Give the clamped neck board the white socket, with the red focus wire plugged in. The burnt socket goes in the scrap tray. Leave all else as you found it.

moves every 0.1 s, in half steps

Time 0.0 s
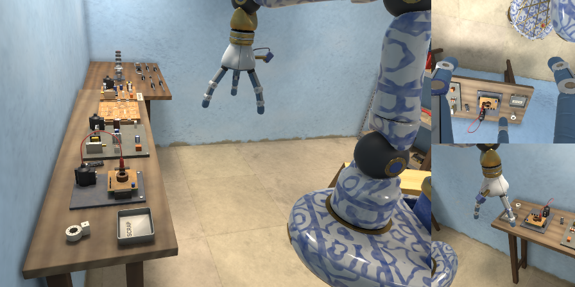C528 R518566441500600500493500400142t500418647i571541647m429541647e589493404

hold
R500500500500496500500t500506500i495497500m505497500
R500498500500492500500t500512500i490494500m510494500
R500498500500490500500t500511500i490494500m510494500
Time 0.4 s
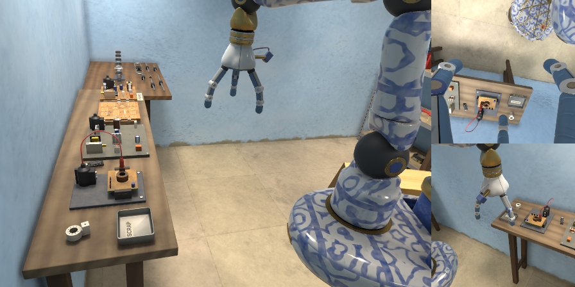C528 R518566441500600500497500400130t500427647i563536647m437536647e589493404

R500498500500488500500t500509499i491495499m509495499
R500500500500492500500t500506500i491495500m509495500
R500500500t500505500i490495500m510495500
Rt500506500i490494500m510494500
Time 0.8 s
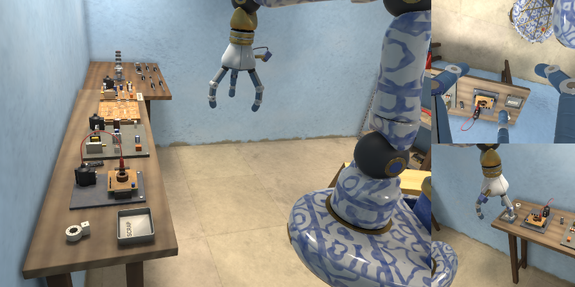C528 R518566441500600500502500400107t500436647i552530647m448530647e589493404

Rt500507500i490494500m510494500
Rt500508500i490494500m510494500
Rt500508500i490494500m510494500 B501500500
Rt500508500i490494500m510494500 B507500500
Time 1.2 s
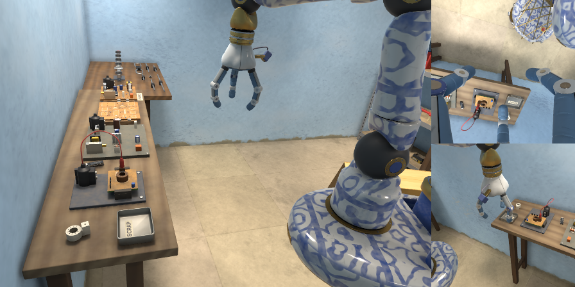C528 R518566441499600500502500400082t500445647i540523647m460523647e589493404

Rt500508500i490494500m510494500 B516500500
Rt500508500i489494500m511494500 B526500500
Rt500511500i490494500m510494500 B533500500
Rt500512500i495497500m505497500 B538500500
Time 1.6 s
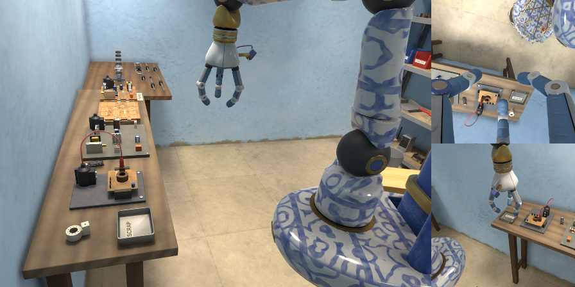C528 R506566442499600500502500400055t500457647i528516647m472516647e579493404

Rt500512500i496498500m504498500 B540500500
Rt500510499i498499499m502499499 B539500501
Rt500512496i482490493m518490493 B534500501
Rt500502500i499499500m501499500 B528500500
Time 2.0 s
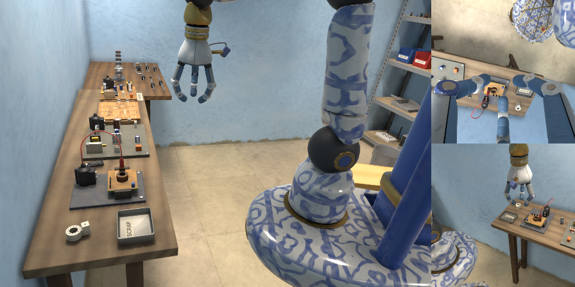C528 R489566443500600500502500400031t500472645i518511644m482511644e562493405

Rt500505499i494497498m506497498 B519500500
Rt500499502i508504503m492504503 B509500500
hold
hold
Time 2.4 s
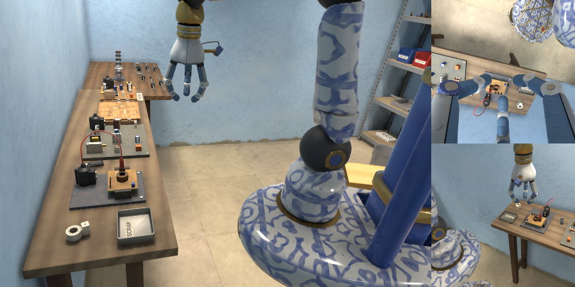C528 R486566443500600500502500400040t500471646i524513646m476513646e557493406

hold
Ri501501500m499501500
hold
hold
R492516504500502500500
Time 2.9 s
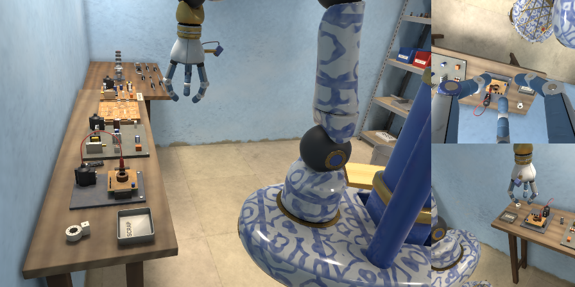C528 R486566443499600500502500400042t500471647i525514647m475514647e557493406

R482534510500504500500
R470558515500506500500
R461576519500506500500
R455588521502508500500
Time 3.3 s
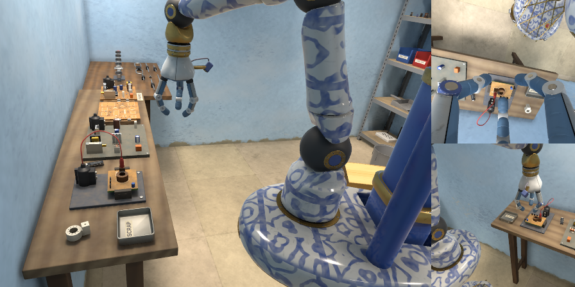C528 R479580447500600499497499400042t500471647i525515647m475515647e546496405

R451592519502508500500
R446592507502508502500
R442586490500508502500
R443572462500506502500
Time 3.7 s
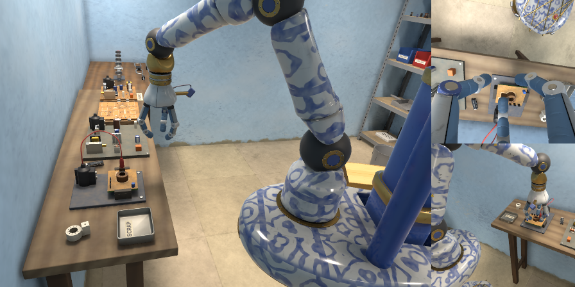C528 R467599446501600499491500400042t500471647i525515647m475515647e529503406

R444556438e453528473
R444540422502502502500
R444528424
R439520460
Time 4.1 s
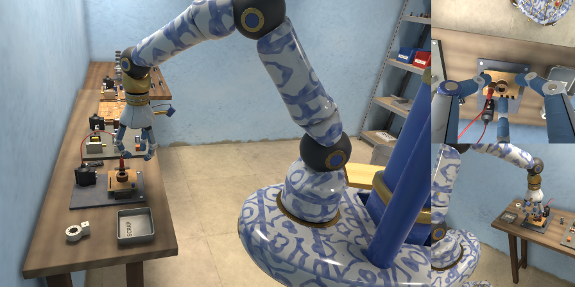C528 R454607431500600501490501401042t500471647i525515647m475515647e520509399

R434518498
R441520522
R455522529
R473526519
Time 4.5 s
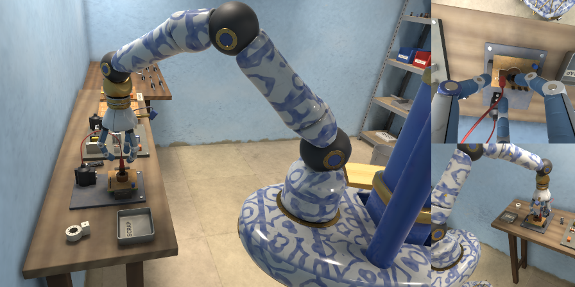C528 R443612435500600500490500401042t500471647i525515647m475515647e510517402

R490528510
R498516504
hold
hold
R502502496t500503500i498499500m502499500
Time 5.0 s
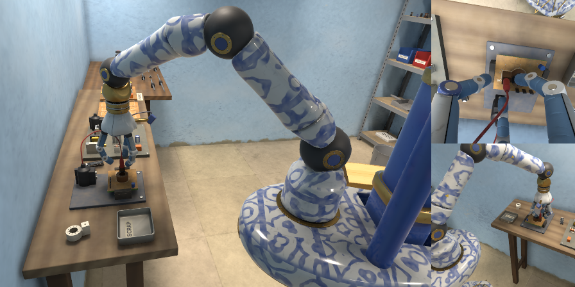C528 R442615436500600500490500401042t500471647i525515647m475515647e508520403

R502506492t500505500i496498500m504498500
R502506490t500505500
R502504492t500505500i496498500m504497500
R500502496t500505500i496497500m504497500
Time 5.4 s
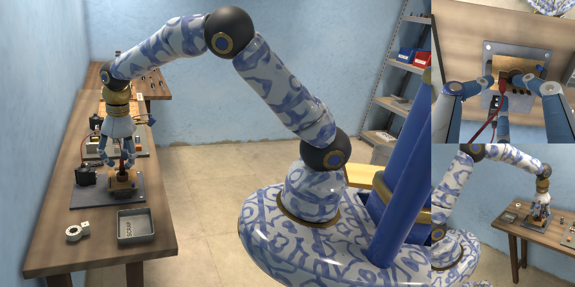C528 R442616434500600500490500401033t500476647i521513647m479512647e508519402

Rt500502500i498499500m502499500
R500500500t500508496i489494495m511494495
Rt500501500i498499500m502499500
Rt500506498i493496497m507496497
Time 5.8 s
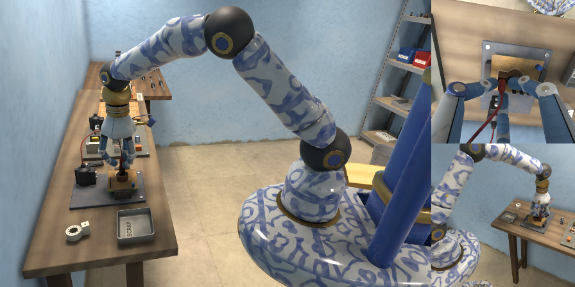C528 R442617434500600500490500401018t500483645i514508644m486508644e508519402

Rt500498502i503501502m498501502
Rt500502502i499499502m501499502
Rt500502501
Rt500504501i497498501m503498501
Rt500505500i495497500m505498500
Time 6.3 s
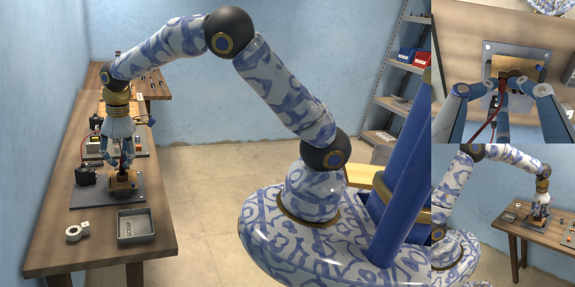C528 R442617434500600500490500401015t500485647i514508647m486508647e508519402

Rt500500499i495497500m505497500
Rt500499499i495497499m505497499
Ri499500499m505497499
Rt500514494i484491490m516491490
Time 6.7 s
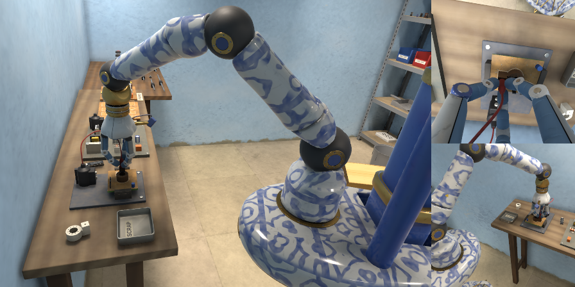C528 R442617434500600500490500401010t500484647i511505647m490505647e508519402

Rt500529482i468482472m532482472
Rt500532478i464480465m535480465
R500496500t500529481i467480469m532481469
R500488500
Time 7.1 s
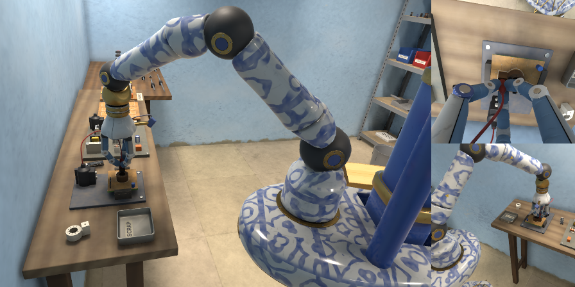C528 R442617434500600500490500401005t500488646i508505646m493505646e508519402

R500478500500498500500t500530479i465479466m534480466
R502466504500494498500t500533475i462477459m537478459
R506464508502486494500t500536471i460475453m539476453
R509486522506468484500i460475452m539476453e488514500
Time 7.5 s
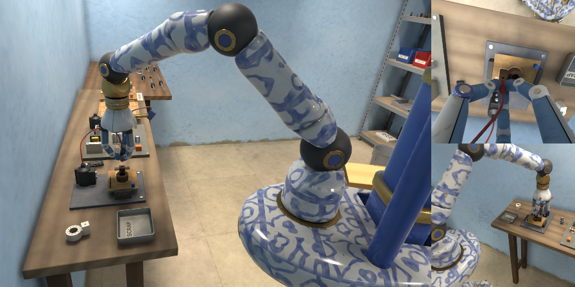C528 R443611435502600501495501400004t500488645i508506646m493505645e509518402

R513504534511452474500t500536471m539476453
R517512540509442470500
R519512543505440466500
R519512543503440464500
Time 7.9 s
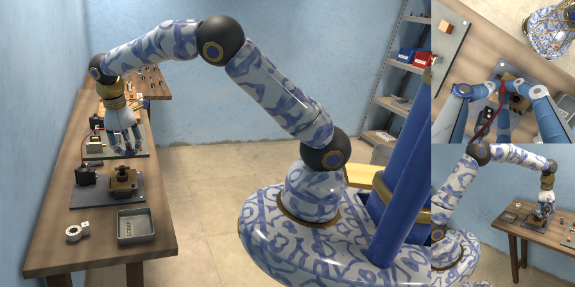C528 R447612444520597512536504407004t500488645i508506646m494505645e503525405

R519514543501440462500
R521516543497440462500
R519518545495444460500
R521530547495452460500
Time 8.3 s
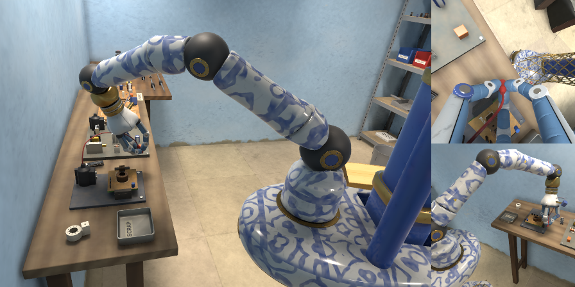C528 R452615454540589524572486432004t500488645i508506646m494505645e497534409

R521544545495460462500
R517552536499476472500
R513552524502492484500i460474452m538475453
R508544512
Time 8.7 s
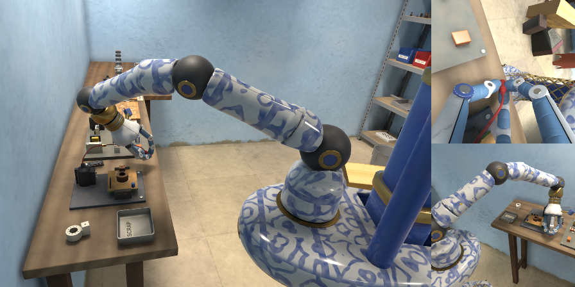C528 R456626462553579531579469447004t500488645i508506646m494505645e492547413

R502530504
R500516500
hold
hold
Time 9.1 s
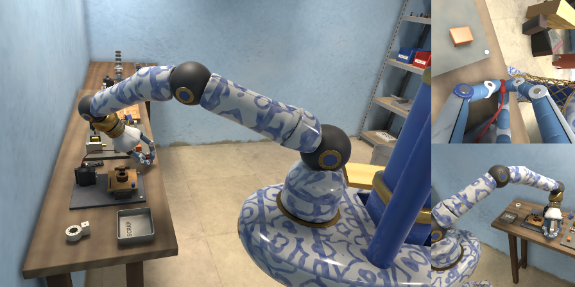C528 R456630463553579532578469446004t500488645i508506646m493505645e491549414

hold
Rt500520488i476483480m524484480
Rt500499500i499500500m501500500
Ri500501500m499500500
Rt500499500i501501500m499501500
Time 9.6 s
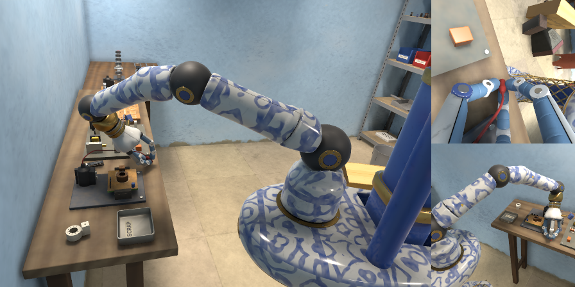C528 R456630463553579532578469446009t500485646i510507647m491506647e491549413

Rt500499499i501501499m499501499
Rt500498499i502501499m499501499
Rt500491500i509505500m490506500
Rt500485501i514507501m485508501
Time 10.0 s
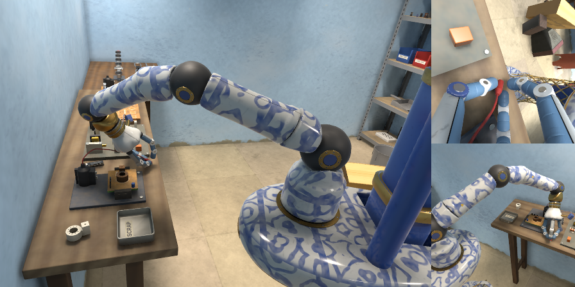C528 R456630463553579532578469446021t500479646i515510646m486509646e491549413

Rt500488501
Rt500495500
hold
hold
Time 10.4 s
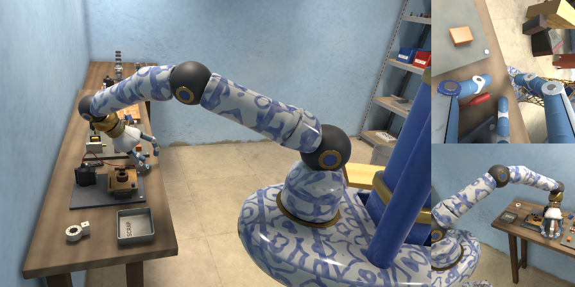C528 R456630463553579532578469446041t500471646i525514647m475514647e491549413

Rt500500501
hold
R496492498
R488478492
R480460487498498504500
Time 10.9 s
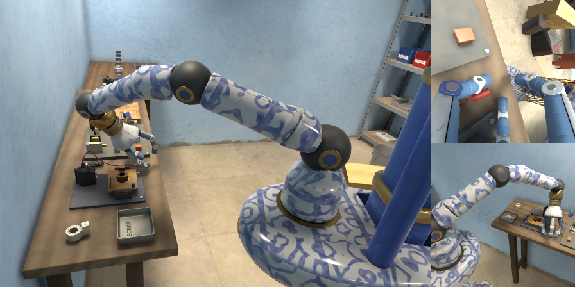C528 R454627461552579532579469447041t500471647i525514647m475514647e491549413

R474440485494500510500
R476430487490500518500
R482430492485500526500
R488436488487510530500
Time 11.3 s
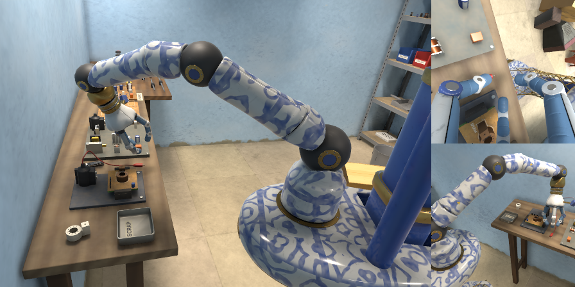C528 R449612459539589524583477448041t500471647i525514647m475514647e496538414

R491448480491524534500
R491464474499540532500
R495484468505552526500
R495498466509560522500
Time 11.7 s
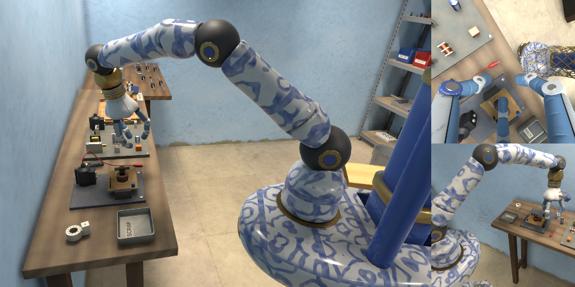C528 R447607452525596515565495424041t500471647i525514647m475514647e503527413

R497500464509562520500
R497500464507562520500
R497502464505562520500
R495502466504564518500
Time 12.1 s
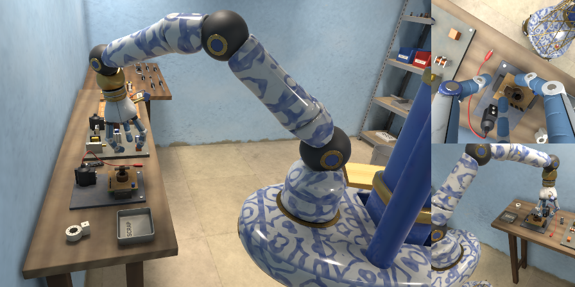C528 R446607444516598510522506403041t500471647i525514647m475514647e506522408

R495502464504564516500
R495500464502566516500
R497502464502566516500e511486472
R497502466500564514500e511488470
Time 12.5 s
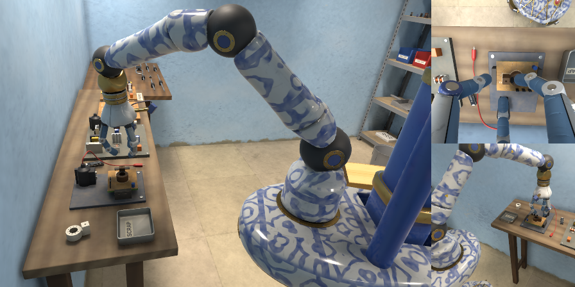C528 R445608436508600505472507404041t500471647i525514647m475514647e509519402

R497502464498564514500
R499512466498560512500
R499532470496556510500
R497548480496540508500
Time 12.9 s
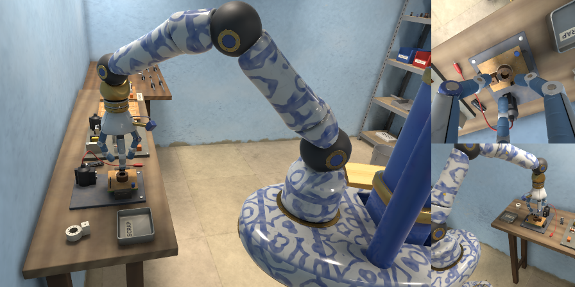C528 R444613429501600500434501425041t500471647i525514647m475514647e510517397

R498554492498518504500
R500552498
R502542500
R502526500
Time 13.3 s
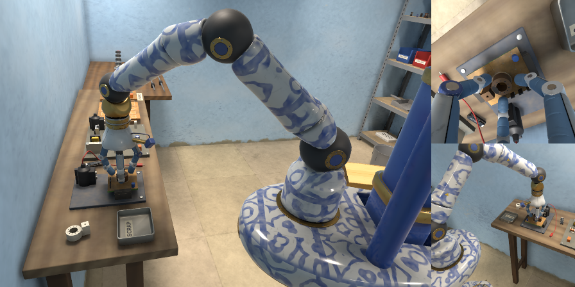C528 R444623428500600500431500428041t500471647i525514647m475514647e507520397

R500510500
hold
hold
Rt500504500i497498500m503498500
Rt500506500i495497500m505497500
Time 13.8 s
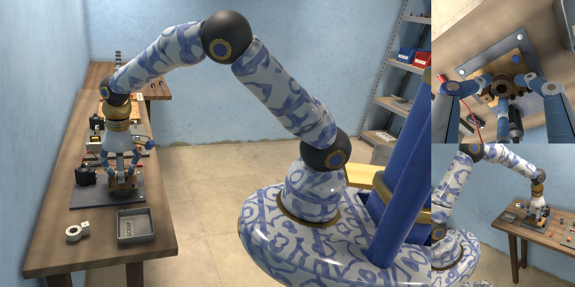C528 R444624428500600500431500428038t500473647i523514647m477514647e507521397

Rt500506500
Rt500506500i495497500m505497500
Rt500501500i495497500m505497500
Rt500500499i495497500m505497500
Rt500504499i498499499m502499499
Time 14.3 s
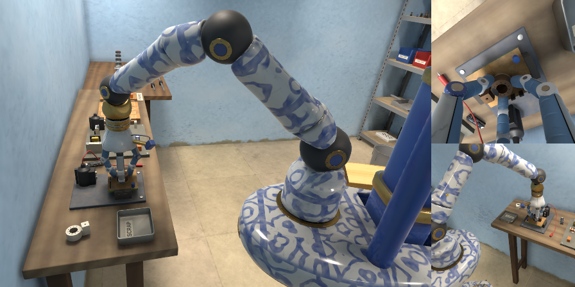C528 R444624428500600500431500428029t500475647i518511648m482510648e507521397

Rt500521491i480488488m520489488
Rt500535480i464479470m536480470
Rt500542469i456474454m544475454
Rt500541470i458474455m543474455
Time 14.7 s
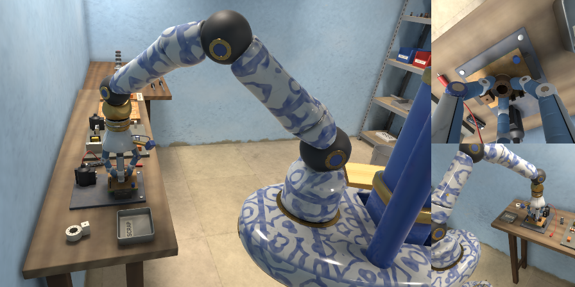C528 R444624428500600500431500428023t500479646i515511646m484510646e507521397

R500488498t500540471i459473457m542474456
R500478498
R502464492
R509466480t500538474i461473461m540474460
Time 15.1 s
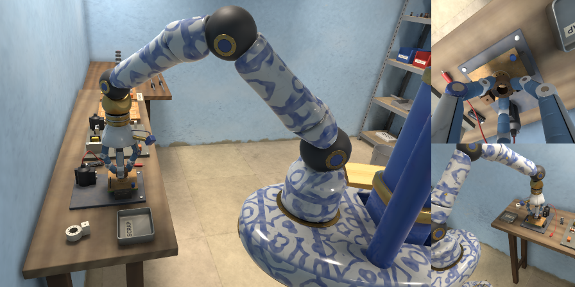C528 R445619427500600500431500428023t500479646i515511645m484511646e508519397

R521478453t500533479i465476469m536477468e529476469
R534490425t500530482i469478474m533478473e537472455
R540496409
R543498407i469477474
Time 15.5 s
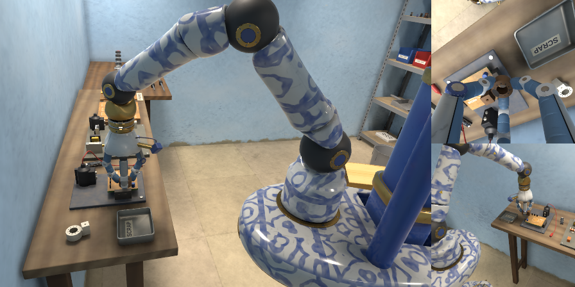C528 R452617410500600500431500428024t500479646i516511646m484511646e516513389

R545498407500500500500t500532480i467476471m534477470
R542502409t500532481i467477472m534477471
R536524423t500531482i469478474m532478473
R526544443t500532480i467476471m534477470
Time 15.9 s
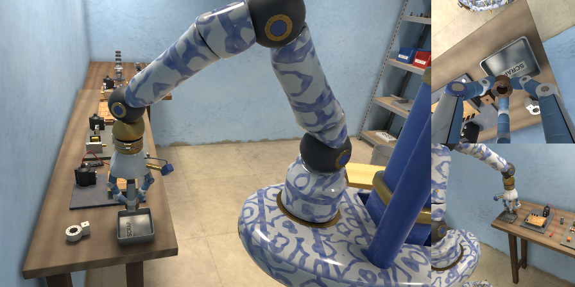C528 R461620392499600500431500428024t500479646i516511646m484510646e524509382

R513550470
R504544490t500534479i465475469m536476468
R500534500t500537475i462474463m539474462
R502526502e486514492
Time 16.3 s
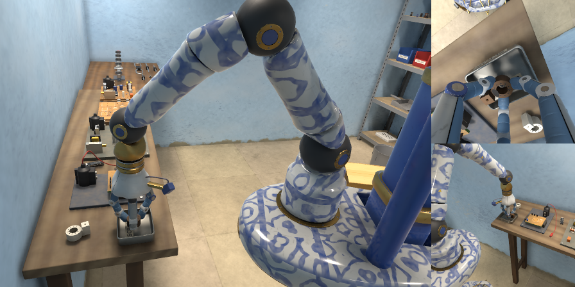C528 R462629390500600500431500428023t500479646i516510646m484510646e521512379

R502512502
R500504500
Rt500533480i467476471m534476470
Rt500531482i469477474m531477473
Rt500524488i475482482m525482482
Rt500509497i491493496m510493496
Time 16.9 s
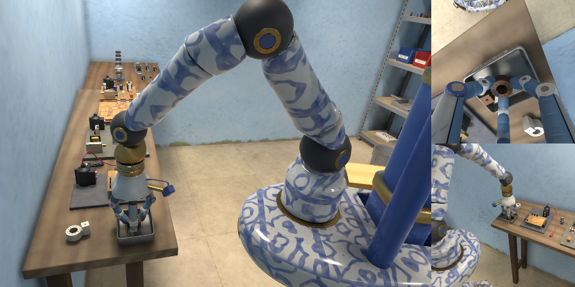C528 R462631390500600500431500428024t500478646i516510646m484510646e520513378

Rt500500499i500500501m500501500
Rt500499500i500501500m499501500
Rt500499499i501501499
Rt500499499i501501499m499500499
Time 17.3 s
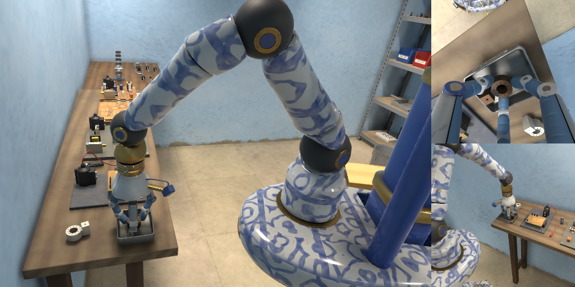C528 R462630390500600500431500428029t500476647i518512646m482512646e520513378

Rt500495499i505502499m495503499
Rt500494500i507503500m493503500
Rt500497501i505502501
hold
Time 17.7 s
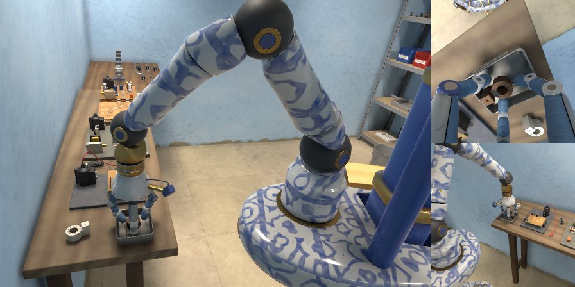C528 R462631390500600500431500428041t500471647i524515646m476514646e520513378

R500496500t500501500m498501501
R500482500m498501501
R498466500500502500500m500500501
R492446498500508500500
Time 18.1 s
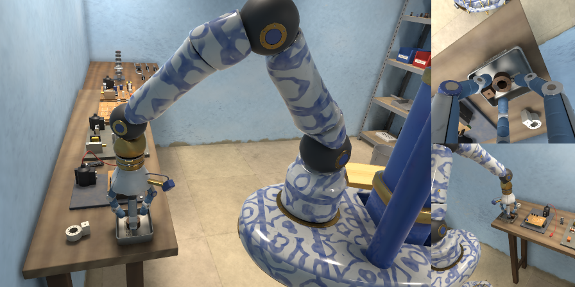C528 R461625390500600500430500429041t500471646i524515647m475515647e522511379

R484434496500518500500
R470452489500536500500
R454480487500552500500
R446496483500560500500
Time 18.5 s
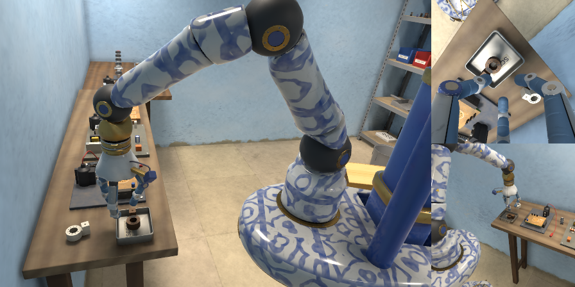C528 R454617387500600500412500453041t500471646i524515647m475514647e523511377

R448500483500562500500
R448500483500562502500
R448502483500560502500e469542471
R448502485500560502500
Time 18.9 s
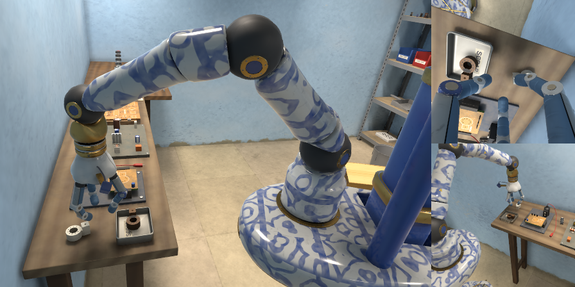C528 R443617383500600500400500498041t500471646i524515647m475514647e516520371

R448504485500560502500
R448510485500556502500
R448518483500548502500
R460524487500532502500
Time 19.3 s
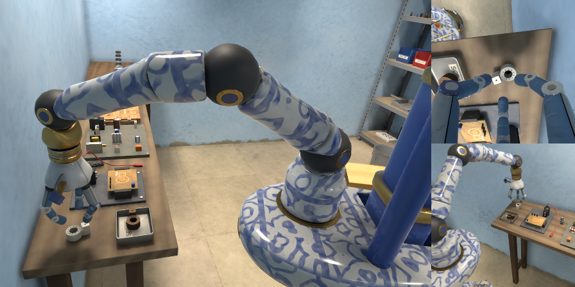C528 R431620380500600500407500537041t500471646i524515647m475514647e508531368

R476524493500514502500
R490514498
hold
R500498500498500500500
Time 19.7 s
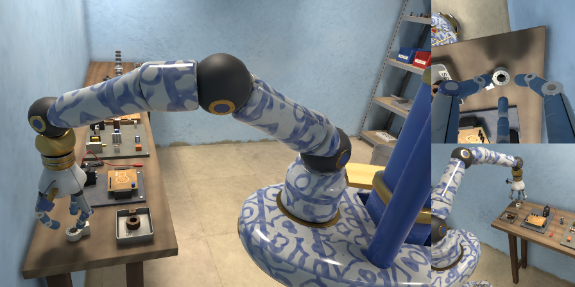C528 R429622379500600500408500540041t500471646i524515647m475514647e505535368

R500498500
R500500502500500500500
hold
hold
R502516500i501500500
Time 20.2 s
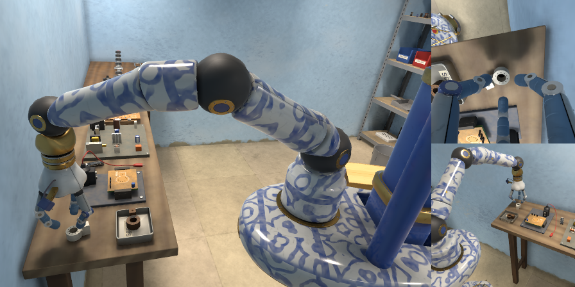C528 R429622379500600500408500540041t500471646i524515647m475514647e505535368

R502534500
R502540500
R504536500
R502522500
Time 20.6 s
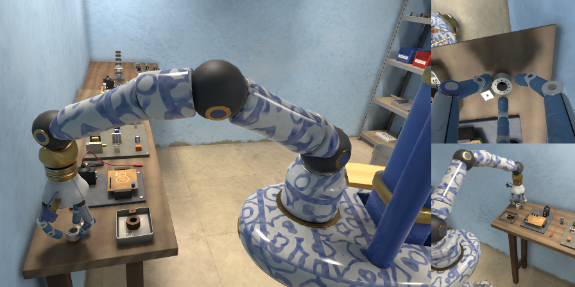C528 R430630379500600500408500540041t500471646i525515647m475514647e504538368

hold
hold
R502498500500498500500
hold
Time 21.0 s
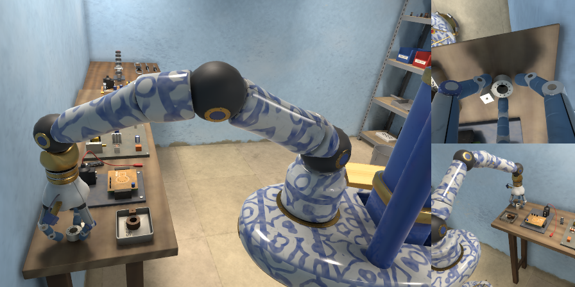C528 R430631379500600500408500539041t500471646i525515647m475514647e503538368

hold
Rt500502500i497498499m503498499
Rt500505500i495497499m505497499
Ri496497500m505497500
Rt500505500i496498500m504497500
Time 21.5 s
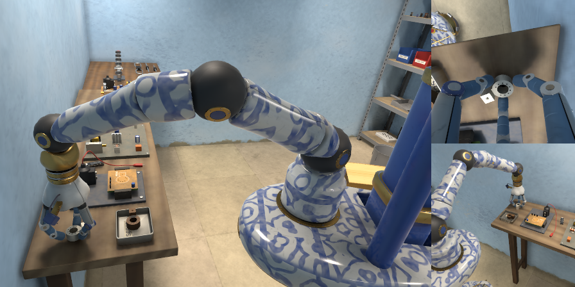C528 R430631379500600500408500539033t500476646i521512646m479512646e504538368

Rt500505500i497498500m504498500
Ri496498500m505497500
Rt500507497i491495496m510494495
Rt500522488i472484482m528483481
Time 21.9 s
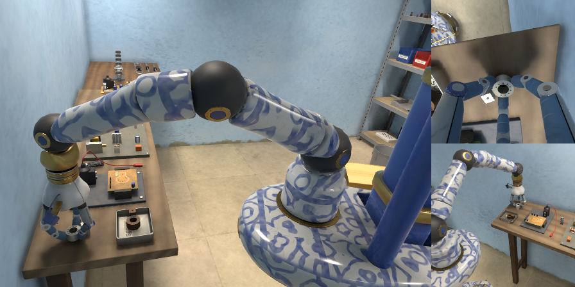C528 R430631379500600500408500539027t500479646i519511646m482511647e504538368

Rt500535476i459476463m541476461
Rt500537472i457476457m544474455
R500496500t500536474i458477459
R502482502
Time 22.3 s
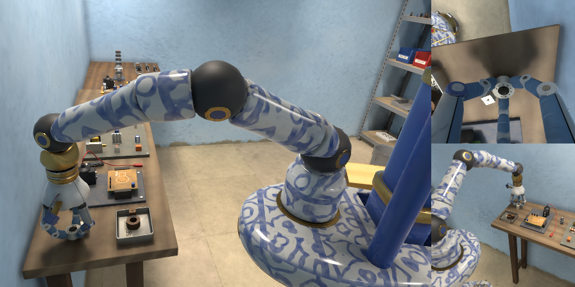C528 R430630379500600500408500539024t500481645i518510645m483511646e504538368

R506462504e512482496
R512440512500492500500
R515428526500480500500
R521444555500462500500
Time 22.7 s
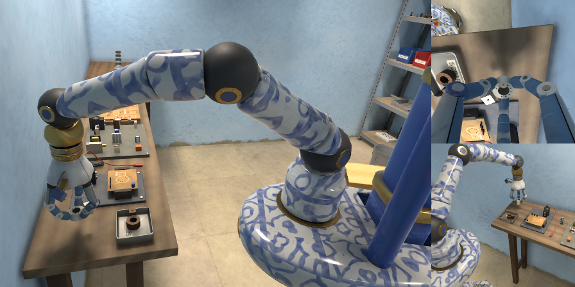C528 R433617384499600500404500529024t500481645i518510645m483511646e508530369

R524474579500444498500
R524492587500436498500
R522498587500434498500
R522498585500434498500e501482546
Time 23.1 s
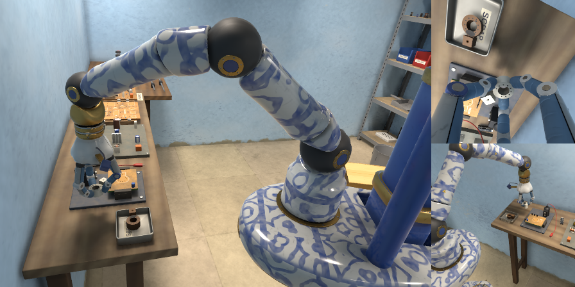C528 R438616402500600499402500481024t500481645i518510645m483511646e509522380

R522500587500434500500t500534476i457478460m543473455
R522500587502434500500
R522500585502436498500
R520504577500440498500
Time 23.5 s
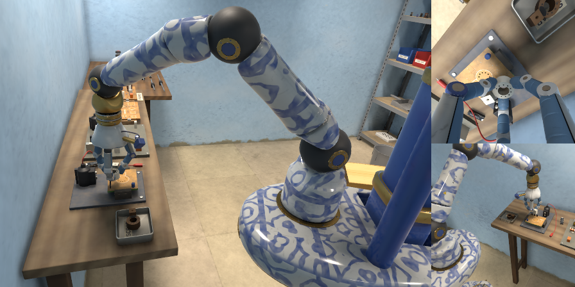C528 R442616421500600500422500437024t500481645i517510645m482511646e509519391

R518512567500448500500
R511522540500468500500
R504530516
R500520502
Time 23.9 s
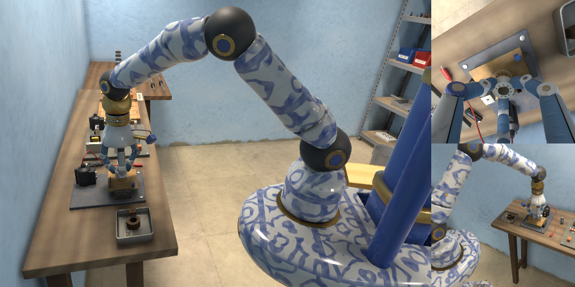C528 R444621428500600500436500423024t500481645i517510645m482511646e508519398

R502506500
hold
hold
R500500500500498502500
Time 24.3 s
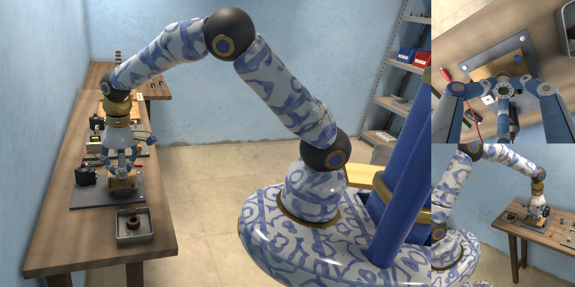C528 R444621428500600500436500423024t500481645i517510645m482511646e508520398

R502502502500496504500
R504502502500498506500
R504502500500498506500
R502502500
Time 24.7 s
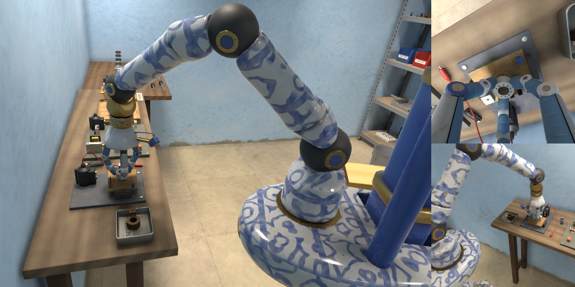C528 R445622429496600500438497421024t500481645i517510645m482511646e509518399

R502506500
R500508500
R500508500
R500508500
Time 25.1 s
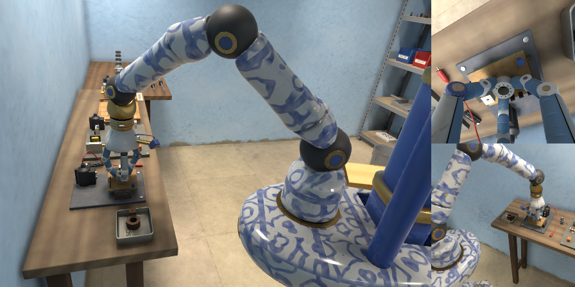C528 R445624429496600500438497421024t500481645i517510645m482511646e509518399

R500510500
R500514500i457479460m543473454
R500522500e490512492
R500528500e488514492
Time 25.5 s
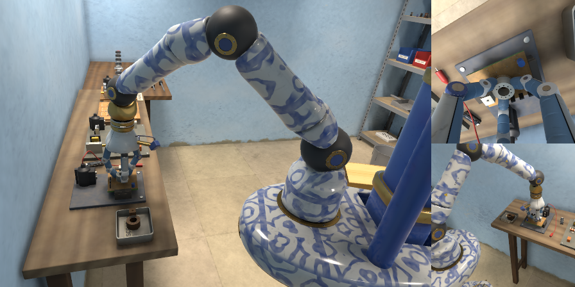C528 R445624429495600500438497421023t500482644i517511644m482511646e508519398

R500534500t500534475i459475460m543474457e488514498
Re488514502
hold
R500520500
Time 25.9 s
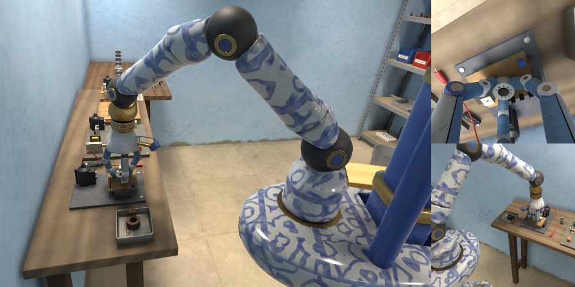C528 R445625429495600500438497421023t500482643i517510644m482511645e508519398

R500508500
R500502500
R500496500
R500494500
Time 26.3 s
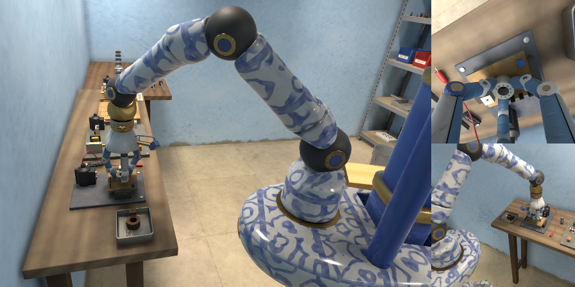C528 R445624429496600500438497422023t500481644i517510644m482511645e508519398

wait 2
Rt500519490i475486484m526485483
Rt500501500i499500500m501500500
Rt500499500i501500500m499500500
Rt500499500i501500500m499500500
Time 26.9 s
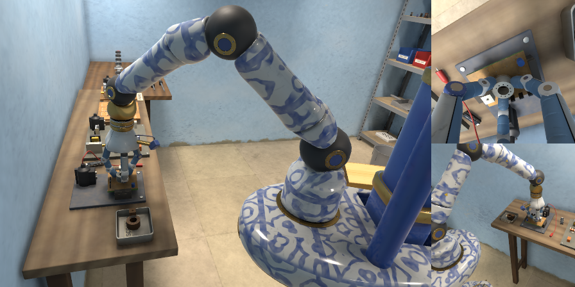C528 R445624429496600500438497421028t500479645i519511645m480512646e508519398

Rt500499499i500500499m500500499
Rt500499499i500500499m500500499
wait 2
R500492500
R500478500t500501500
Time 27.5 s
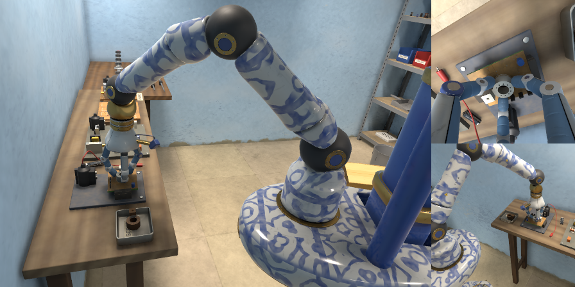C528 R445623429496600500438497421030t500477644i520511645m479512646e509518398

R500468500
R500466500t500499501i501501501m498501501
R500474500t500497502i502502501
R500488500t500496502i503502502m497501501
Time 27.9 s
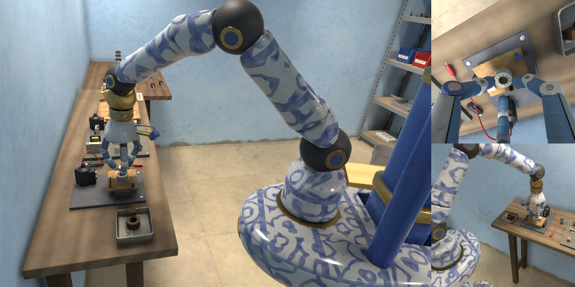C528 R445616429496600500438497421032t500477645i521512645m478513646e511516398

Rt500496501m498501500
Rt500497501i502501501
hold
R500492506500504498500t500504500i496498500m504498500
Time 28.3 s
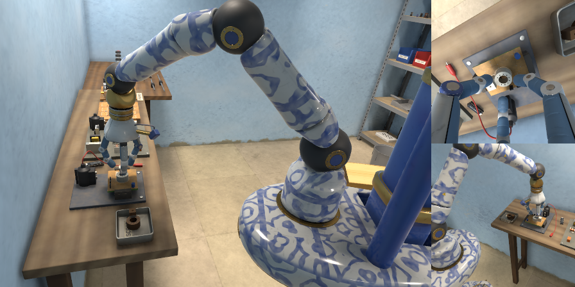C528 R445616429496600500438497422038t500473647i523513647m477513646e511516398

R502480514500512498500t500505500
R499474528502522492500
R495476544505532480500t500507497i490494495m509495496
R489486552507536472500t500501500i500499500m501499500
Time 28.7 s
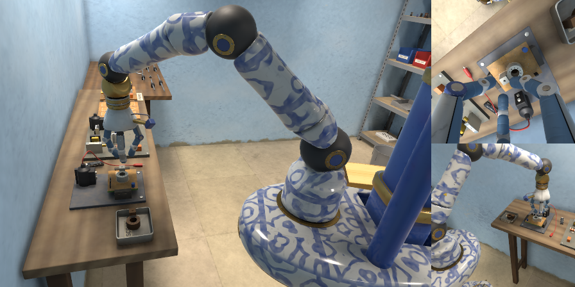C528 R444611436507600502424506435022t500480645i515509645m484510645e508519399

R489494556509536470500
R489500554511536468500i504502502
R489504552513534468500
R489506550515532470500
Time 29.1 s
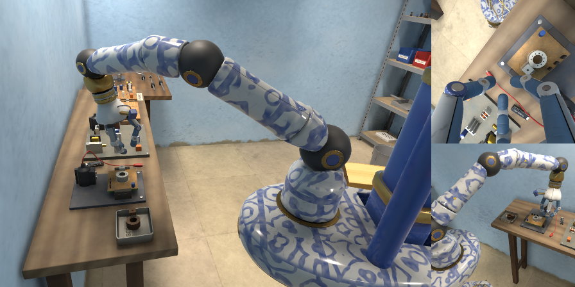C528 R442610448531595506414530458027t500478646i519510646m481511646e496536407

R491508544515528474500
R493514540515524476500
R501536536515524478500
R507548524510518486500e498628580
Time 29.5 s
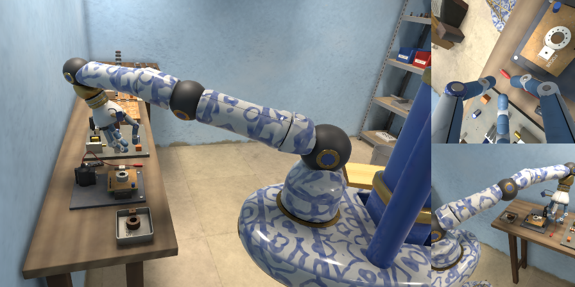C528 R442615456547588509415548479027t500478646i519511646m481511646e489563423

R508530510504508494500e503568540
R506508502
hold
hold
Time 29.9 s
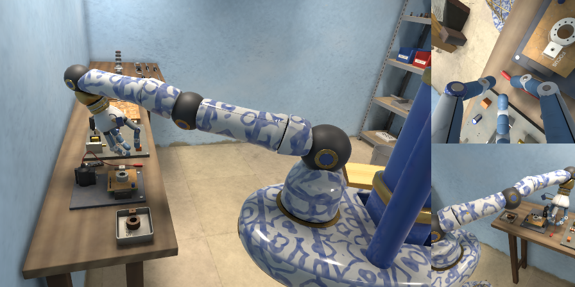C528 R443617457549587509415549481027t500478646i519511646m481511646e490572428

R504510504500502500500e497464472
R510524506502504500500
R514530508
R514536510502504500500
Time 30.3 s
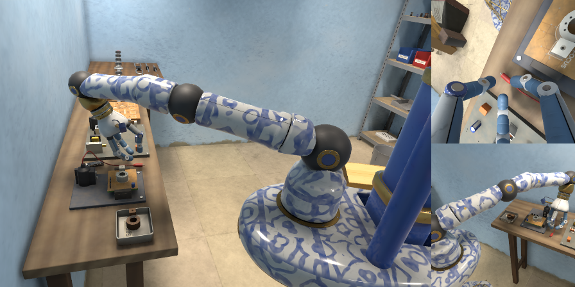C528 R445623458549587508415550483027t500478646i519511646m481511646e489564422

R512534510502504500500
R510532506502502500500
R508526504
R506522502
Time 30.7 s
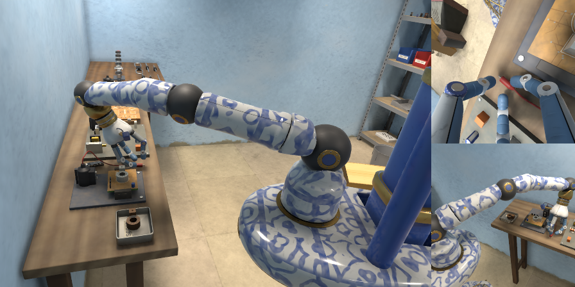C528 R447630460549587508415550485027t500478646i519511646m481511646e488564420

R504520500
R502518500
R502510500
hold
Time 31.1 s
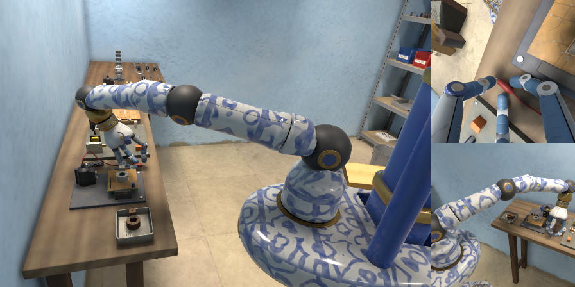C528 R447632460549587508415550485026t500478646i518509646m482509646e488564419

Ri501502501m499502501
hold
Ri490496501m510496501
Ri482491494m518491494
Ri484492494m516492494
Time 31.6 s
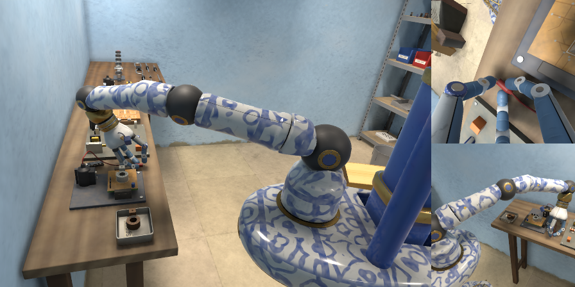C528 R447633460549587508415550485014t500478646i511504645m489504645e488564419

Ri491498496m509498496
Ri492501497m508501497
Ri492501498m508501498
hold
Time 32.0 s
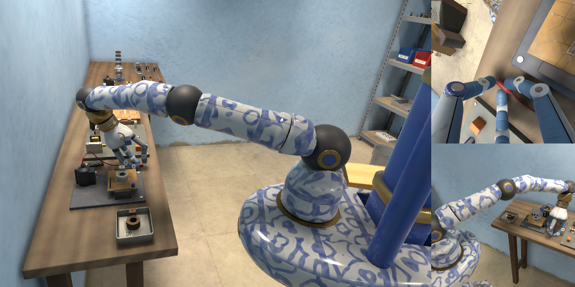C528 R448633460549587508415550485014t500478646i511504646m489504646e488564419

hold
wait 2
R500492500
R500482500
R500472500
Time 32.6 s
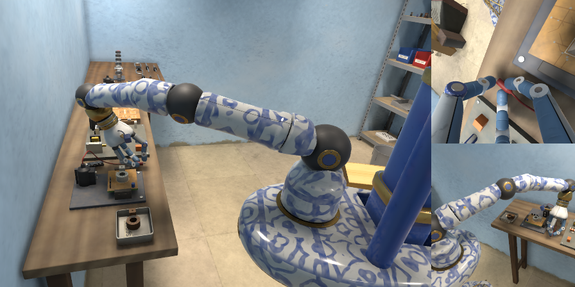C528 R447630460549587508415550485014t500478646i511505646m489505646e488563419

R500468500
R500470500
R500476500
R500486500
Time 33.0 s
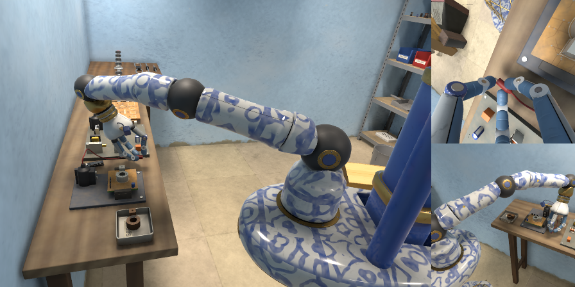C528 R447624460549587508415550485014t500478646i511505646m489505646e489560419

hold
hold
hold
Rt500489500
hold
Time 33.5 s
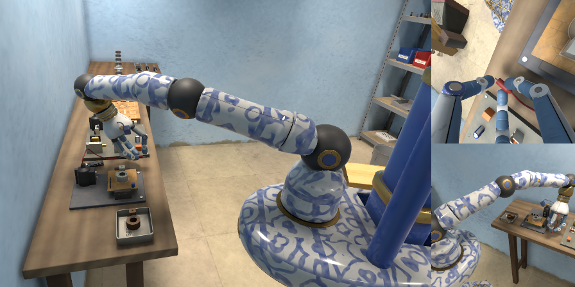C528 R447624460549587508415550485018t500473646i511505646m489505646e489560419

Rt500492500
hold
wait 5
R500486496500500506500
R500470490498500514500
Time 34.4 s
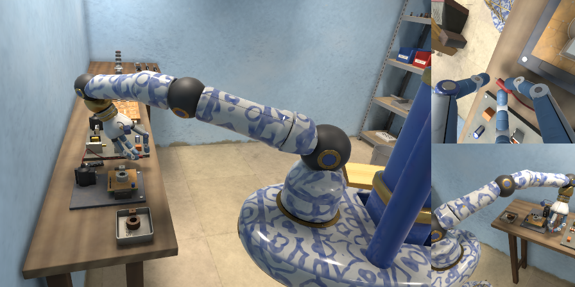C528 R447623459548587508414549485021t500468646i511505646m489505646e489558418

R498452482495500522500
R499442476493498528500
R499444470489496532500
R499452464485490532500
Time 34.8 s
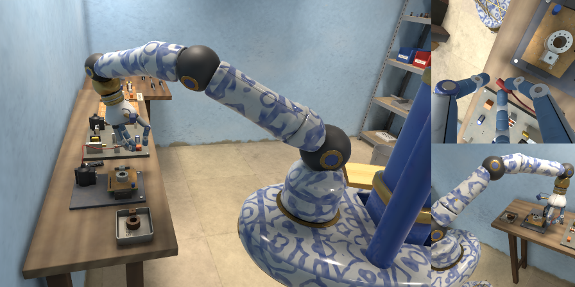C528 R447613454529596503406529482021t500468646i511505646m489505646e496537410

R497468464481484532500
R495482464479480531500
R495490462479478531500
R497496462479476531500
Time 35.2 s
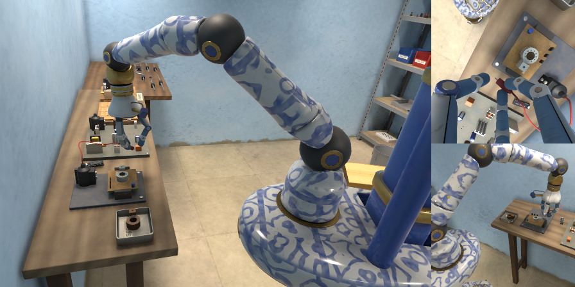C528 R445608445506599491406503465021t500468646i511505646m489505646e506522408

R497500462479474531500e538460507
R497500462479474533500
R495500460481474536500
R497498462485474536500
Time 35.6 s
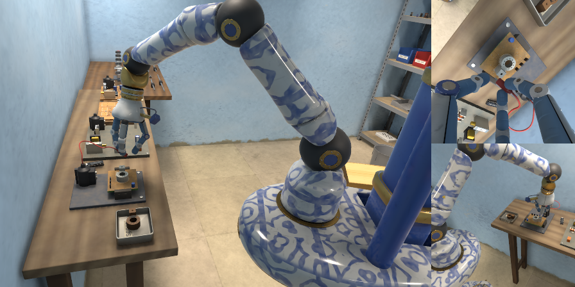C528 R444608436484596476418474449021t500468646i511505646m489505646e514514411

R497500462485476536500
R497502464487478536500
R499510472491482530500
R501520480493486522500
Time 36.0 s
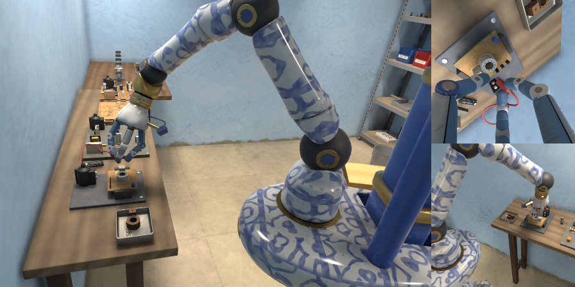C528 R443609428466587464437450440021t500468646i511505646m489505646e521509416

R502528492496492512500
R502528500498498506500
R502518500
hold
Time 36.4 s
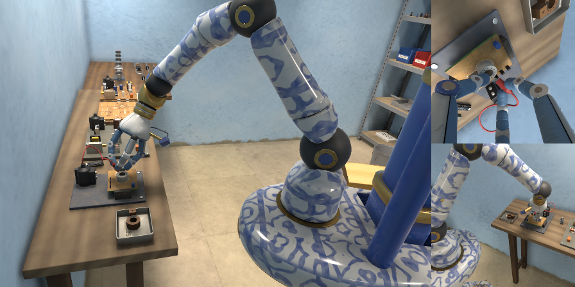C528 R443614427462584461442445439021t500468646i511505646m489505646e520511419

hold
hold
R502506504502498500500
R504514506506498500500
R506518506
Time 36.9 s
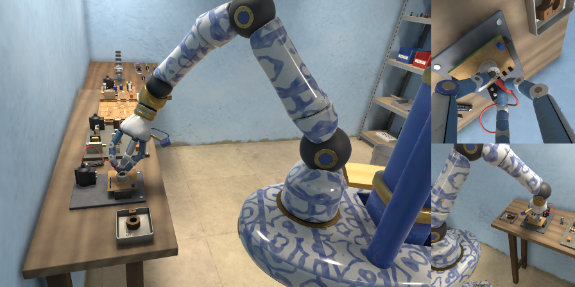C528 R443616428462584462443446438021t500468646i511505646m489505646e519511419

R508518504
R506516506
R506514506
R504508502
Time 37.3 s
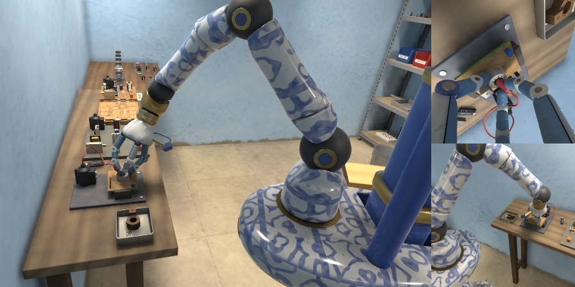C528 R444619429462585463443447437021t500468646i511505646m489505646e518512420

hold
hold
Ri508505500m492505500
Ri511506498m489506498
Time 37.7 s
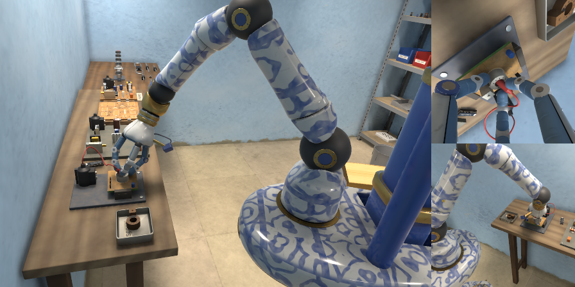C528 R445620429462585463443447437026t500468646i514507646m486506646e518512420

Ri511506498m489506498
Ri508504500m492505500
Ri501501501m499502501
Ri497500502m503500502
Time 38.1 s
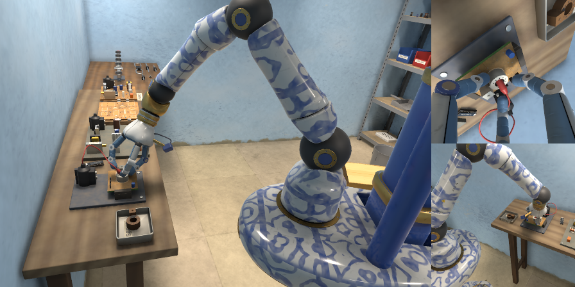C528 R445620429462585463443447437038t500468646i522511645m478512645e518512420

hold
Ri497499501m503499501
hold
hold
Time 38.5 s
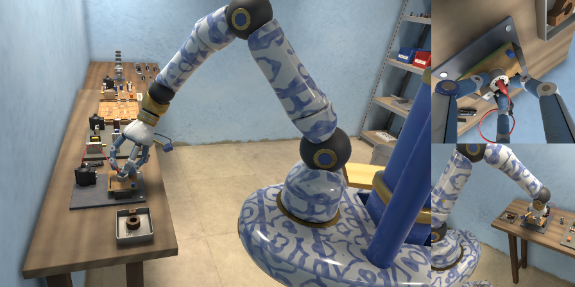C528 R445620429462585463443447437034t500468646i519511647m481511647e518512420

hold
R496486498500502498500t500503500i498499500m502499500
R492472494502504494500t500508500
R492474494504512486500t500512500
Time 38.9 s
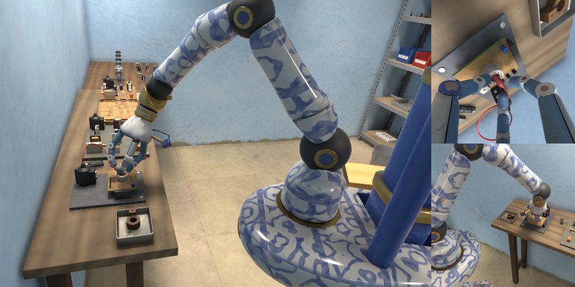C528 R444616428464586465439450438028t500473647i517510647m483510647e519511418

R494484496509522476500t500504499i493496498m506496498
R492488496511530468500t500514493i477487487m523487487
R492486496513536466500t500503500i501501500m499500500e478510437
R494486498517538466500t500507498i495497497m506497497
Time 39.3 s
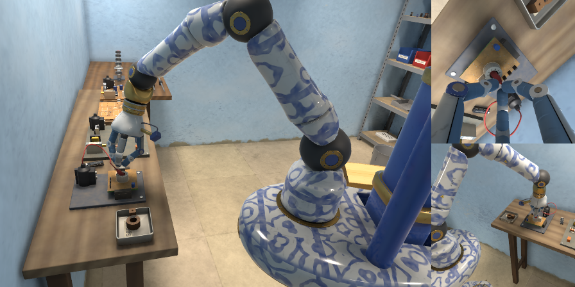C528 R443613428479595479417471453008t500483644i508504643m491504643e516512408

R494486498519538466500t500497504i510507505m490507505
R492488498521538471500m493505503
R492490496521536475500t500497502
R496492496514528482500
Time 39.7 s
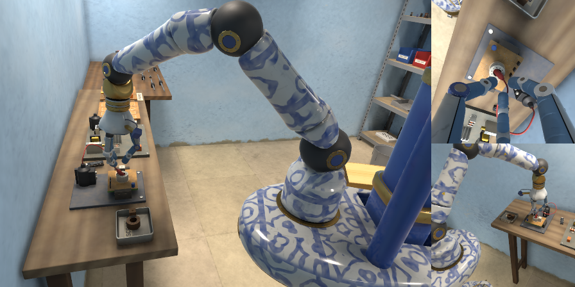C528 R442611428496600496403495475020t500481647i516509647m484509646e511517396

R498494498510518488500
hold
hold
hold
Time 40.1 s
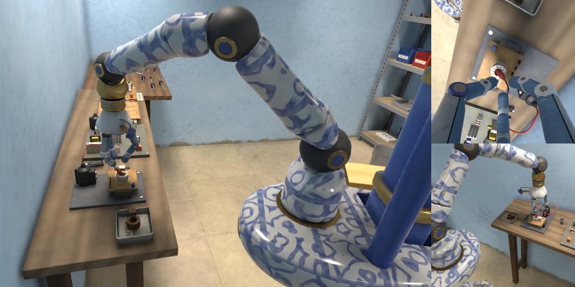C528 R442610428500600500402500480021t500481646i516509647m484510646e509519394

R500502502500510500500
R498502500500520500500
R496502500500528500500
R496502500500534500500
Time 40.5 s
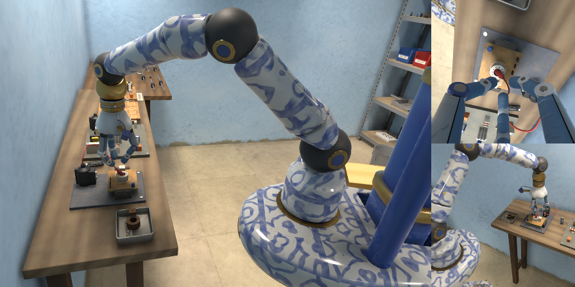C528 R441611428500600500400500497021t500481646i516509647m484510646e508520393

R496502500500536500500
R496500502500536500500
R496502502500536500500
R496504500500532500500
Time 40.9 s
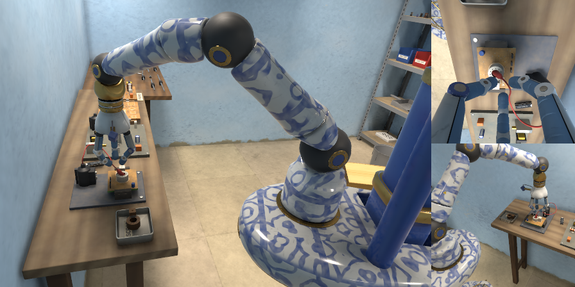C528 R440612428500600500403500524021t500481646i516509647m484510646e507521392

R498514500500522500500
R498524500500512500500
R500526500
R500524500
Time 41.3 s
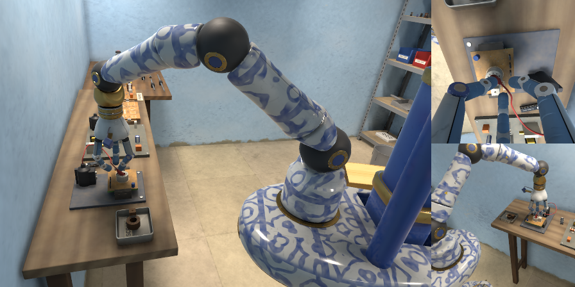C528 R440616428500600500405501532021t500481646i516509647m484510646e505524391

R500514500
hold
hold
hold
Rt500505500i495497500m504498500
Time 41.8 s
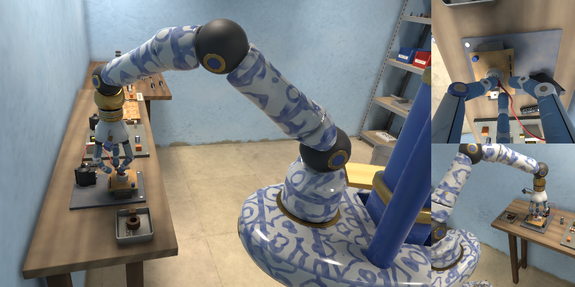C528 R440618428500600500405500532021t500481646i516509647m484509646e505524391

hold
Rt500505500i495497499m504498500
Rt500505500i495497499m504497500
Rt500505500i495497500m504497500
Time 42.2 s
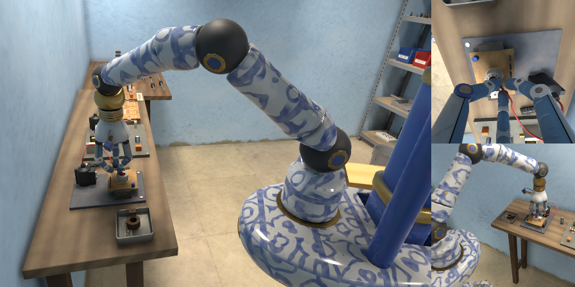C528 R440618428500600500405500532009t500488647i510506646m489507647e505524391

Rt500499500m504497500
Ri496498500m504497500
Ri495497500m505497500
Ri495497500m505497500
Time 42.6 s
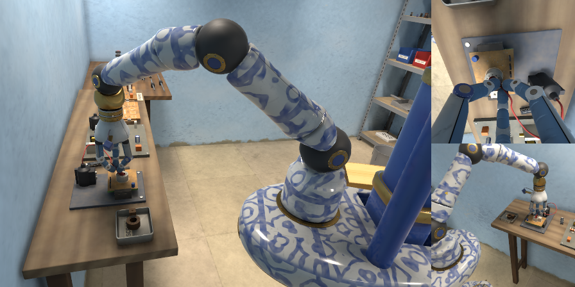C528 R440617428500600500405500532004t500486647i507503648m492504648e505524391

Ri494497499m506497499
Ri497499499m507497499
Rt500502500i495499498m505498498
R500496500t500507497i489496493m511495493
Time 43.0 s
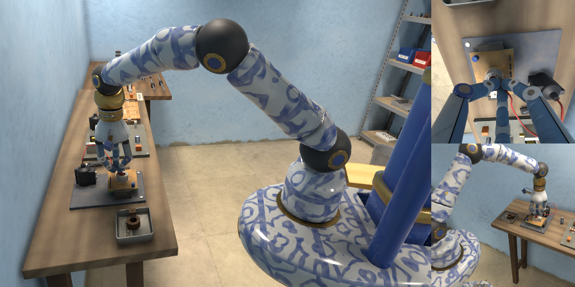C528 R440617428500600500405500532002t500486647i506501648m493502648e505524391

R500488500
R500478500i489496494e506496494
R500470500t500505498i488495494m511496494e506492494
R500470500t500506497i487495493m512495493e508490496
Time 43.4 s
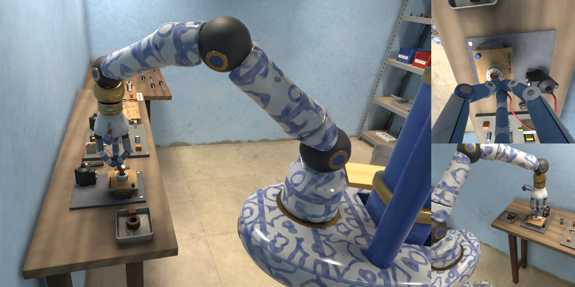C528 R440612428500600500405500532000t500489646i505500647m494501647e506523390

R500474500t500507497i486494492m513495492
R500482500i485494492m515495492
R500490500t500508497i484493491m516494491
Rt500508496i483493490m517494490
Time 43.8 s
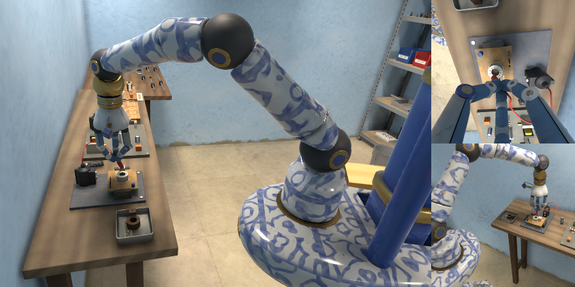C528 R440609428500600500405500532000t500490646i504500648m494500647e507522390

Rt500509495i482492488m518493489
Rt500510494i481491487m520492488
Rt500511494i480491486m520491487
Rt500512493i479490485m521491486
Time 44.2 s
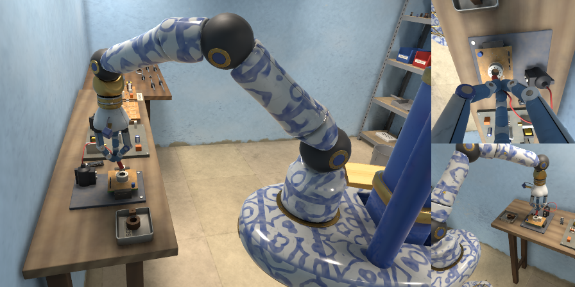C528 R440609428500600500405500532000t500490646i505500647m494500647e507522390

Rt500509495i483493489m517494489
Rt500505498i488496494m512497494
Rt500504498i489496494m511497494
Ri488496494m512497494
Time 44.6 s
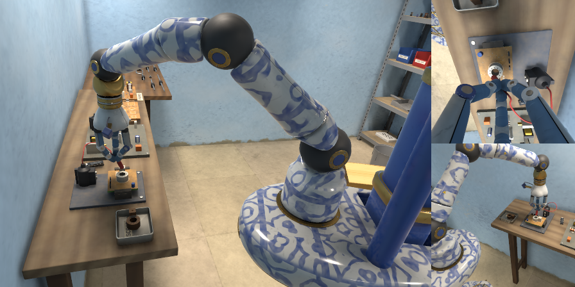C528 R440609428500600500405500532000t500490646i505500648m494500647e507522390

R498496506t500505497i487495493m513496493
R494490514t500506497i486495492m514495492
R490492518t500507496i485494491m515495491
R487498520t500508496i484493490m516494490
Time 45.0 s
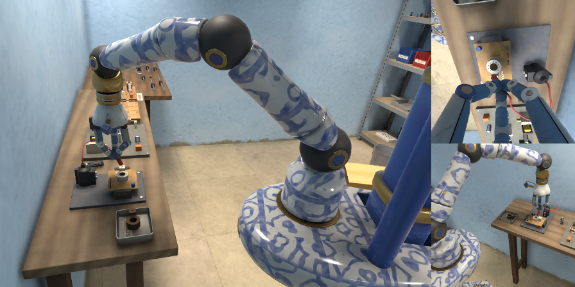C528 R438608431500600500405500532000t500490646i504500648m494500647e506522392

R490500514t500509496i483493489m517494490
R496500506t500505498i487495493m513496493
Rt500504498i489496494m511497494
hold
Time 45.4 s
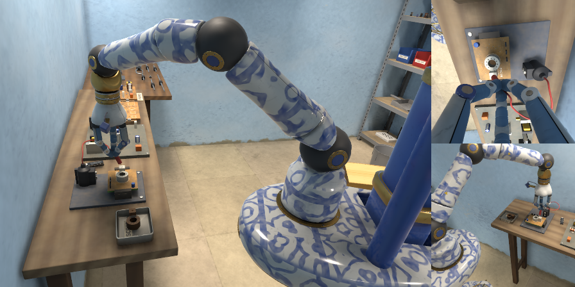C528 R437608432500600500405500532000t500490646i505500648m493500648e505524394

Rt500505498i488495493m513496494
R500500502t500506497i486495492m514496492
R500504504i485494491m515495491
R500506504t500508496i484493490m516494490
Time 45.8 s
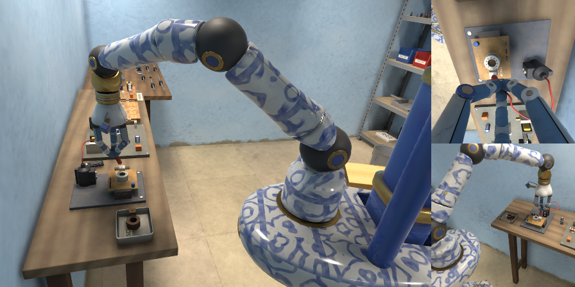C528 R437608433500600500405500532000t500490646i505500648m494500648e504524394

R500508504i483493490m517494490
R500508504t500506497i487495492m514496492
R500508506t500504498i489496494m511497494
R502506504
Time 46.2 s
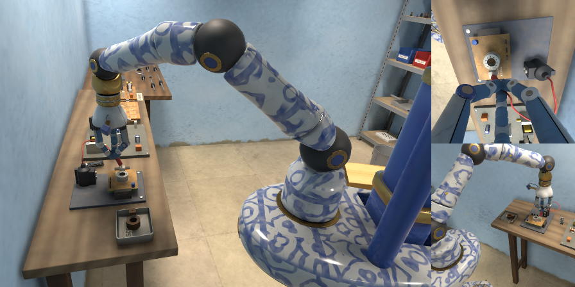C528 R437610434500600500405500532000t500490646i504500648m493500648e504525394

Ri488496494m512497494
Ri489496494m511497494
Rm512497494
Rt500505498i487495493m513496493
R506498500t500506497i486494492m514495492
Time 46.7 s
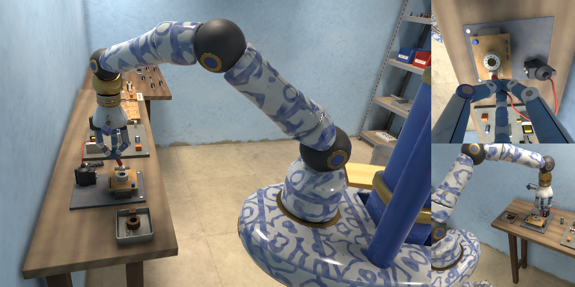C528 R437610434500600500405500532000t500490646i504500648m493500648e504525394

R514496502
R518498502t500505498i487495493m513496493
R518502502t500506497i486494492m514495492
R512508502t500507497i485494491m515495492
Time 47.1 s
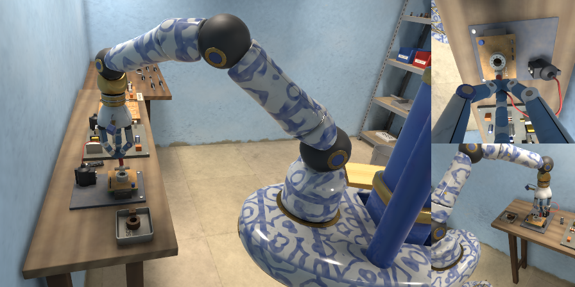C528 R441610434500600500405500532000t500490646i504500648m493500648e506522394

R506516502t500508496i484493490m516494491
R502522500t500506497i486494492m515495492
R500528500500500500500t500504498i489496494m511497494
R498526500
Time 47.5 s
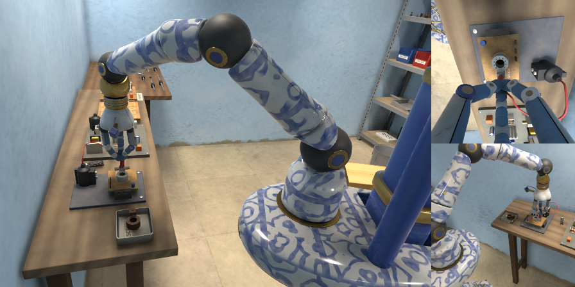C528 R441612434500600500405500532000t500491645i504500648m494500647e506522394

hold
R500514500
R500506500
R500498500
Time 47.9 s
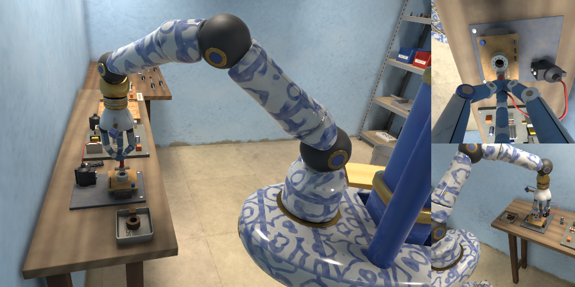C528 R441612434500600500405500532000t500491645i504501648m494501647e506522394

R502490500
R502488500
Ri488494493m512495494
Rt500505498i486493492m514494493
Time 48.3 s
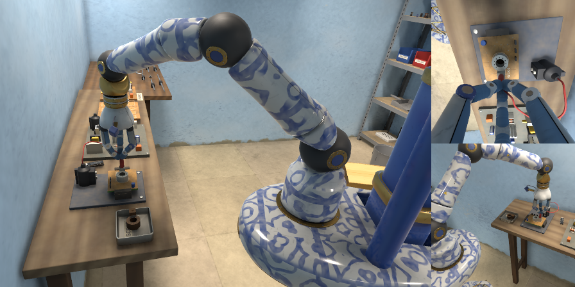C528 R442611434500600500405500532000t500491645i505502649m494502648e506522394

Rt500506497i485493491m515493492
R500494500t500507497i484492490m515493491
Rt500504497i488495491m512495492
Rt500494499i502503496m499503496
Rt500484501i515511498m486510499
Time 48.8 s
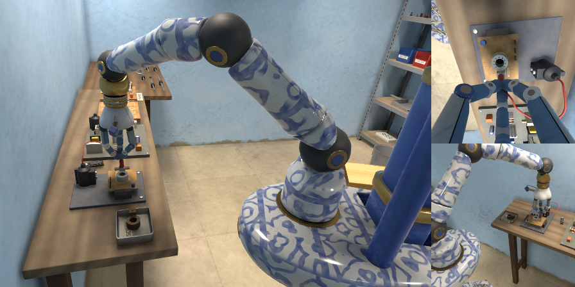C528 R441611434500600500405500532002t500488645i506502647m492504647e506522394

Rt500482502i519513499m482512499
Ri517511501m484510500
Ri509505500m491505500
Rm497502500
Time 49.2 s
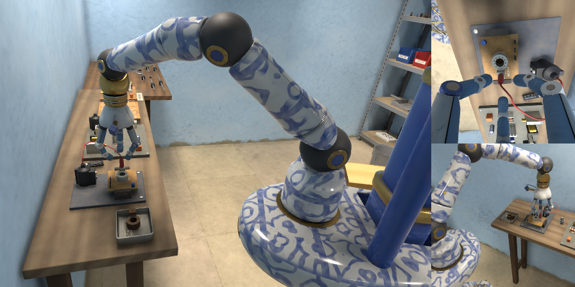C528 R441610434500600500405500532040t500472647i524514646m476514646e506522394

R500500500
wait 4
R502490500
R504476498
R516460498
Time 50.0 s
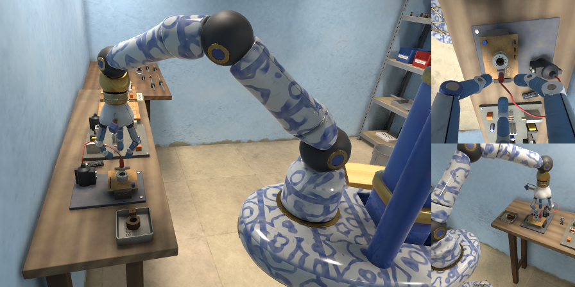C528 R442608434500600500405500532040t500472647i524514646m476514646e507520394

R534448501
R550442511e542460495
R559446528
R555456547
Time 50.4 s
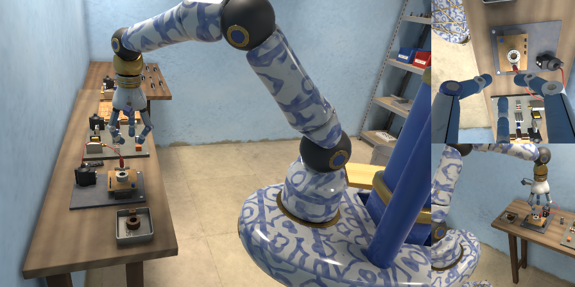C528 R452596437499600500405499532040t500472647i524514646m476514646e516512394

R542466569
R532472577
R526478575
R520482559
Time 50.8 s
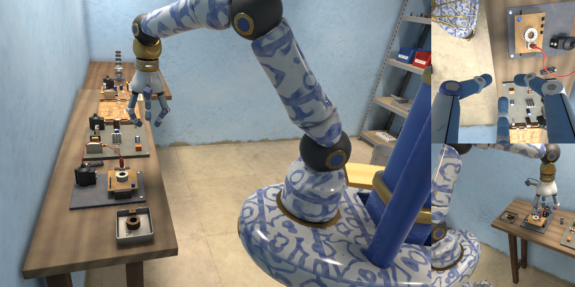C528 R459590453500600500405500532040t500472647i524514646m476514646e519509401

R515488540
R507494522
hold
R500500500
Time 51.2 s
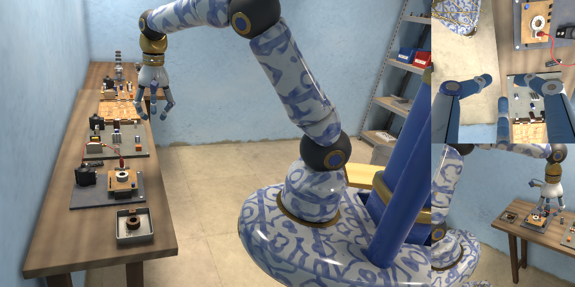C528 R461588458500600500405500532040t500472647i524514646m476514646e519509404

hold
hold
hold
hold
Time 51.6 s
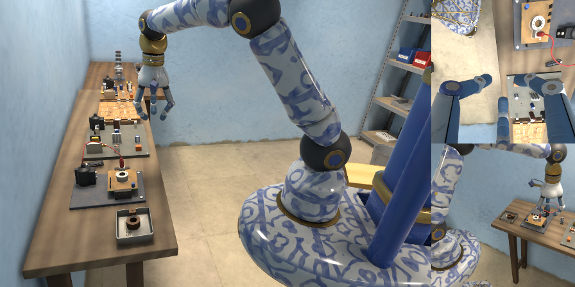C528 R461588458500600500405500532040t500472647i524514646m476514646e519509404

hold
hold
hold
hold
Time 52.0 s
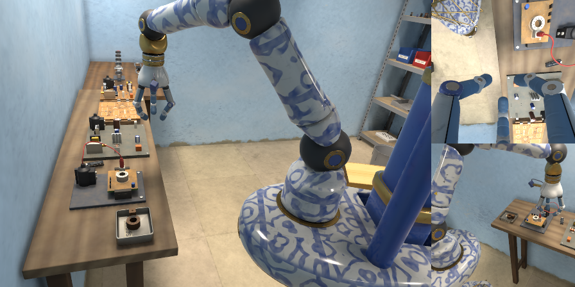C528 R461588458500600500405500532040t500472647i524514646m476514646e519509404

done
